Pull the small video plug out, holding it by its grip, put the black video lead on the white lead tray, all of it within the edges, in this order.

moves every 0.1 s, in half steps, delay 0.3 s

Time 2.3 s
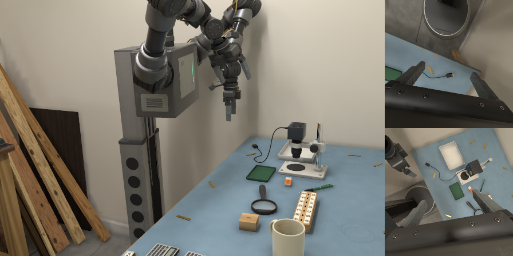C516 R537559605539590519575481436110e481483537 L538613669500600500528500596110e560490693

hold
B500500498
B500500493
B500500485
B500500477
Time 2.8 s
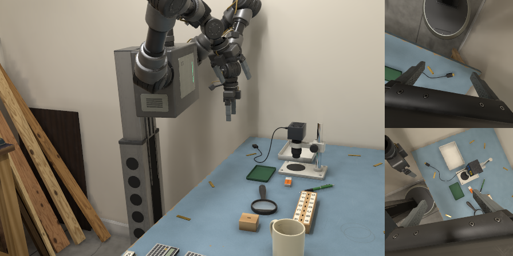C516 R537559605539590519575481436110e481483537 L538613669500600500528500596110e560490693

Re493494505 B500500470
R498500498 B500500464
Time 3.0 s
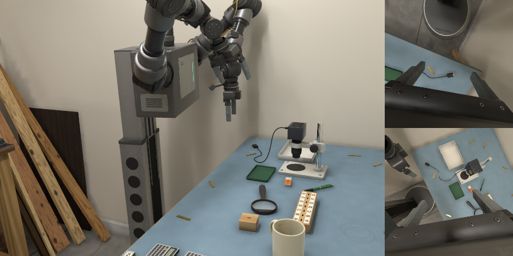C516 R537559604539590519574481436110e480483537 L538613668500600500529500596110e560490692

B500500457
Re493494505 B500500450
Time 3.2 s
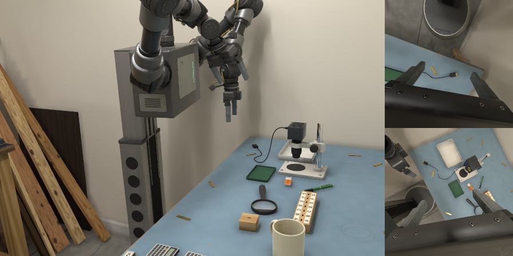C516 R534560601540590517571481432110e476483536 L538613665500600500533500594110e561490689

L500500498 B500500445
R498498498 B500500440
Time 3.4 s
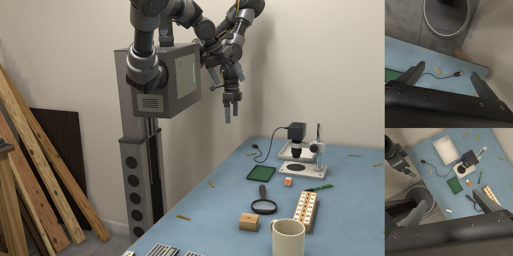C516 R530560596541590514567481428110e468482536 L538613660500600500539500592110e562490683

R498500498e495494505 B500500436
B500500431
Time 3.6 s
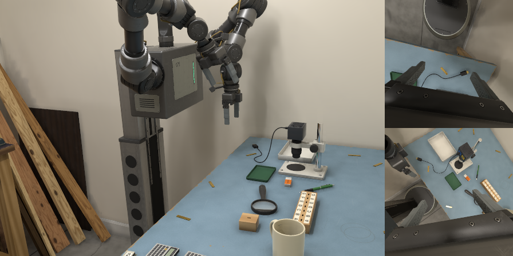C516 R524560591542590511561481423110e457482536 L537613654500600500546500589110e563490675

B500500427
B500500424
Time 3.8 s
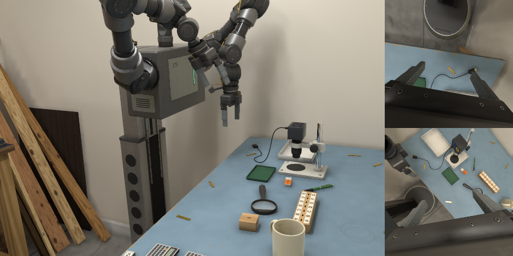C516 R516559585543590507554481418110e445481537 L535613646500600500554500584110e563490666

B500500421
Re497494507 B500500419
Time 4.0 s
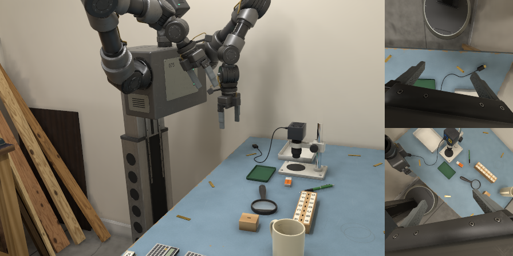C516 R507560579543590502544481412110e431480540 L533613638500600500563500578110e563490654

B500500418
R498498500 B500500417
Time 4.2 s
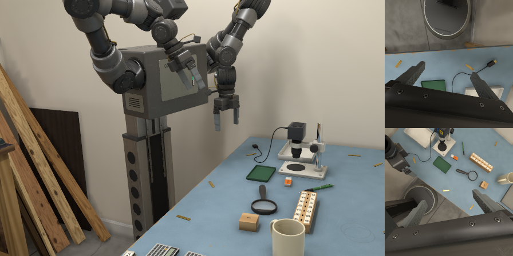C516 R496560574543590497534481408110e417480544 L529613629500600500572500570110e561490642

B500500416
B500500417
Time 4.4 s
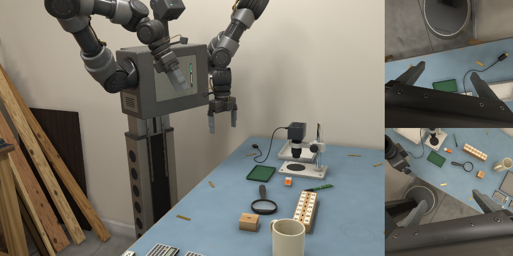C516 R484560570543590492522481404110e402480551 L524613621500600500580500560110e557490630

B500500421
B500500423
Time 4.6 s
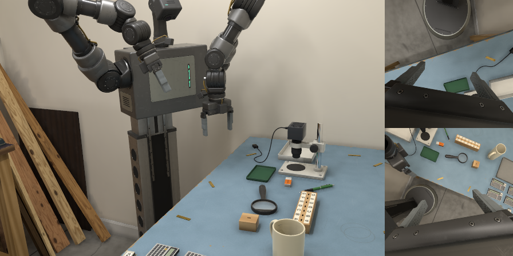C516 R472559567541590486509481402110e387480560 L517613613500600500587500549110e552490618

B500500425
R502500502 B500500427
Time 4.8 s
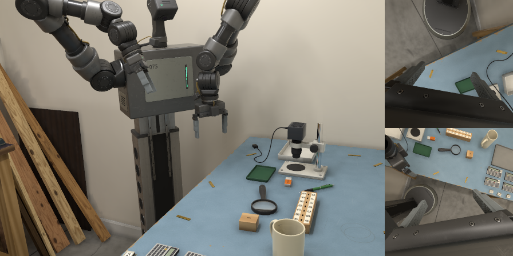C516 R459559566539590481497481402110e374480570 L510613606500600500592500538110e545490606

B500500433
B500500436
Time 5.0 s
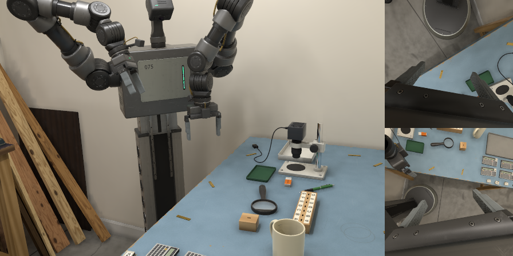C516 R447559567537590477485481403110e363480581 L502613600500600500596500527110e537490596

B500500442
Re499506492 B500500447
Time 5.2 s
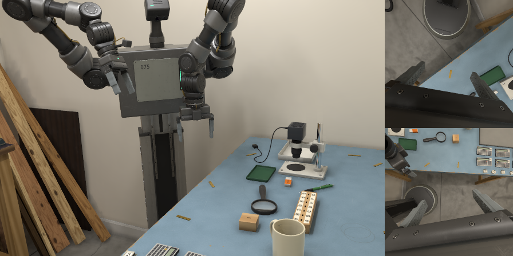C516 R436559569534590473475481405110e354480592 L495613596500600500599500516110e528490588

B500500453
R502500500 B500500459
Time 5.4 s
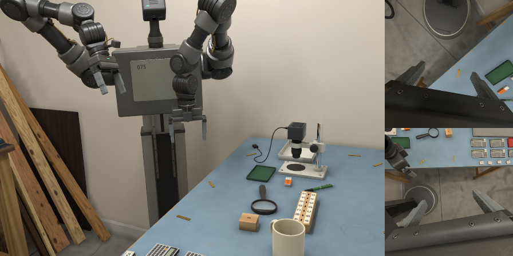C516 R427559571531590470466481408110e347480603 L488613593500600500600500507110e520490581

Re499504492 B500500467
B500500473
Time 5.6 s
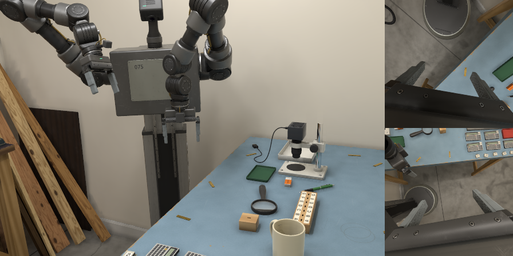C516 R420559574529590467459481411110e342480611 L482613591500600500600500499110e513490577

R502500500 B500500480
Re497506492 B500500487
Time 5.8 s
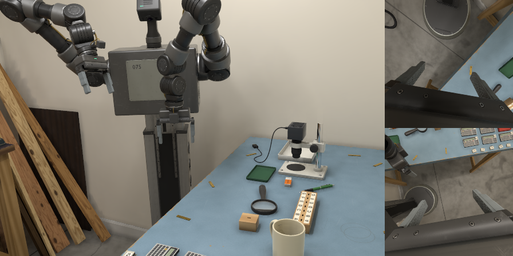C516 R414559577527590466453481414110e339481619 L477613589500600500600500493110e507490573

R502500500e494514485 L502500502
B505500500
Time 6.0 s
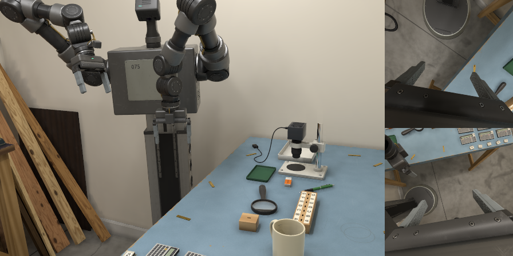C516 R411559578526590465450481415110e336481623 L475613589500600500599500489110e503490571

B516500501
L501500496 B528500500
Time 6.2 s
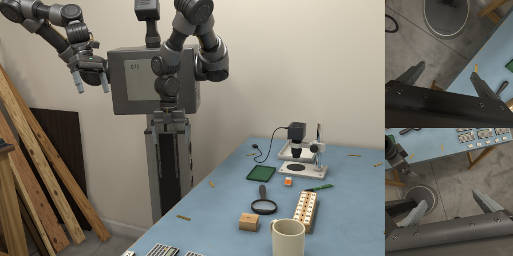C516 R410559579525590464449481416110e335482625 L473613589500600500599500487110e501490570

B539500500
B548500500
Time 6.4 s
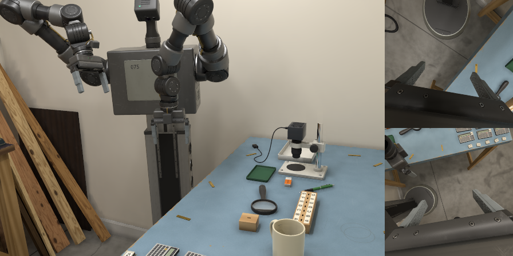C516 R410559578525590464449481416110e334483623 L473613588500600500599500487110e501490570

B555500500
B561500500
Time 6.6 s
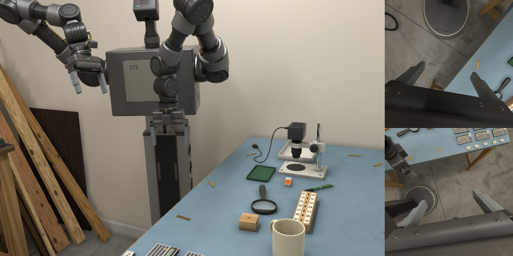C516 R409559572525590464449480416110e334483618 L473613581500600500599500487110e500490564

B564500500
B564500500
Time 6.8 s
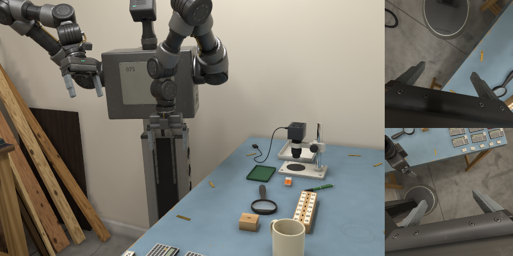C516 R408559559525590464449481416110e332483607 L471613569500600500599500487110e499490554

B562500500
R500500500 B557500500
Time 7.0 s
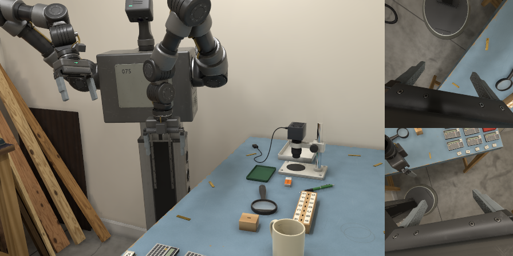C516 R406559546525590464449481416110e331483594 L469613555500600500599500487110e497490540

B551500500
B541500500
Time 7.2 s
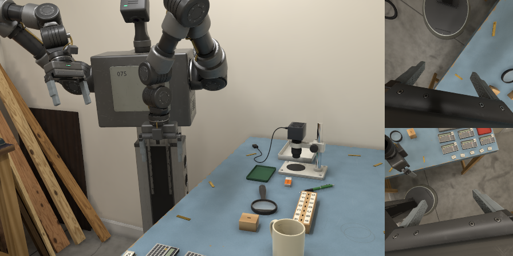C516 R404560531525590465449481416110e329483580 L468613541500600500599500487110e495490526

B531500500
B519500500
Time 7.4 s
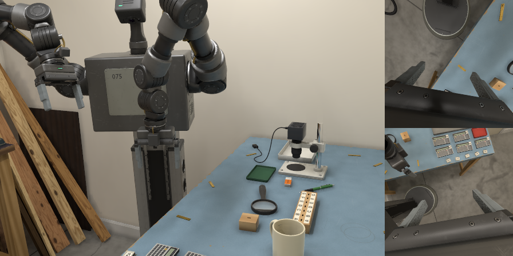C516 R402560519525590465449481416110e327483567 L466614528500600500599500487110e494490513

B508500500
B501500503
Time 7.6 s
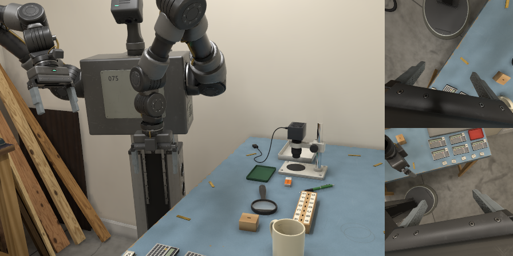C516 R401560510525590465449481416110e326483557 L465614520500600501599500487110e492490504

B499500508
B500500514
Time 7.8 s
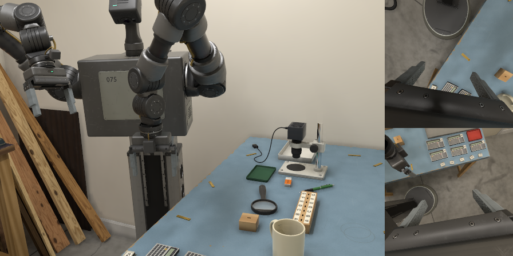C516 R401560507525590465449481416110e325483553 L464614516500600501599500487110e492490499

B500500520
B500500525
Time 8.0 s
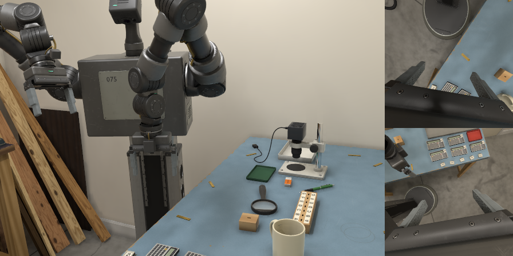C516 R401559507525590465449481416110e326483552 L465613517500600500599500488110e492490499

Re503494506 B500500530
B500500535
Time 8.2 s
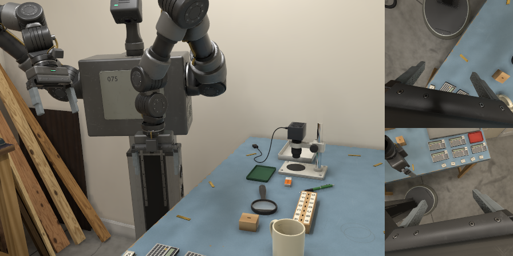C516 R403559507526590465451481415110e326483550 L467613518500600500600500490110e494490500

R502498502 B500500541
B500500546
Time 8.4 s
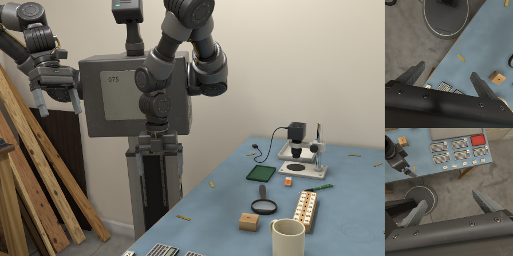C516 R407560504527590466455481413110e328483545 L470613518500600500600500495110e497490501

B500500551
B500500555
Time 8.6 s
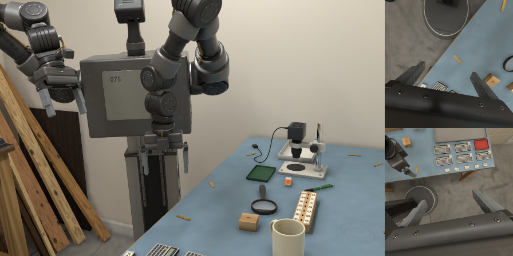C516 R412559502529590468460481410110e331482539 L474613520500600500600500500110e502490504

R502500502 L502500502 B500500559
B500500562
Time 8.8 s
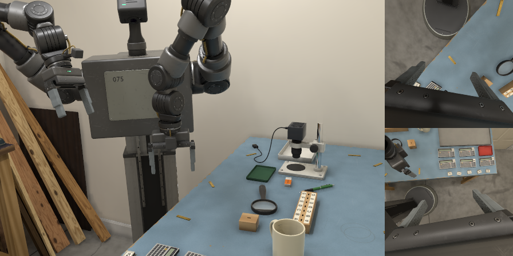C516 R420559499532590470467481408110e336482531 L480613522500600500600500508110e508490508

Le495494505 B500500567
B500500570
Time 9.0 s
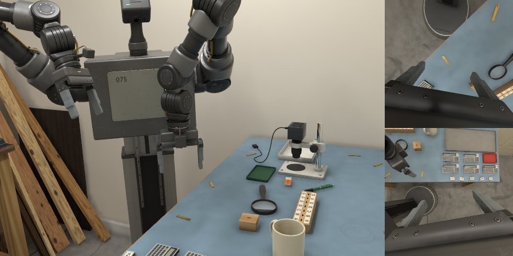C516 R426560497533590472473481406110e341482522 L484613523500600500599500514110e516490513

B500500573
Le494496501 B500500576
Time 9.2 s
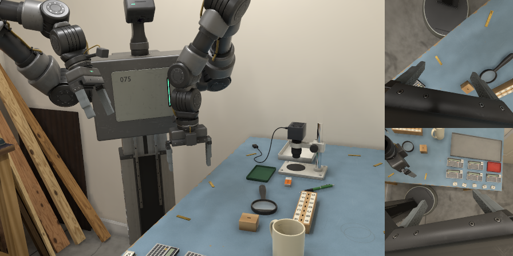C516 R438560496536590476484481403110e349482512 L493613528500600500597500526110e523490520

B500500579
B500500579
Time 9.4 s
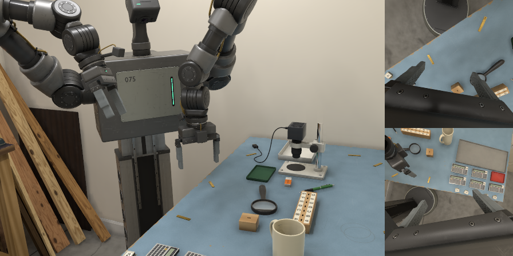C516 R446560495538590480492481402110e358482502 L498613532500600500594500534110e530490529

B500500582
B500500583
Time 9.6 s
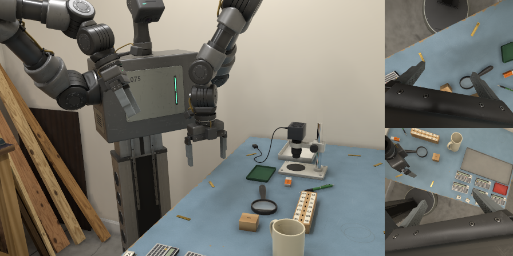C516 R461560495541590485507481402110e370482491 L507613540500600500588500547110e536489539

Le492496501 B500500583
B500500584
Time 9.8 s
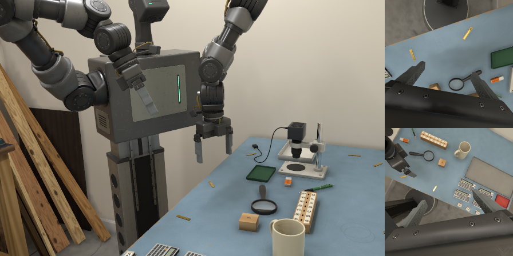C516 R473560498542590491519481404110e383482482 L513613548500600500582500558110e542489549

B500500586
R500498502 B500500585
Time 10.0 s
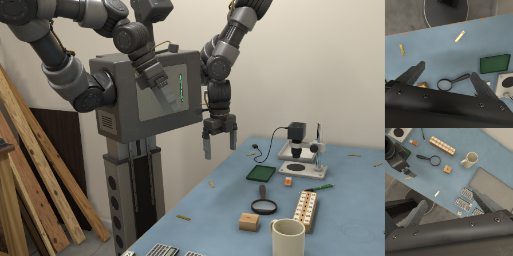C516 R485560501543590496531481407110e398482475 L519613556500600500574500568110e547489562

B500500584
B500500583
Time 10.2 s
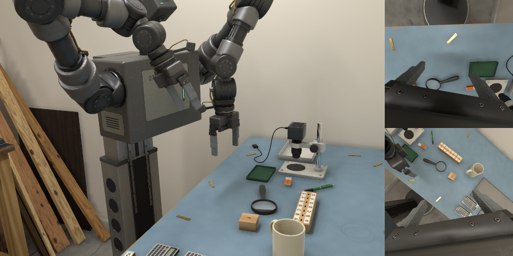C516 R497560507543590502543481412110e414482469 L523613565500600500564500577110e550489575

B500500580
B500500580
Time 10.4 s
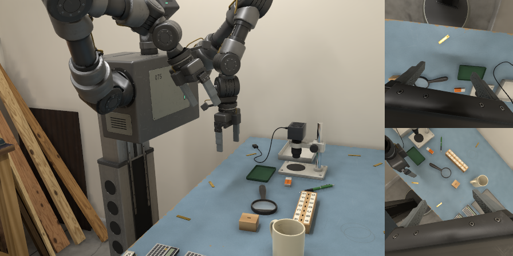C516 R508559514543590507554481418110e431482466 L526613575500600500553500584110e552489588

B500500578
B500500575
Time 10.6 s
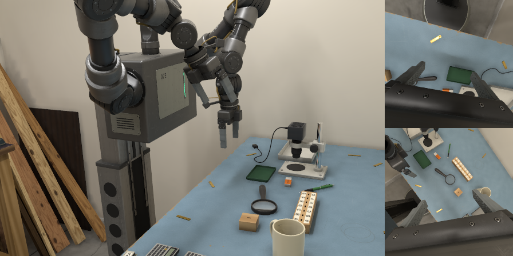C516 R518559522541590513564481426110e447482464 L528613585500600500542500591110e552489601

B500500571
Le507504503 B500500569
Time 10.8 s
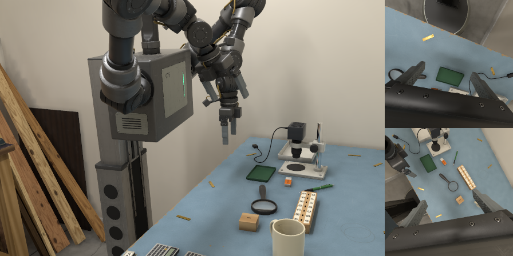C516 R524559528540590517571481432110e463482465 L529613592500600500534500594110e550489614

Re505506495 B500500565
B500500563
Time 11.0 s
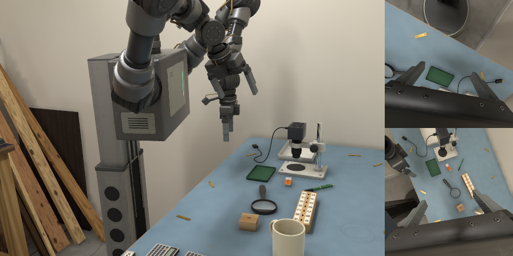C516 R533559540537590522580481443110e478482468 L528613604500600500520500598110e547489625

B500500557
Le507504505 B500500553
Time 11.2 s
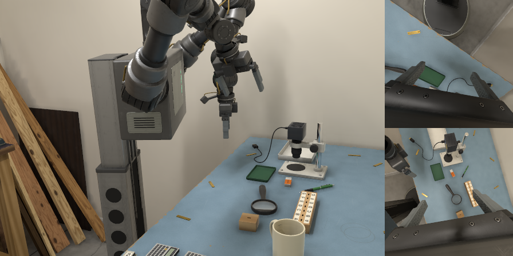C516 R538559549535590526585481451110e492482471 L527613612500600500510500600110e544489636

R498500498 B500500548
B500500543
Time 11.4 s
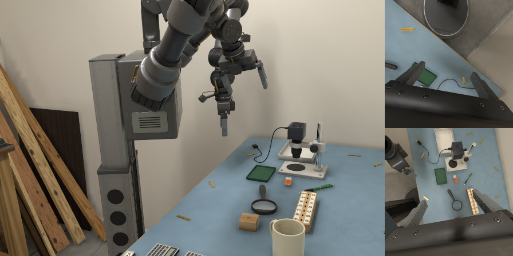C516 R542559558532590529590481460110e504483476 L525613619500600500500500600110e540489645

B500500539
B500500534
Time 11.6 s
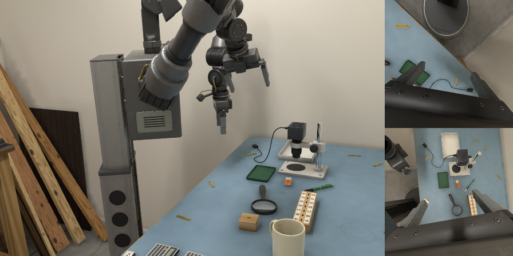C516 R545559565530590532592481467110e514483481 L523613625500600500492500600110e535490653

B500500528
B500500522
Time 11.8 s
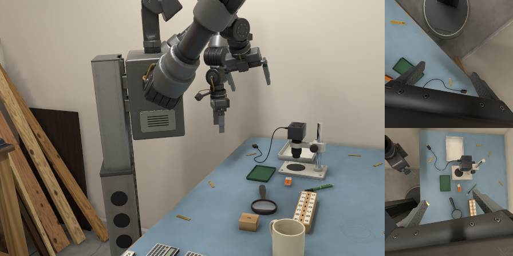C516 R547559571528590533594481473110e522483485 L520613630500600500486500599110e532490659

R500500498 B500500518
L502500498 B500500512
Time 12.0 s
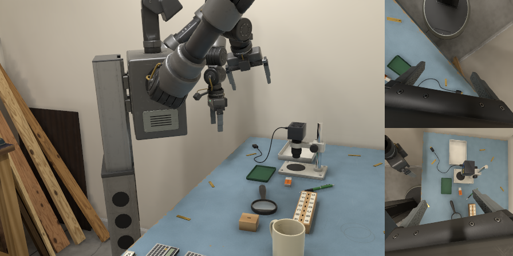C516 R547560575526590534595481477110e528483490 L519613633500600500482500598110e528490663

B500500506
hold
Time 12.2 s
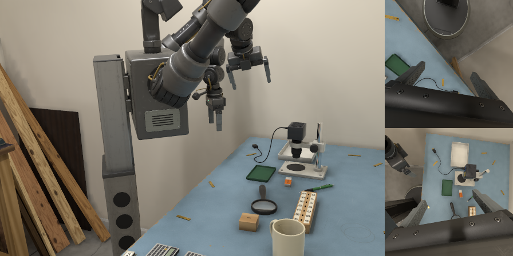C516 R548559579525590535596481481110e531483492 L517613636500600500478500597110e525490666

hold
L508498497500490498500
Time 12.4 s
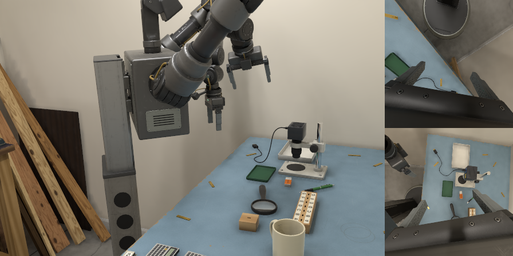C516 R548560581524590536597481482110e534483494 L517613637500600500476500597110e524490668

L517496491497478496493
L528492486495464493500
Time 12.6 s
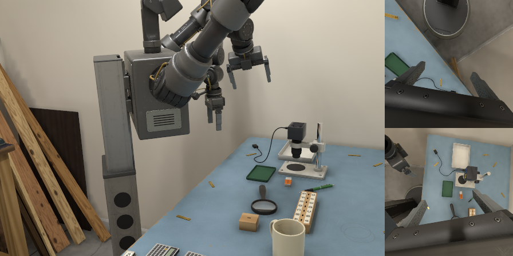C516 R548560581524590536597481482110e534483494 L517613637500600500476500597110e524490668

L539488480492448489487
L551486476488436490500
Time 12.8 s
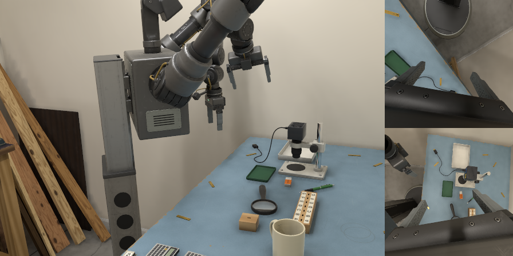C516 R548560581524590536597481482110e534483494 L518613636501600500471501596110e524490668

L557484473486430488494e502504516
L557484473484428488500e502504514
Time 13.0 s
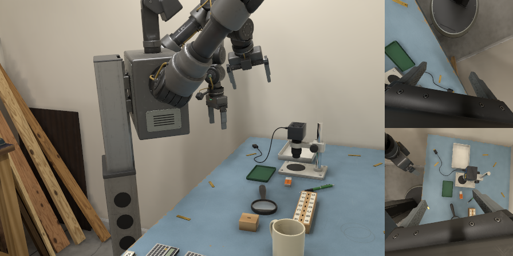C516 R548560581524590536597481482110e534483494 L521612634504600498457504590097e523489668

L556484471482426490493e499500504
L558484471478426491500e498498498
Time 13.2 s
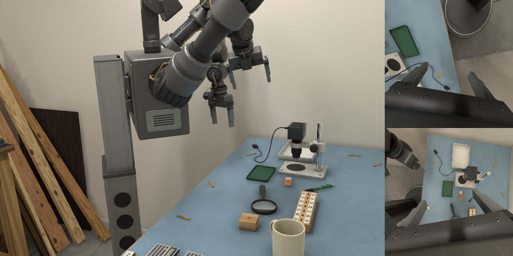C516 R548560581524590536597481482110e534483494 L527611632509599495436510576091e523489668

L558482471476428491494
L557482473477428493500
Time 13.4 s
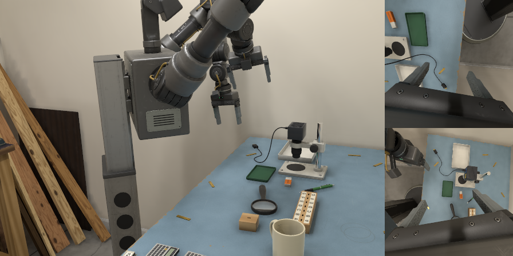C516 R548560581524590536597481482110e534483494 L533609629515599492419517556085e523489670

L557484473475428494494
R500500502 L559484473471430494500e504504497
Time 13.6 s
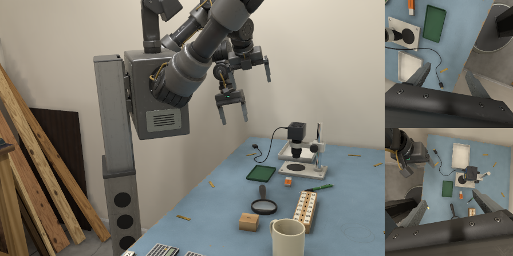C516 R548559581524590536597481482110e534483494 L540607626520597489407523530078e523489670

L558482471469430494493
L556480471467430497500
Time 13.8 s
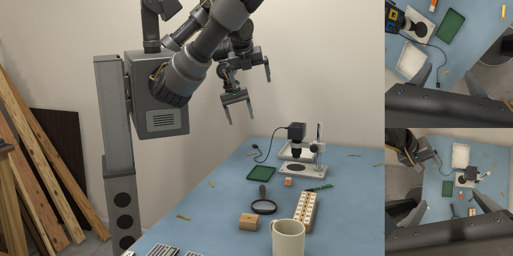C516 R548560581524590536597481482110e534483494 L546605623526596487403526502072e523489670

L556482471465432497494
L559482473464434499500
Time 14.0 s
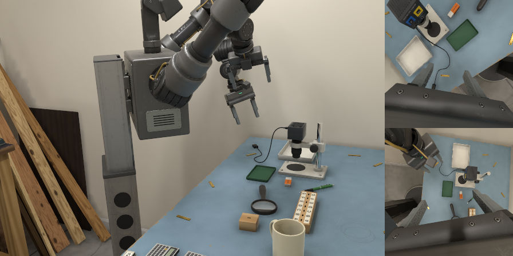C516 R548560581524590536597481482110e534483494 L552604620531594484407527474066e523490669

R500500500 L559482473462436500494e510514499
L555482474465444499500
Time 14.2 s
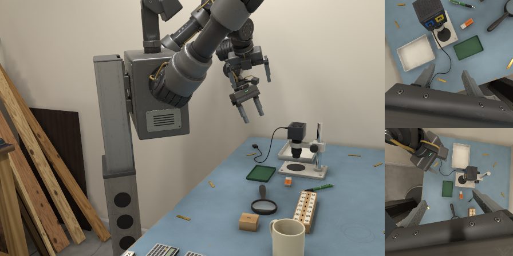C516 R548560581524590536597481482110e534483494 L558602617537591482417523448059e524490669

L551484474469454498497
L541486478479474495500
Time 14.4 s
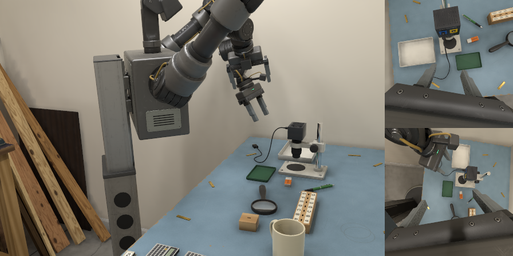C516 R548560581524590536597481482110e534483494 L565600614542588479433514427053e526492670

L532488483491492491500
L519494491497500494500
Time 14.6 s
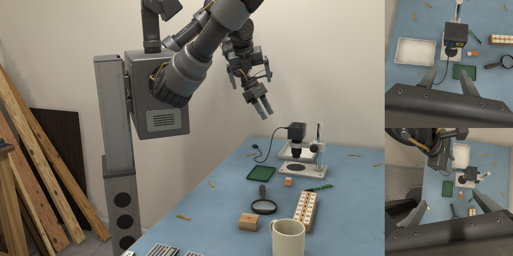C516 R548560581524590536597481482110e534483494 L569598612545586477445507416053e526493669

hold
hold
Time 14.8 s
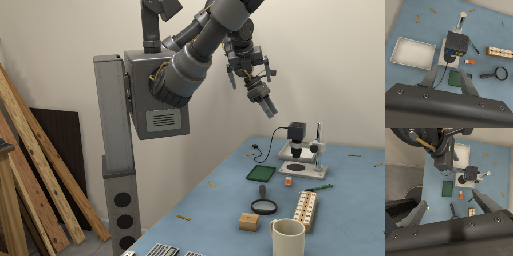C516 R548560581524590536597481482110e534483494 L575597609550583475456500410050e528495670

hold
hold
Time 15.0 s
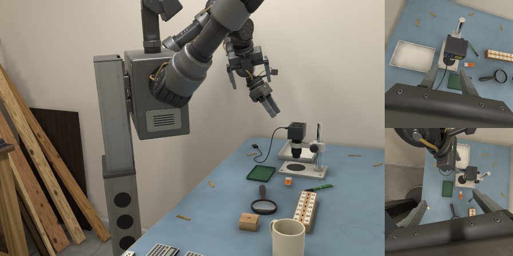C516 R548560581524590536597481482110e534483494 L577596608551582474455500410050e528496669

hold
L498500502
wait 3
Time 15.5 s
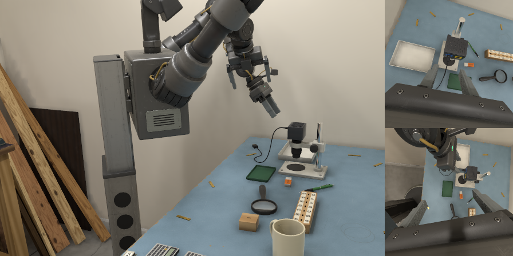C516 R548560581524590536597481482110e534483494 L577596608551582474455500411050e528496669

L508512497500500500493
L519526491500500500481
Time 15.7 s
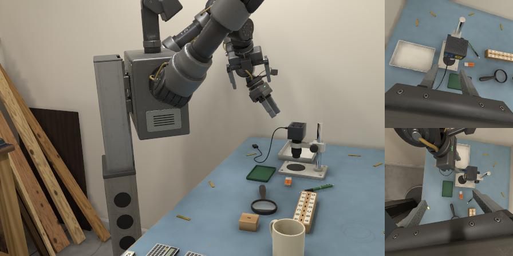C516 R548560581524590536597481482110e534483494 L576596608551582474455500411050e528496670

L530540487
L536546485500502498492
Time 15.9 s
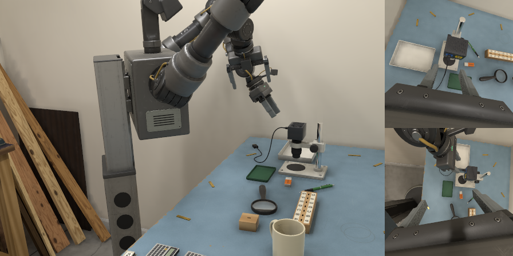C516 R548560581524590536597481482110e534483494 L576596608551582474455500411050e528496670

L530542487
L523534491500500500496e525546502
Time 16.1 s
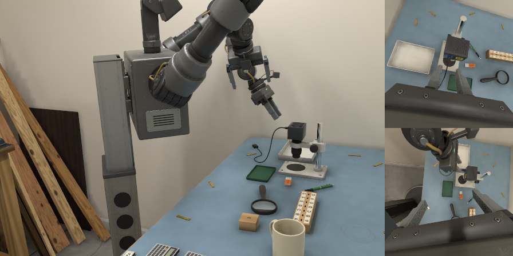C516 R548559581524590536597481482110e534483494 L579600607551582474455500411031e530498669

L517526491e521540505
L513520494
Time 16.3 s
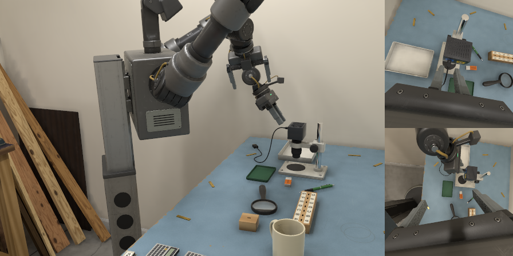C516 R548560581524590536597481482110e534483494 L583605606551582474454500411024e533503667

L507512495
hold
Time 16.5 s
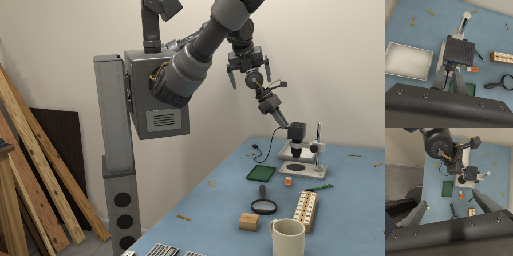C516 R548560581524590536597481482110e534483494 L585609605551582474455500411020e536508667

hold
L498498500500500500480
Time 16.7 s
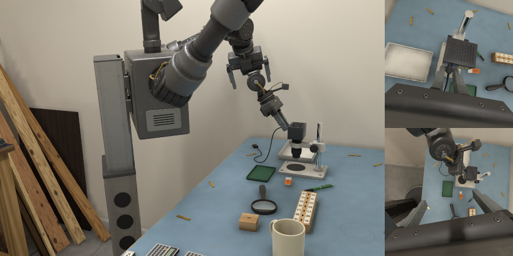C516 R548560581524590536597481482110e534483494 L586610604551582474455500411020e537511667

hold
hold
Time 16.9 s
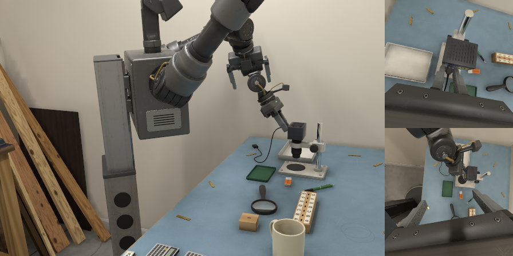C516 R548560581524590536597481482110e534483494 L587611604551582474455500411020e538512667

hold
hold
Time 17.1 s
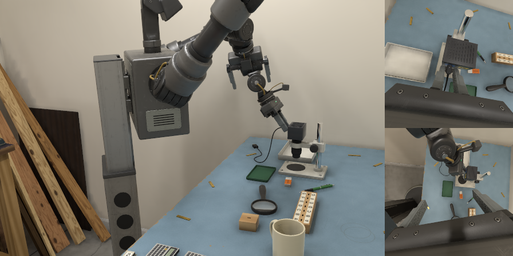C516 R548560581524590536597481482110e534483494 L586611604551582474455500411018e538512667

hold
L496500501
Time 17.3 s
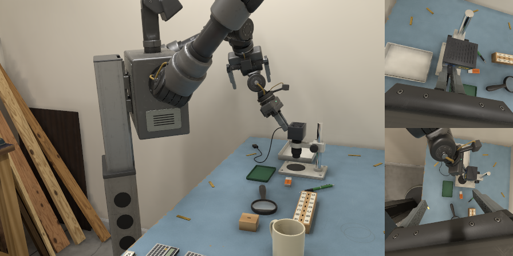C516 R548560581524590536597481482110e534483494 L587611604551582474455500411010e538512667

L490500503
L485500506
L475500512
L466500517
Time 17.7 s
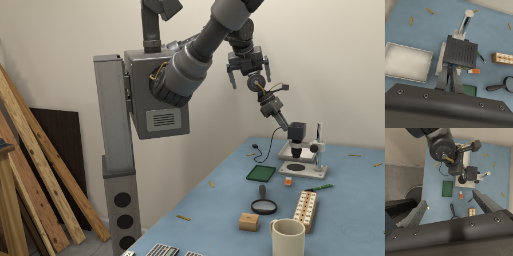C516 R549560581524590536597481482110e534483494 L587611604551582474455500411010e538512667

R496498503 L464500519
L479500511
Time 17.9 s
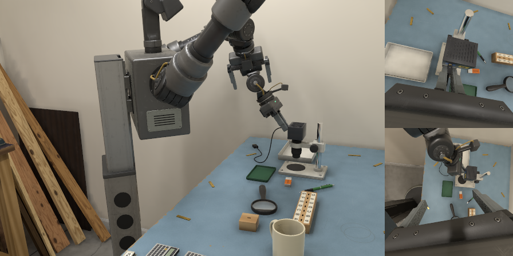C516 R549560580524590536597481482110e534483494 L586611604552582474455500411010e538512667

hold
hold
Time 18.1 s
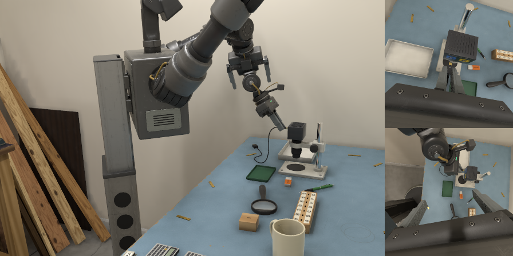C516 R548559581524590536597481482110e534483494 L581611606551582474455500411010e537511669

hold
hold
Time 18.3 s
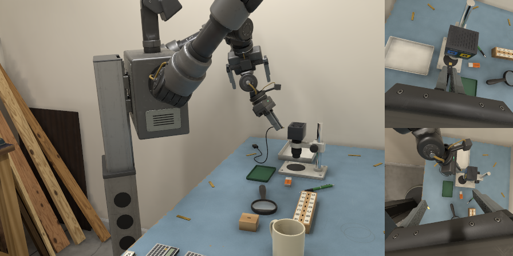C516 R548559581524590536597481482110e534483494 L580611607551582474455500411010e537510670

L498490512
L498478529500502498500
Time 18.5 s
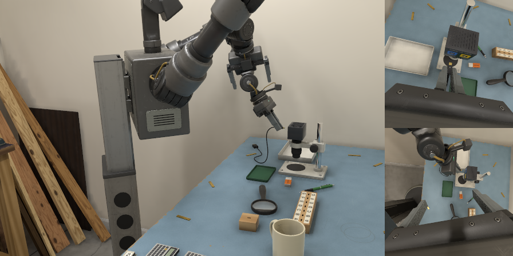C516 R549560581524590536597481482110e534483494 L580611607551582474455500411010e537510670

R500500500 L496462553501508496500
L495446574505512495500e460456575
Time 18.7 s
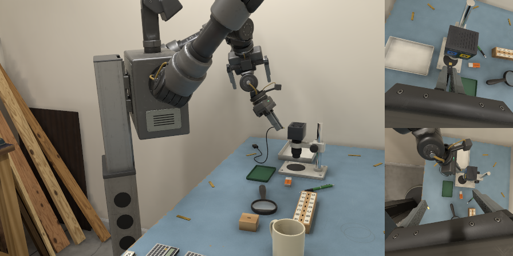C516 R548560581524590536597481482110e534483494 L580611607551582474455500411010e537510670

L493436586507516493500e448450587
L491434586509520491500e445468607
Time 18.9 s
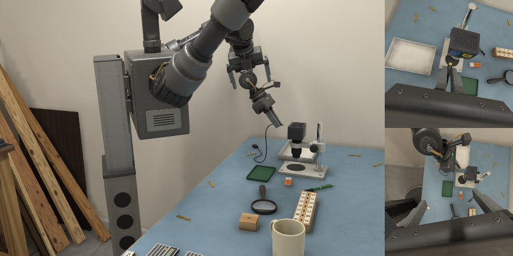C516 R549560581524590536597481482110e534483494 L580607611551582474454501411010e535508673

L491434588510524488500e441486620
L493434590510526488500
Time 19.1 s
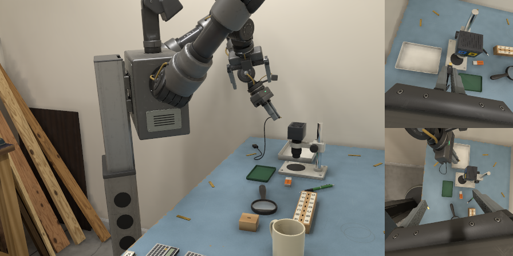C516 R549560581524590536597481482110e534483494 L579601620552581473449504414011e531504681

L495434590510526488500
L493432588510526488500e422496599
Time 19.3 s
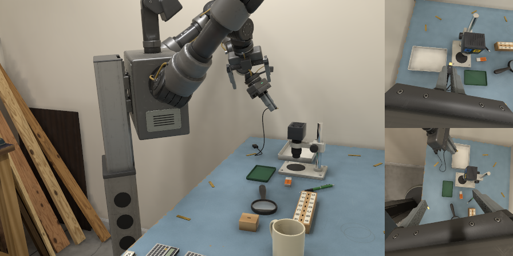C516 R548559581524590536597481482110e534483494 L578594629553580471443509419010e526500692

L491430586510526488500e419506595
L492426584510524488500e417504581
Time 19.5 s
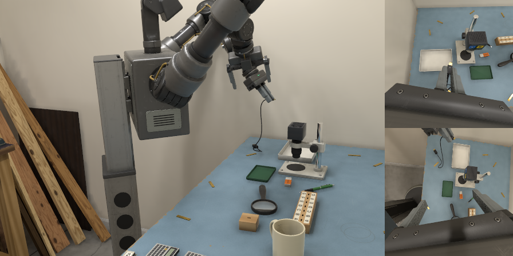C516 R549560581524590536597481482110e534483494 L577587639554578469435515425010e518499705

L494418570510524488500e421492556
L496410553512524488500e430482535
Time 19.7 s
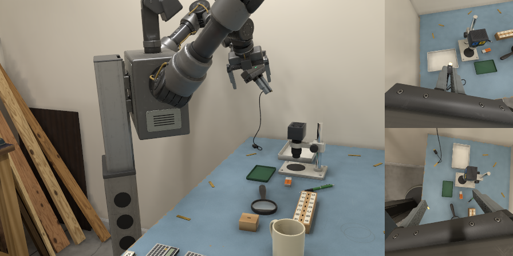C516 R548559581524590536597481482110e534483494 L576579648554577467429521432010e510498715

L499404533510522488500e444474514
L499402518509520491500
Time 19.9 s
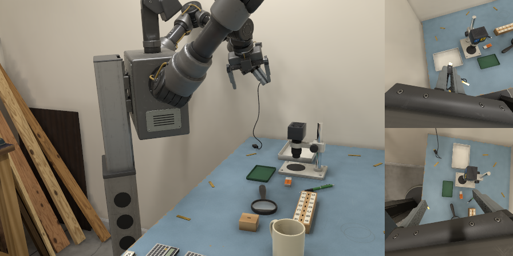C516 R548560581524590536597481482110e534483494 L575571657555576465425526440010e500499724

L499418504507514495500
L502436500504508497500
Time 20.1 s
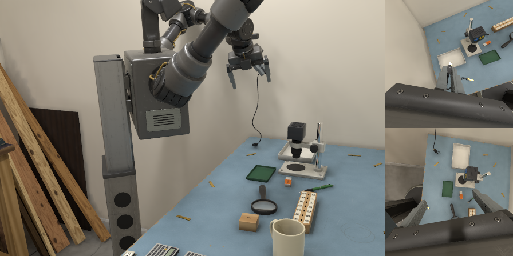C516 R548560581524590536597481482110e534483494 L575561662555575463421532448010e493497728

L510448497502504498500
L519456495
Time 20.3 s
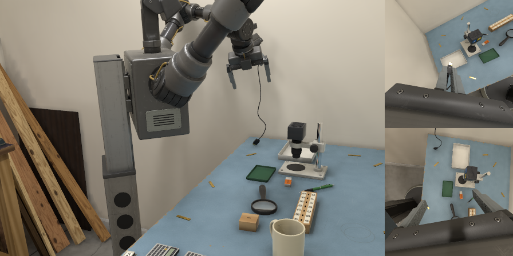C516 R548559581524590536597481482110e534483494 L574551664555574462419536455010e487494729

L529466490
R500500500 L538474484
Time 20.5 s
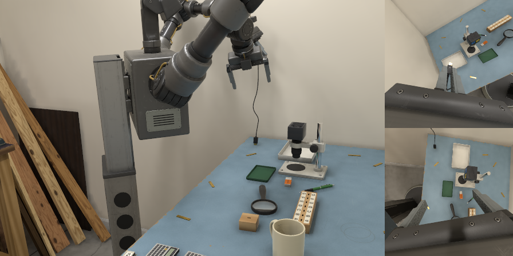C516 R548560581524590536597481482110e534483494 L575545664554575461418537457010e485491728

L542486482
L544494483
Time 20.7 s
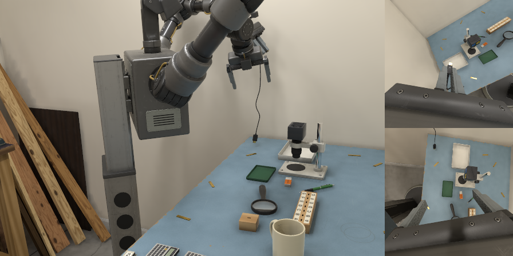C516 R548560581524590536597481482110e534483494 L576541663554574461418538457010e486490726

R500500500 L550500482e537494466
L558500479
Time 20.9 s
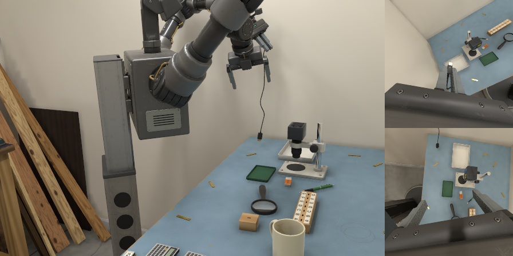C516 R548560581524590536597481482110e534483494 L581538661554574461418538457010e488488723

L569498474
L576500469
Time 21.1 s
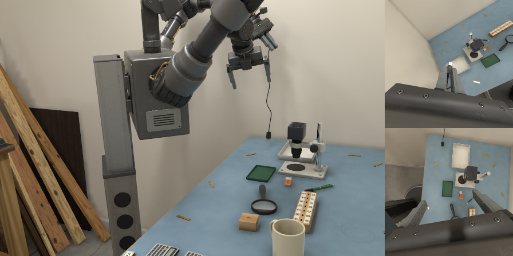C516 R548560581524590536597481482110e534483494 L586538659554575461418538458010e492488720

L582500468
L582500470
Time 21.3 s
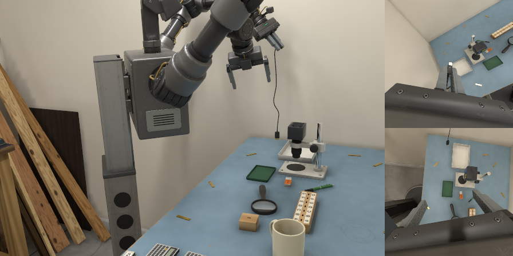C516 R548560581524590536597481482110e534483494 L591538658554575461418538457010e497487716

L575500473
L565500476
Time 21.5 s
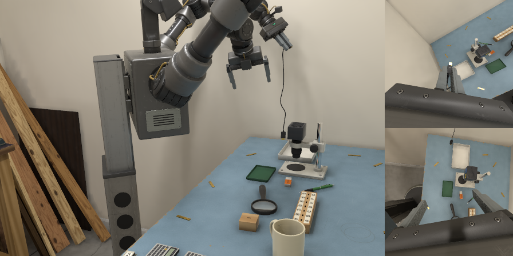C516 R548560581524590536597481482110e534483494 L601538654554575461418537458010e504488710

L554498482
L544498485
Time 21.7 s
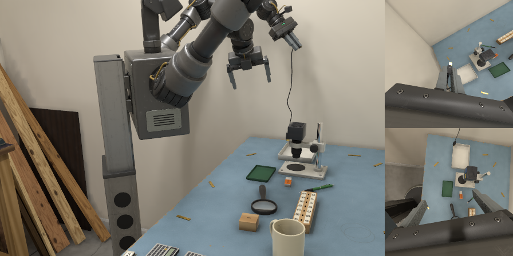C516 R548560581524590536597481482110e534483494 L610538651554575461417537458010e510489704

L540500484
L540500484
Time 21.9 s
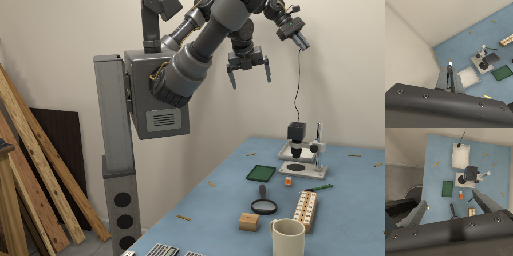C516 R548560581524590536597481482110e534483494 L615538649554575461418537457010e516491698

L534500487
L525498490
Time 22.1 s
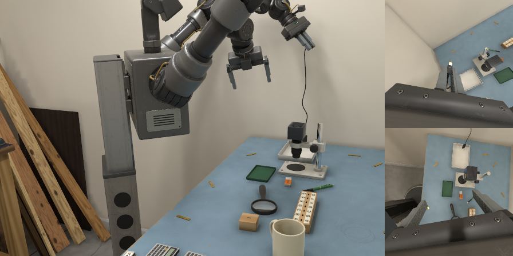C516 R548560581524590536597481482110e534483494 L621538647554575461418538457010e520493693

L514498496
hold
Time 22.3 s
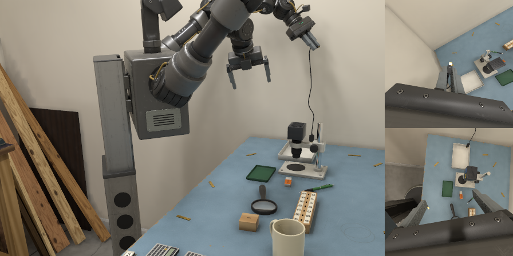C516 R548560581524590536597481482110e534483494 L626538645554575461418538457010e523494688

hold
L498500500
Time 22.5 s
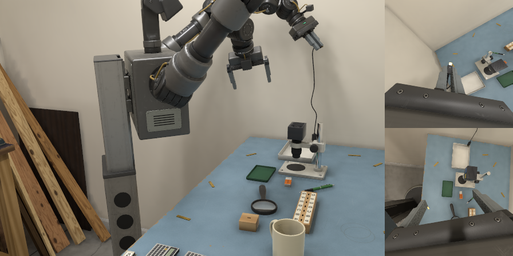C516 R549560581524590536597481482110e534483494 L628538644554575461418538457010e525496685

hold
hold
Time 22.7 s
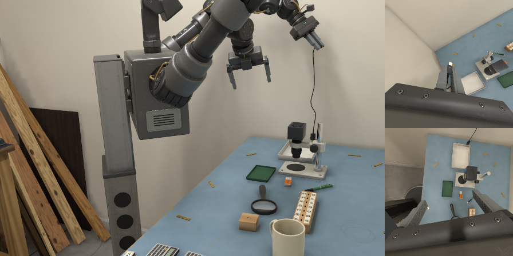C516 R548560581524590536597481482110e534483494 L628538644554574461418538457010e526496684

hold
hold
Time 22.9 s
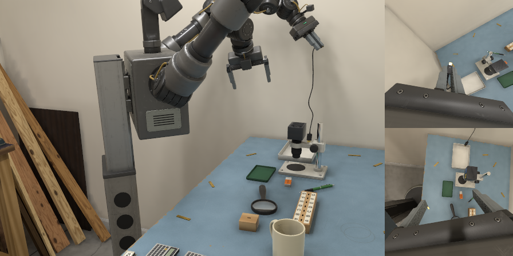C516 R548560581524590536597481482110e534483494 L628538644554574461418538457010e526496684

hold
L498500502
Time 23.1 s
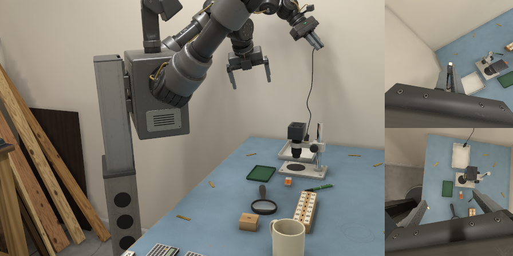C516 R548560581524590536597481482110e534483494 L628538644554574461418538457010e526496684

hold
hold
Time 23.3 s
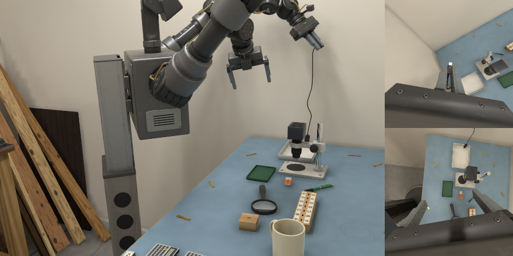C516 R548560581524590536597481482110e534483494 L628538644554574461418538457010e526496684

L500498500
hold
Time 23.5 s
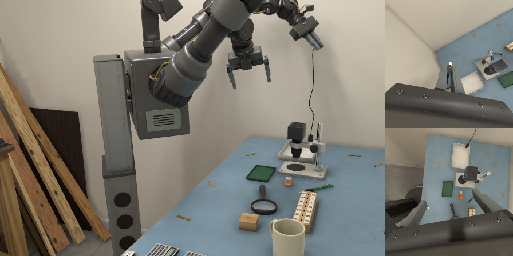C516 R548560581524590536597481482110e534483494 L628538644554574461418538457010e525496685

hold
L500500498
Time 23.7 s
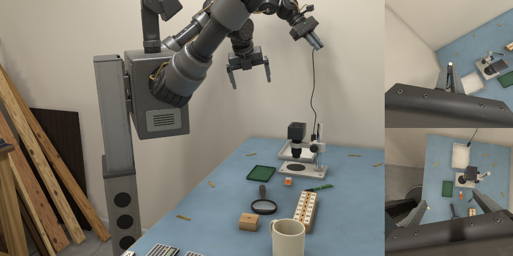C516 R548560581524590536597481482110e534483494 L628538644554574461418538457010e525496685

hold
hold
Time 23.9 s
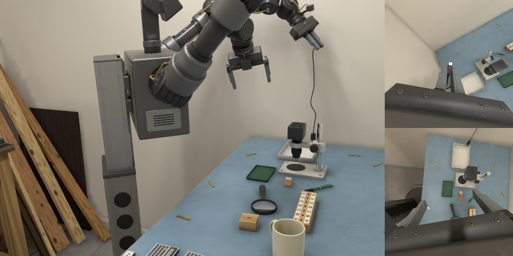C516 R548560581524590536597481482110e534483494 L628538644554574461418538457010e525496685

hold
hold
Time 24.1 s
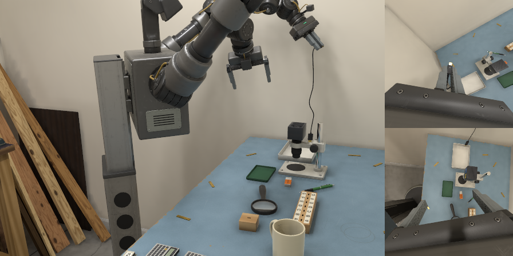C516 R548560581524590536597481482110e534483494 L628538644554574461418538457010e525496685

hold
hold
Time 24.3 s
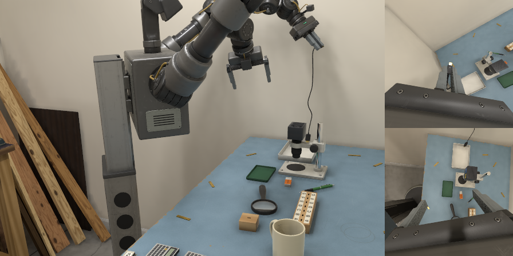C516 R548560581524590536597481482110e534483494 L628538644554574461418538457010e526496684

hold
hold
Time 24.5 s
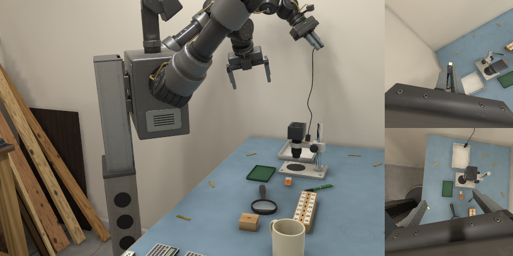C516 R548560581524590536597481482110e534483494 L628538644554574461418538457010e526496684

hold
hold
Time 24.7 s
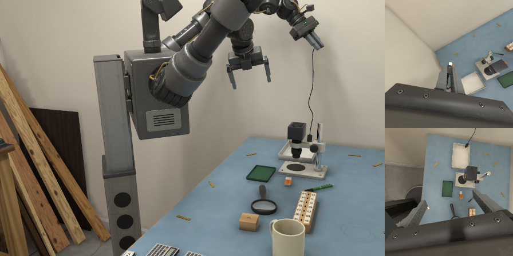C516 R548560581524590536597481482110e534483494 L628538644554574461418538457010e526496684

hold
hold
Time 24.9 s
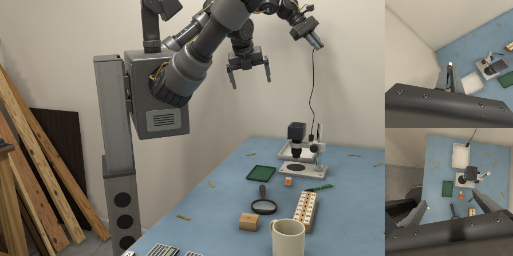C516 R548560581524590536597481482110e534483494 L628538644554574461418538457010e526496684

hold
hold
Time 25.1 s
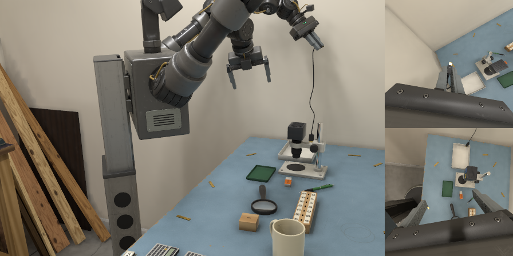C516 R548560581524590536597481482110e534483494 L628538644554574461418538457010e526496684

hold
hold
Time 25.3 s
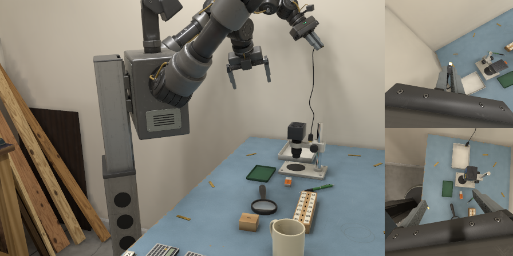C516 R548560581524590536597481482110e534483494 L628538644554574461418538457010e526496685

hold
hold
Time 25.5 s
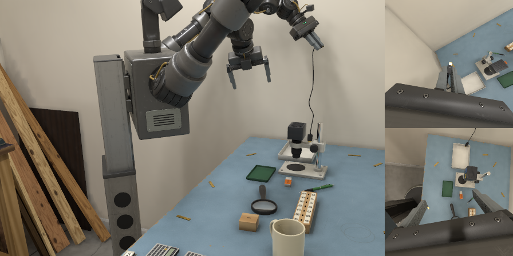C516 R548560581524590536597481482110e534483494 L628538644554574461418538457010e526496685

hold
hold
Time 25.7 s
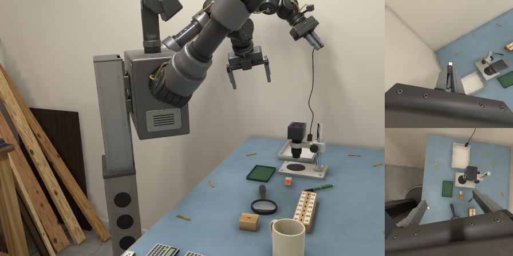C516 R548560581524590536597481482110e534483494 L628538644554574461418538457010e526496685

hold
hold
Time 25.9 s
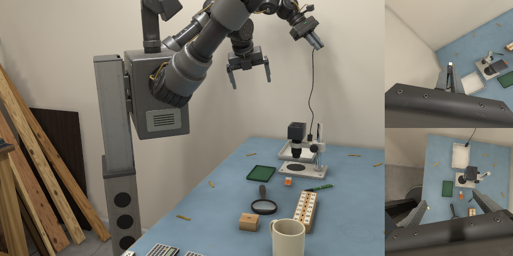C516 R548560581524590536597481482110e534483494 L628538644554574461418538457010e526496685

hold
hold
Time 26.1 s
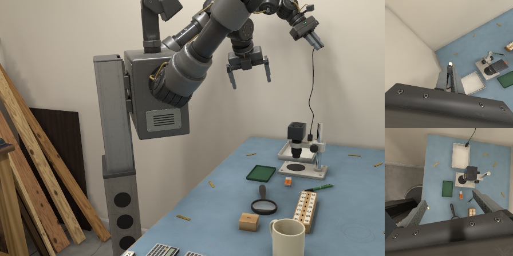C516 R548560581524590536597481482110e534483494 L628538644554574461418538457010e526496685

L500512500
L500528498
L496544488502504500500
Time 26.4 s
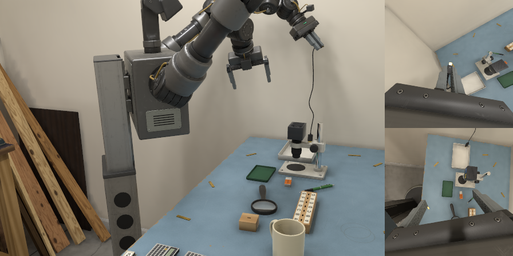C516 R548560581524590536597481482110e534483494 L628538644554574461418538457010e526496685

L494556475504508499500
L491566465506512497500
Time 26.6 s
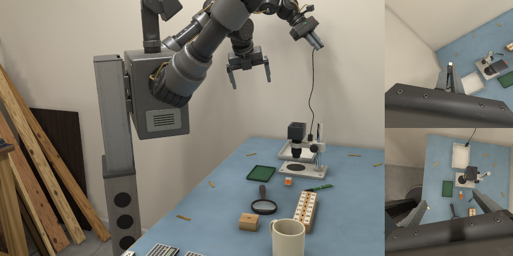C516 R548560581524590536597481482110e534483494 L628539644554574461418538457010e526496685

L486568462508514497500
L483570466508516497500
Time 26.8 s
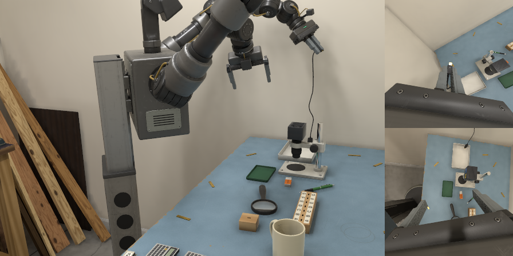C516 R548560581524590536597481482110e534483494 L628542644554574461418538458010e526498686

L480572473508516497500
L474574486510516497500
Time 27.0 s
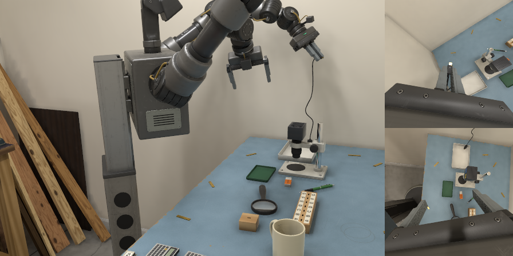C516 R548560581524590536597481482110e534483494 L627550639553575460416540463010e528500687

L472576500510516497500
L473576508510516497500
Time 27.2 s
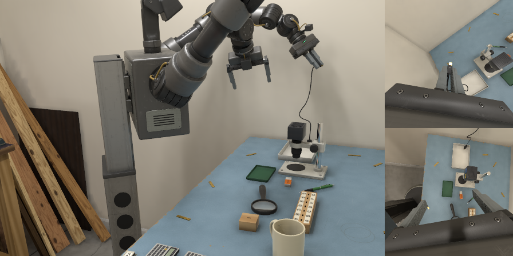C516 R548560581524590536597481482110e534483494 L626556636552575460415541467010e529502687

L479576507510518497500
L493576497509518495500
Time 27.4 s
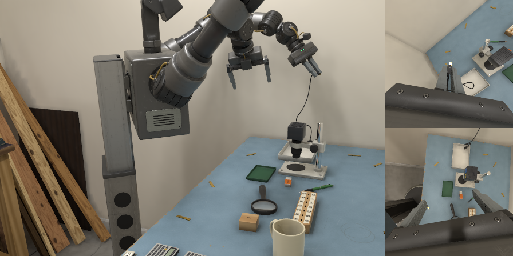C516 R548560581524590536597481482110e534483494 L623566633550576459414544475010e530504689

L508576487509518495500
L523570478509518495500
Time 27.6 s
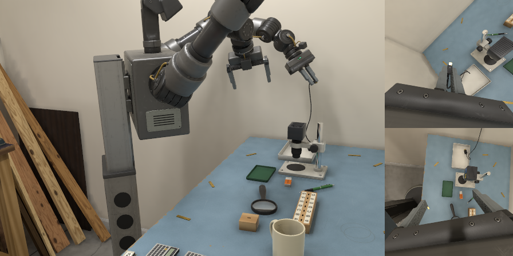C516 R548560581524590536597481482110e534483494 L620574634549577459413546482010e530507692

L534566473509516495500e535558462
L540564470509514495500e536570458
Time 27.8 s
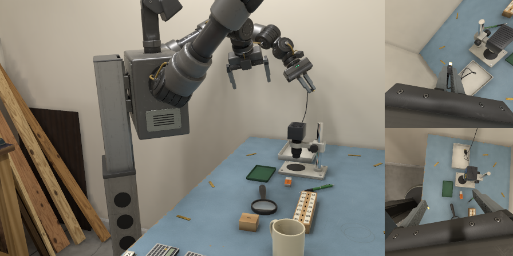C516 R548559581524590536597481482110e534483494 L619582634548578459413548490010e532511692

L541562476509514495500
L538564486509514495500
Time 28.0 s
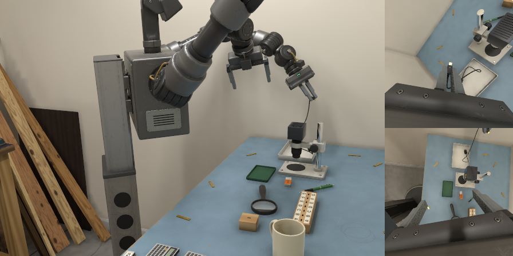C516 R548560581524590536597481482110e534483494 L621590632546578458413550498010e535516689

L536566495509516493500
L530570510511518492500e517572475
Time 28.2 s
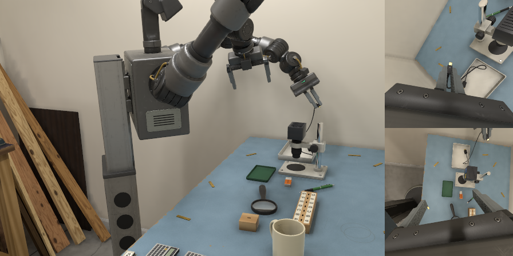C516 R548560581524590536597481482110e534483494 L626597629545579458414551504010e539523685

L520570523511518492500e512566486
L508570537511518492500
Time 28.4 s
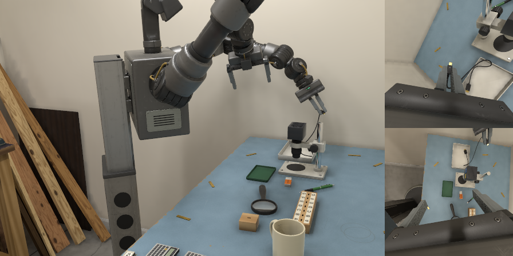C516 R548560581524590536597481482110e534483494 L630604627544580459415552511010e542530679

L496566543511518492500
L482562545509516493500
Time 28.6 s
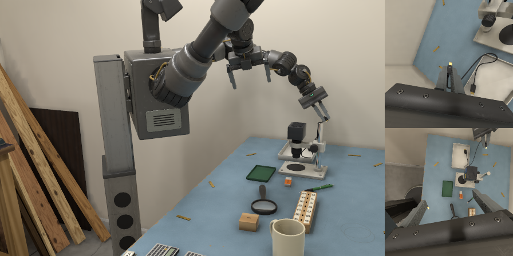C516 R548560581524590536597481482110e534483494 L633611627543580459418554519010e544537676

L472562545509516493500
L462558542509516493500
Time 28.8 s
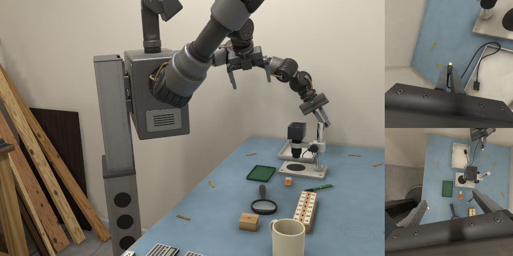C516 R549560581524590536597481482110e534483494 L634619631542581459421555527010e545543676

L455554539509516495500
L449548536509516495500
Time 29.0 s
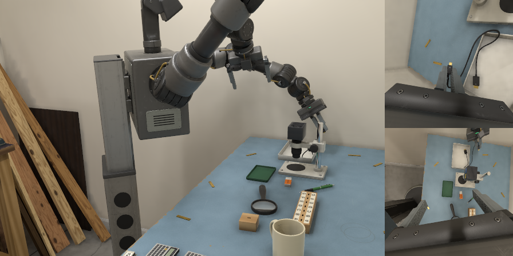C516 R548560581524590536597481482110e534483494 L633626636542581459424556534010e544546679

L444544535509516495500
L442538533509514495500
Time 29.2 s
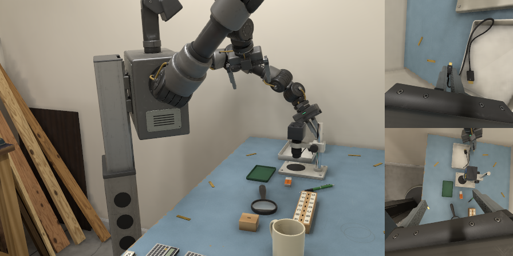C516 R548560581524590536597481482110e534483494 L629633640542581460428557540010e543548684

L446532528507514495500
L457524523506510497500
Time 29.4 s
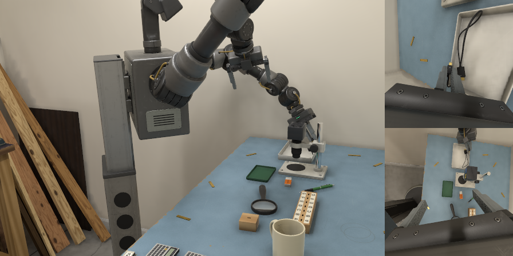C516 R548560581524590536597481482110e534483494 L625637643541582460431557545010e542548689

L468516517504506499500
L485506506502504500500
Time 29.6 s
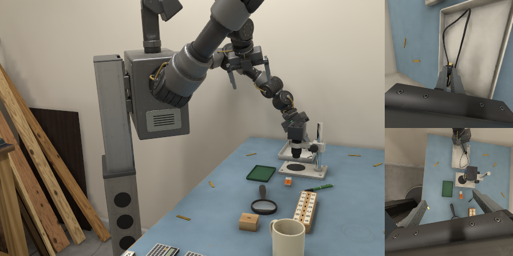C516 R548560581524590536597481482110e534483494 L619641647541582461435557551010e540547694

L494502503
hold
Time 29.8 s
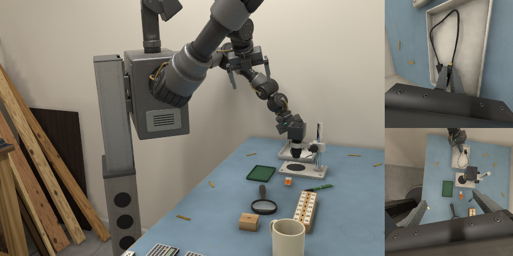C516 R548560581524590536597481482110e534483494 L612645651541583461439556556010e539547698

hold
hold
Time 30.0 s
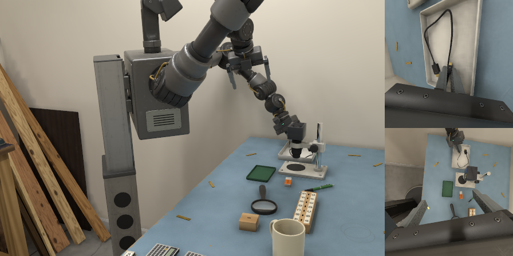C516 R548560581524590536597481482110e534483494 L611646651540583461440556557010e539547699

hold
L500500498
L501500496
hold
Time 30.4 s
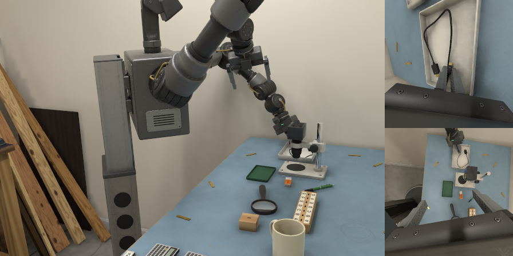C516 R548560581524590536597481482110e534483494 L610646652540583461440556557010e538547699

hold
hold
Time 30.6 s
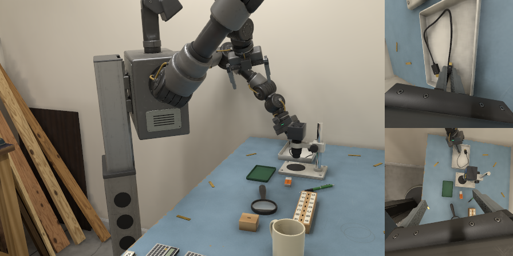C516 R548560581524590536597481482110e534483494 L610646651540583461440556557010e538547699

L500500500500500500515
hold
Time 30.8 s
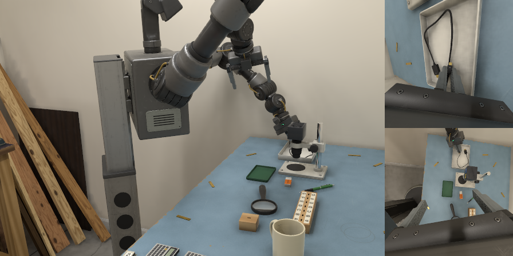C516 R548560581524590536597481482110e534483494 L611646651540583461440556557010e539547698

hold
hold
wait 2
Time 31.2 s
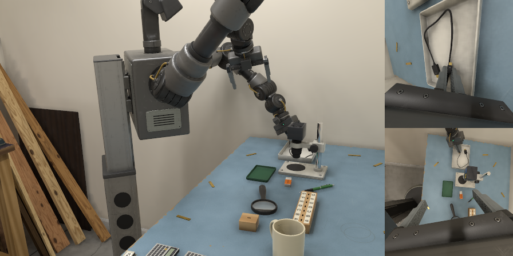C516 R548560581524590536597481482110e534483494 L611646651540583461440556557011e539547698

L493498497
L486498490
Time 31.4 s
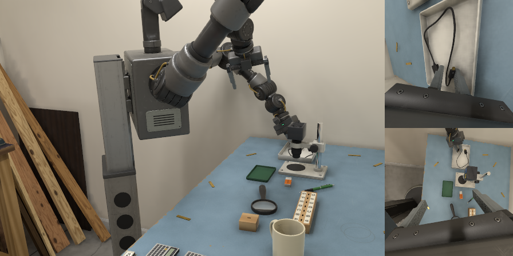C516 R548560581524590536597481482110e534483494 L611646651540583461440556557025e539547698

L481496483
L477496479e496500511
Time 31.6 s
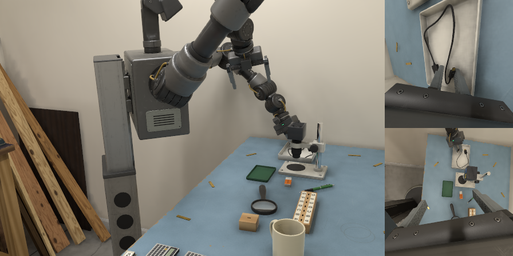C516 R548560581524590536597481482110e534483494 L611646651540583461440556557025e539547698

L478486485e491494520
L479470495
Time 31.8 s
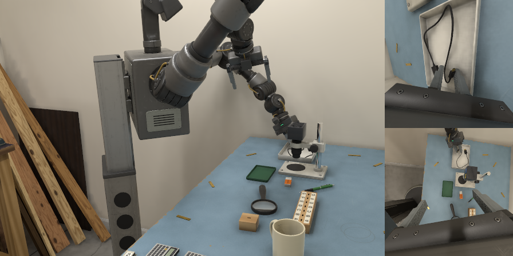C516 R548560581524590536597481482110e534483494 L610646650540583461440556557025e539546699

L483448507
L484430516
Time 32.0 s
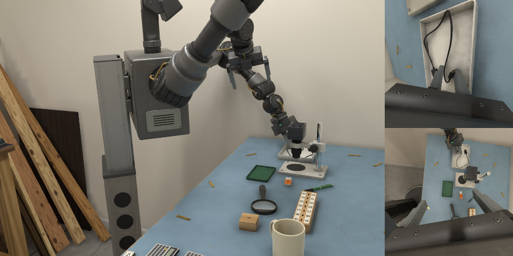C516 R548560581524590536597481482110e534483494 L607646648540583461440556557025e538546700

L487414524500500500518
L488404528
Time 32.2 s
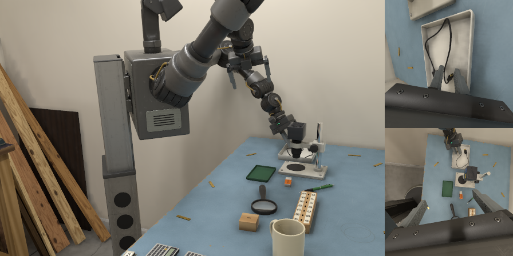C516 R548560581524590536597481482110e534483494 L605643647540583461440556557025e537544702

L488402530500500500530
L491404532
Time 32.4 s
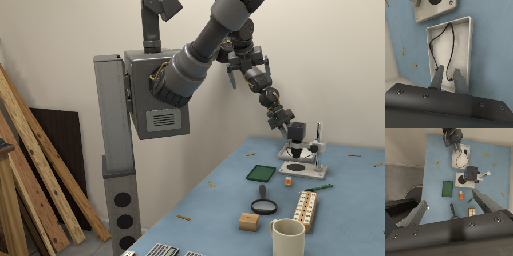C516 R548560581524590536597481482110e534483494 L603635649541583461440556557025e535538705

L492416527500500500520
L493440521
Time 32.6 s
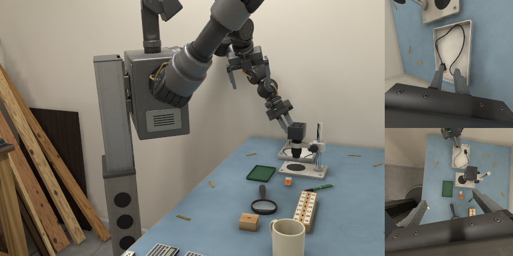C516 R548560581524590536597481482110e534483494 L602625652541583461440556557026e532530708

L498464510
hold
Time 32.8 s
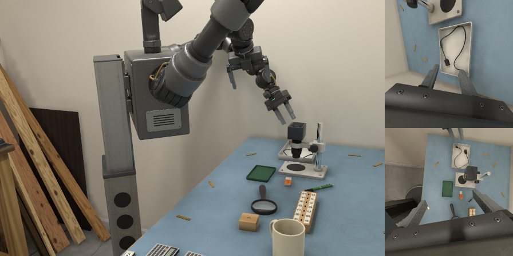C516 R548560581524590536597481482110e534483494 L601615655541583461440556557054e527523711

L500498500
L500500500
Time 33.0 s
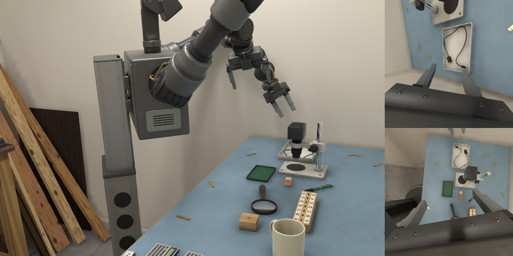C516 R548560581524590536597481482110e534483494 L600609657541583461440556557060e524518713

hold
hold
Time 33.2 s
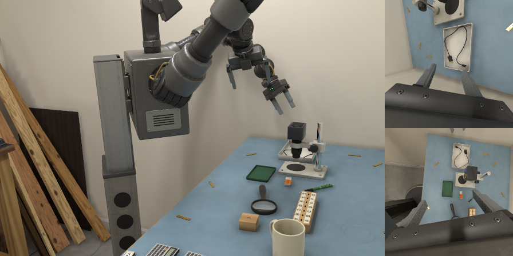C516 R548560581524590536597481482110e534483494 L600606658541583461440556557060e524517713

hold
hold
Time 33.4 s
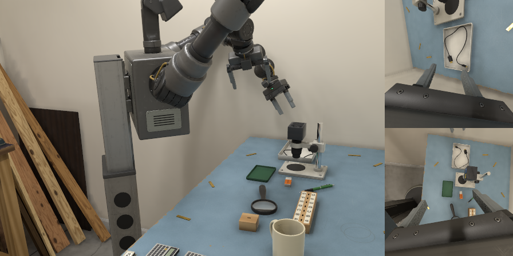C516 R548560581524590536597481482110e534483494 L600606658541583461440556557060e524517713

hold
hold
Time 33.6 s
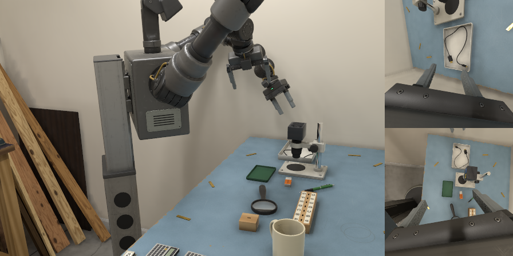C516 R548560581524590536597481482110e534483494 L600606658541583461440556557060e524517713

hold
hold
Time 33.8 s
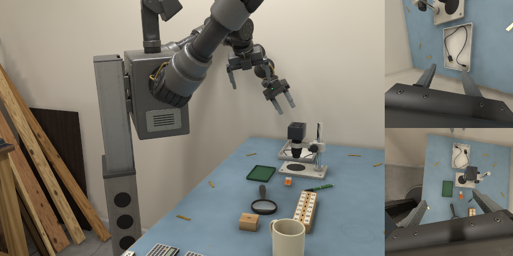C516 R548560581524590536597481482110e534483494 L600606658541583461440556557060e524517713

hold
hold
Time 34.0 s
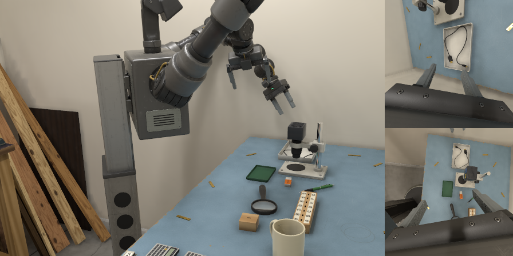C516 R548560581524590536597481482110e534483494 L600606658541583461440556557060e524517713

done
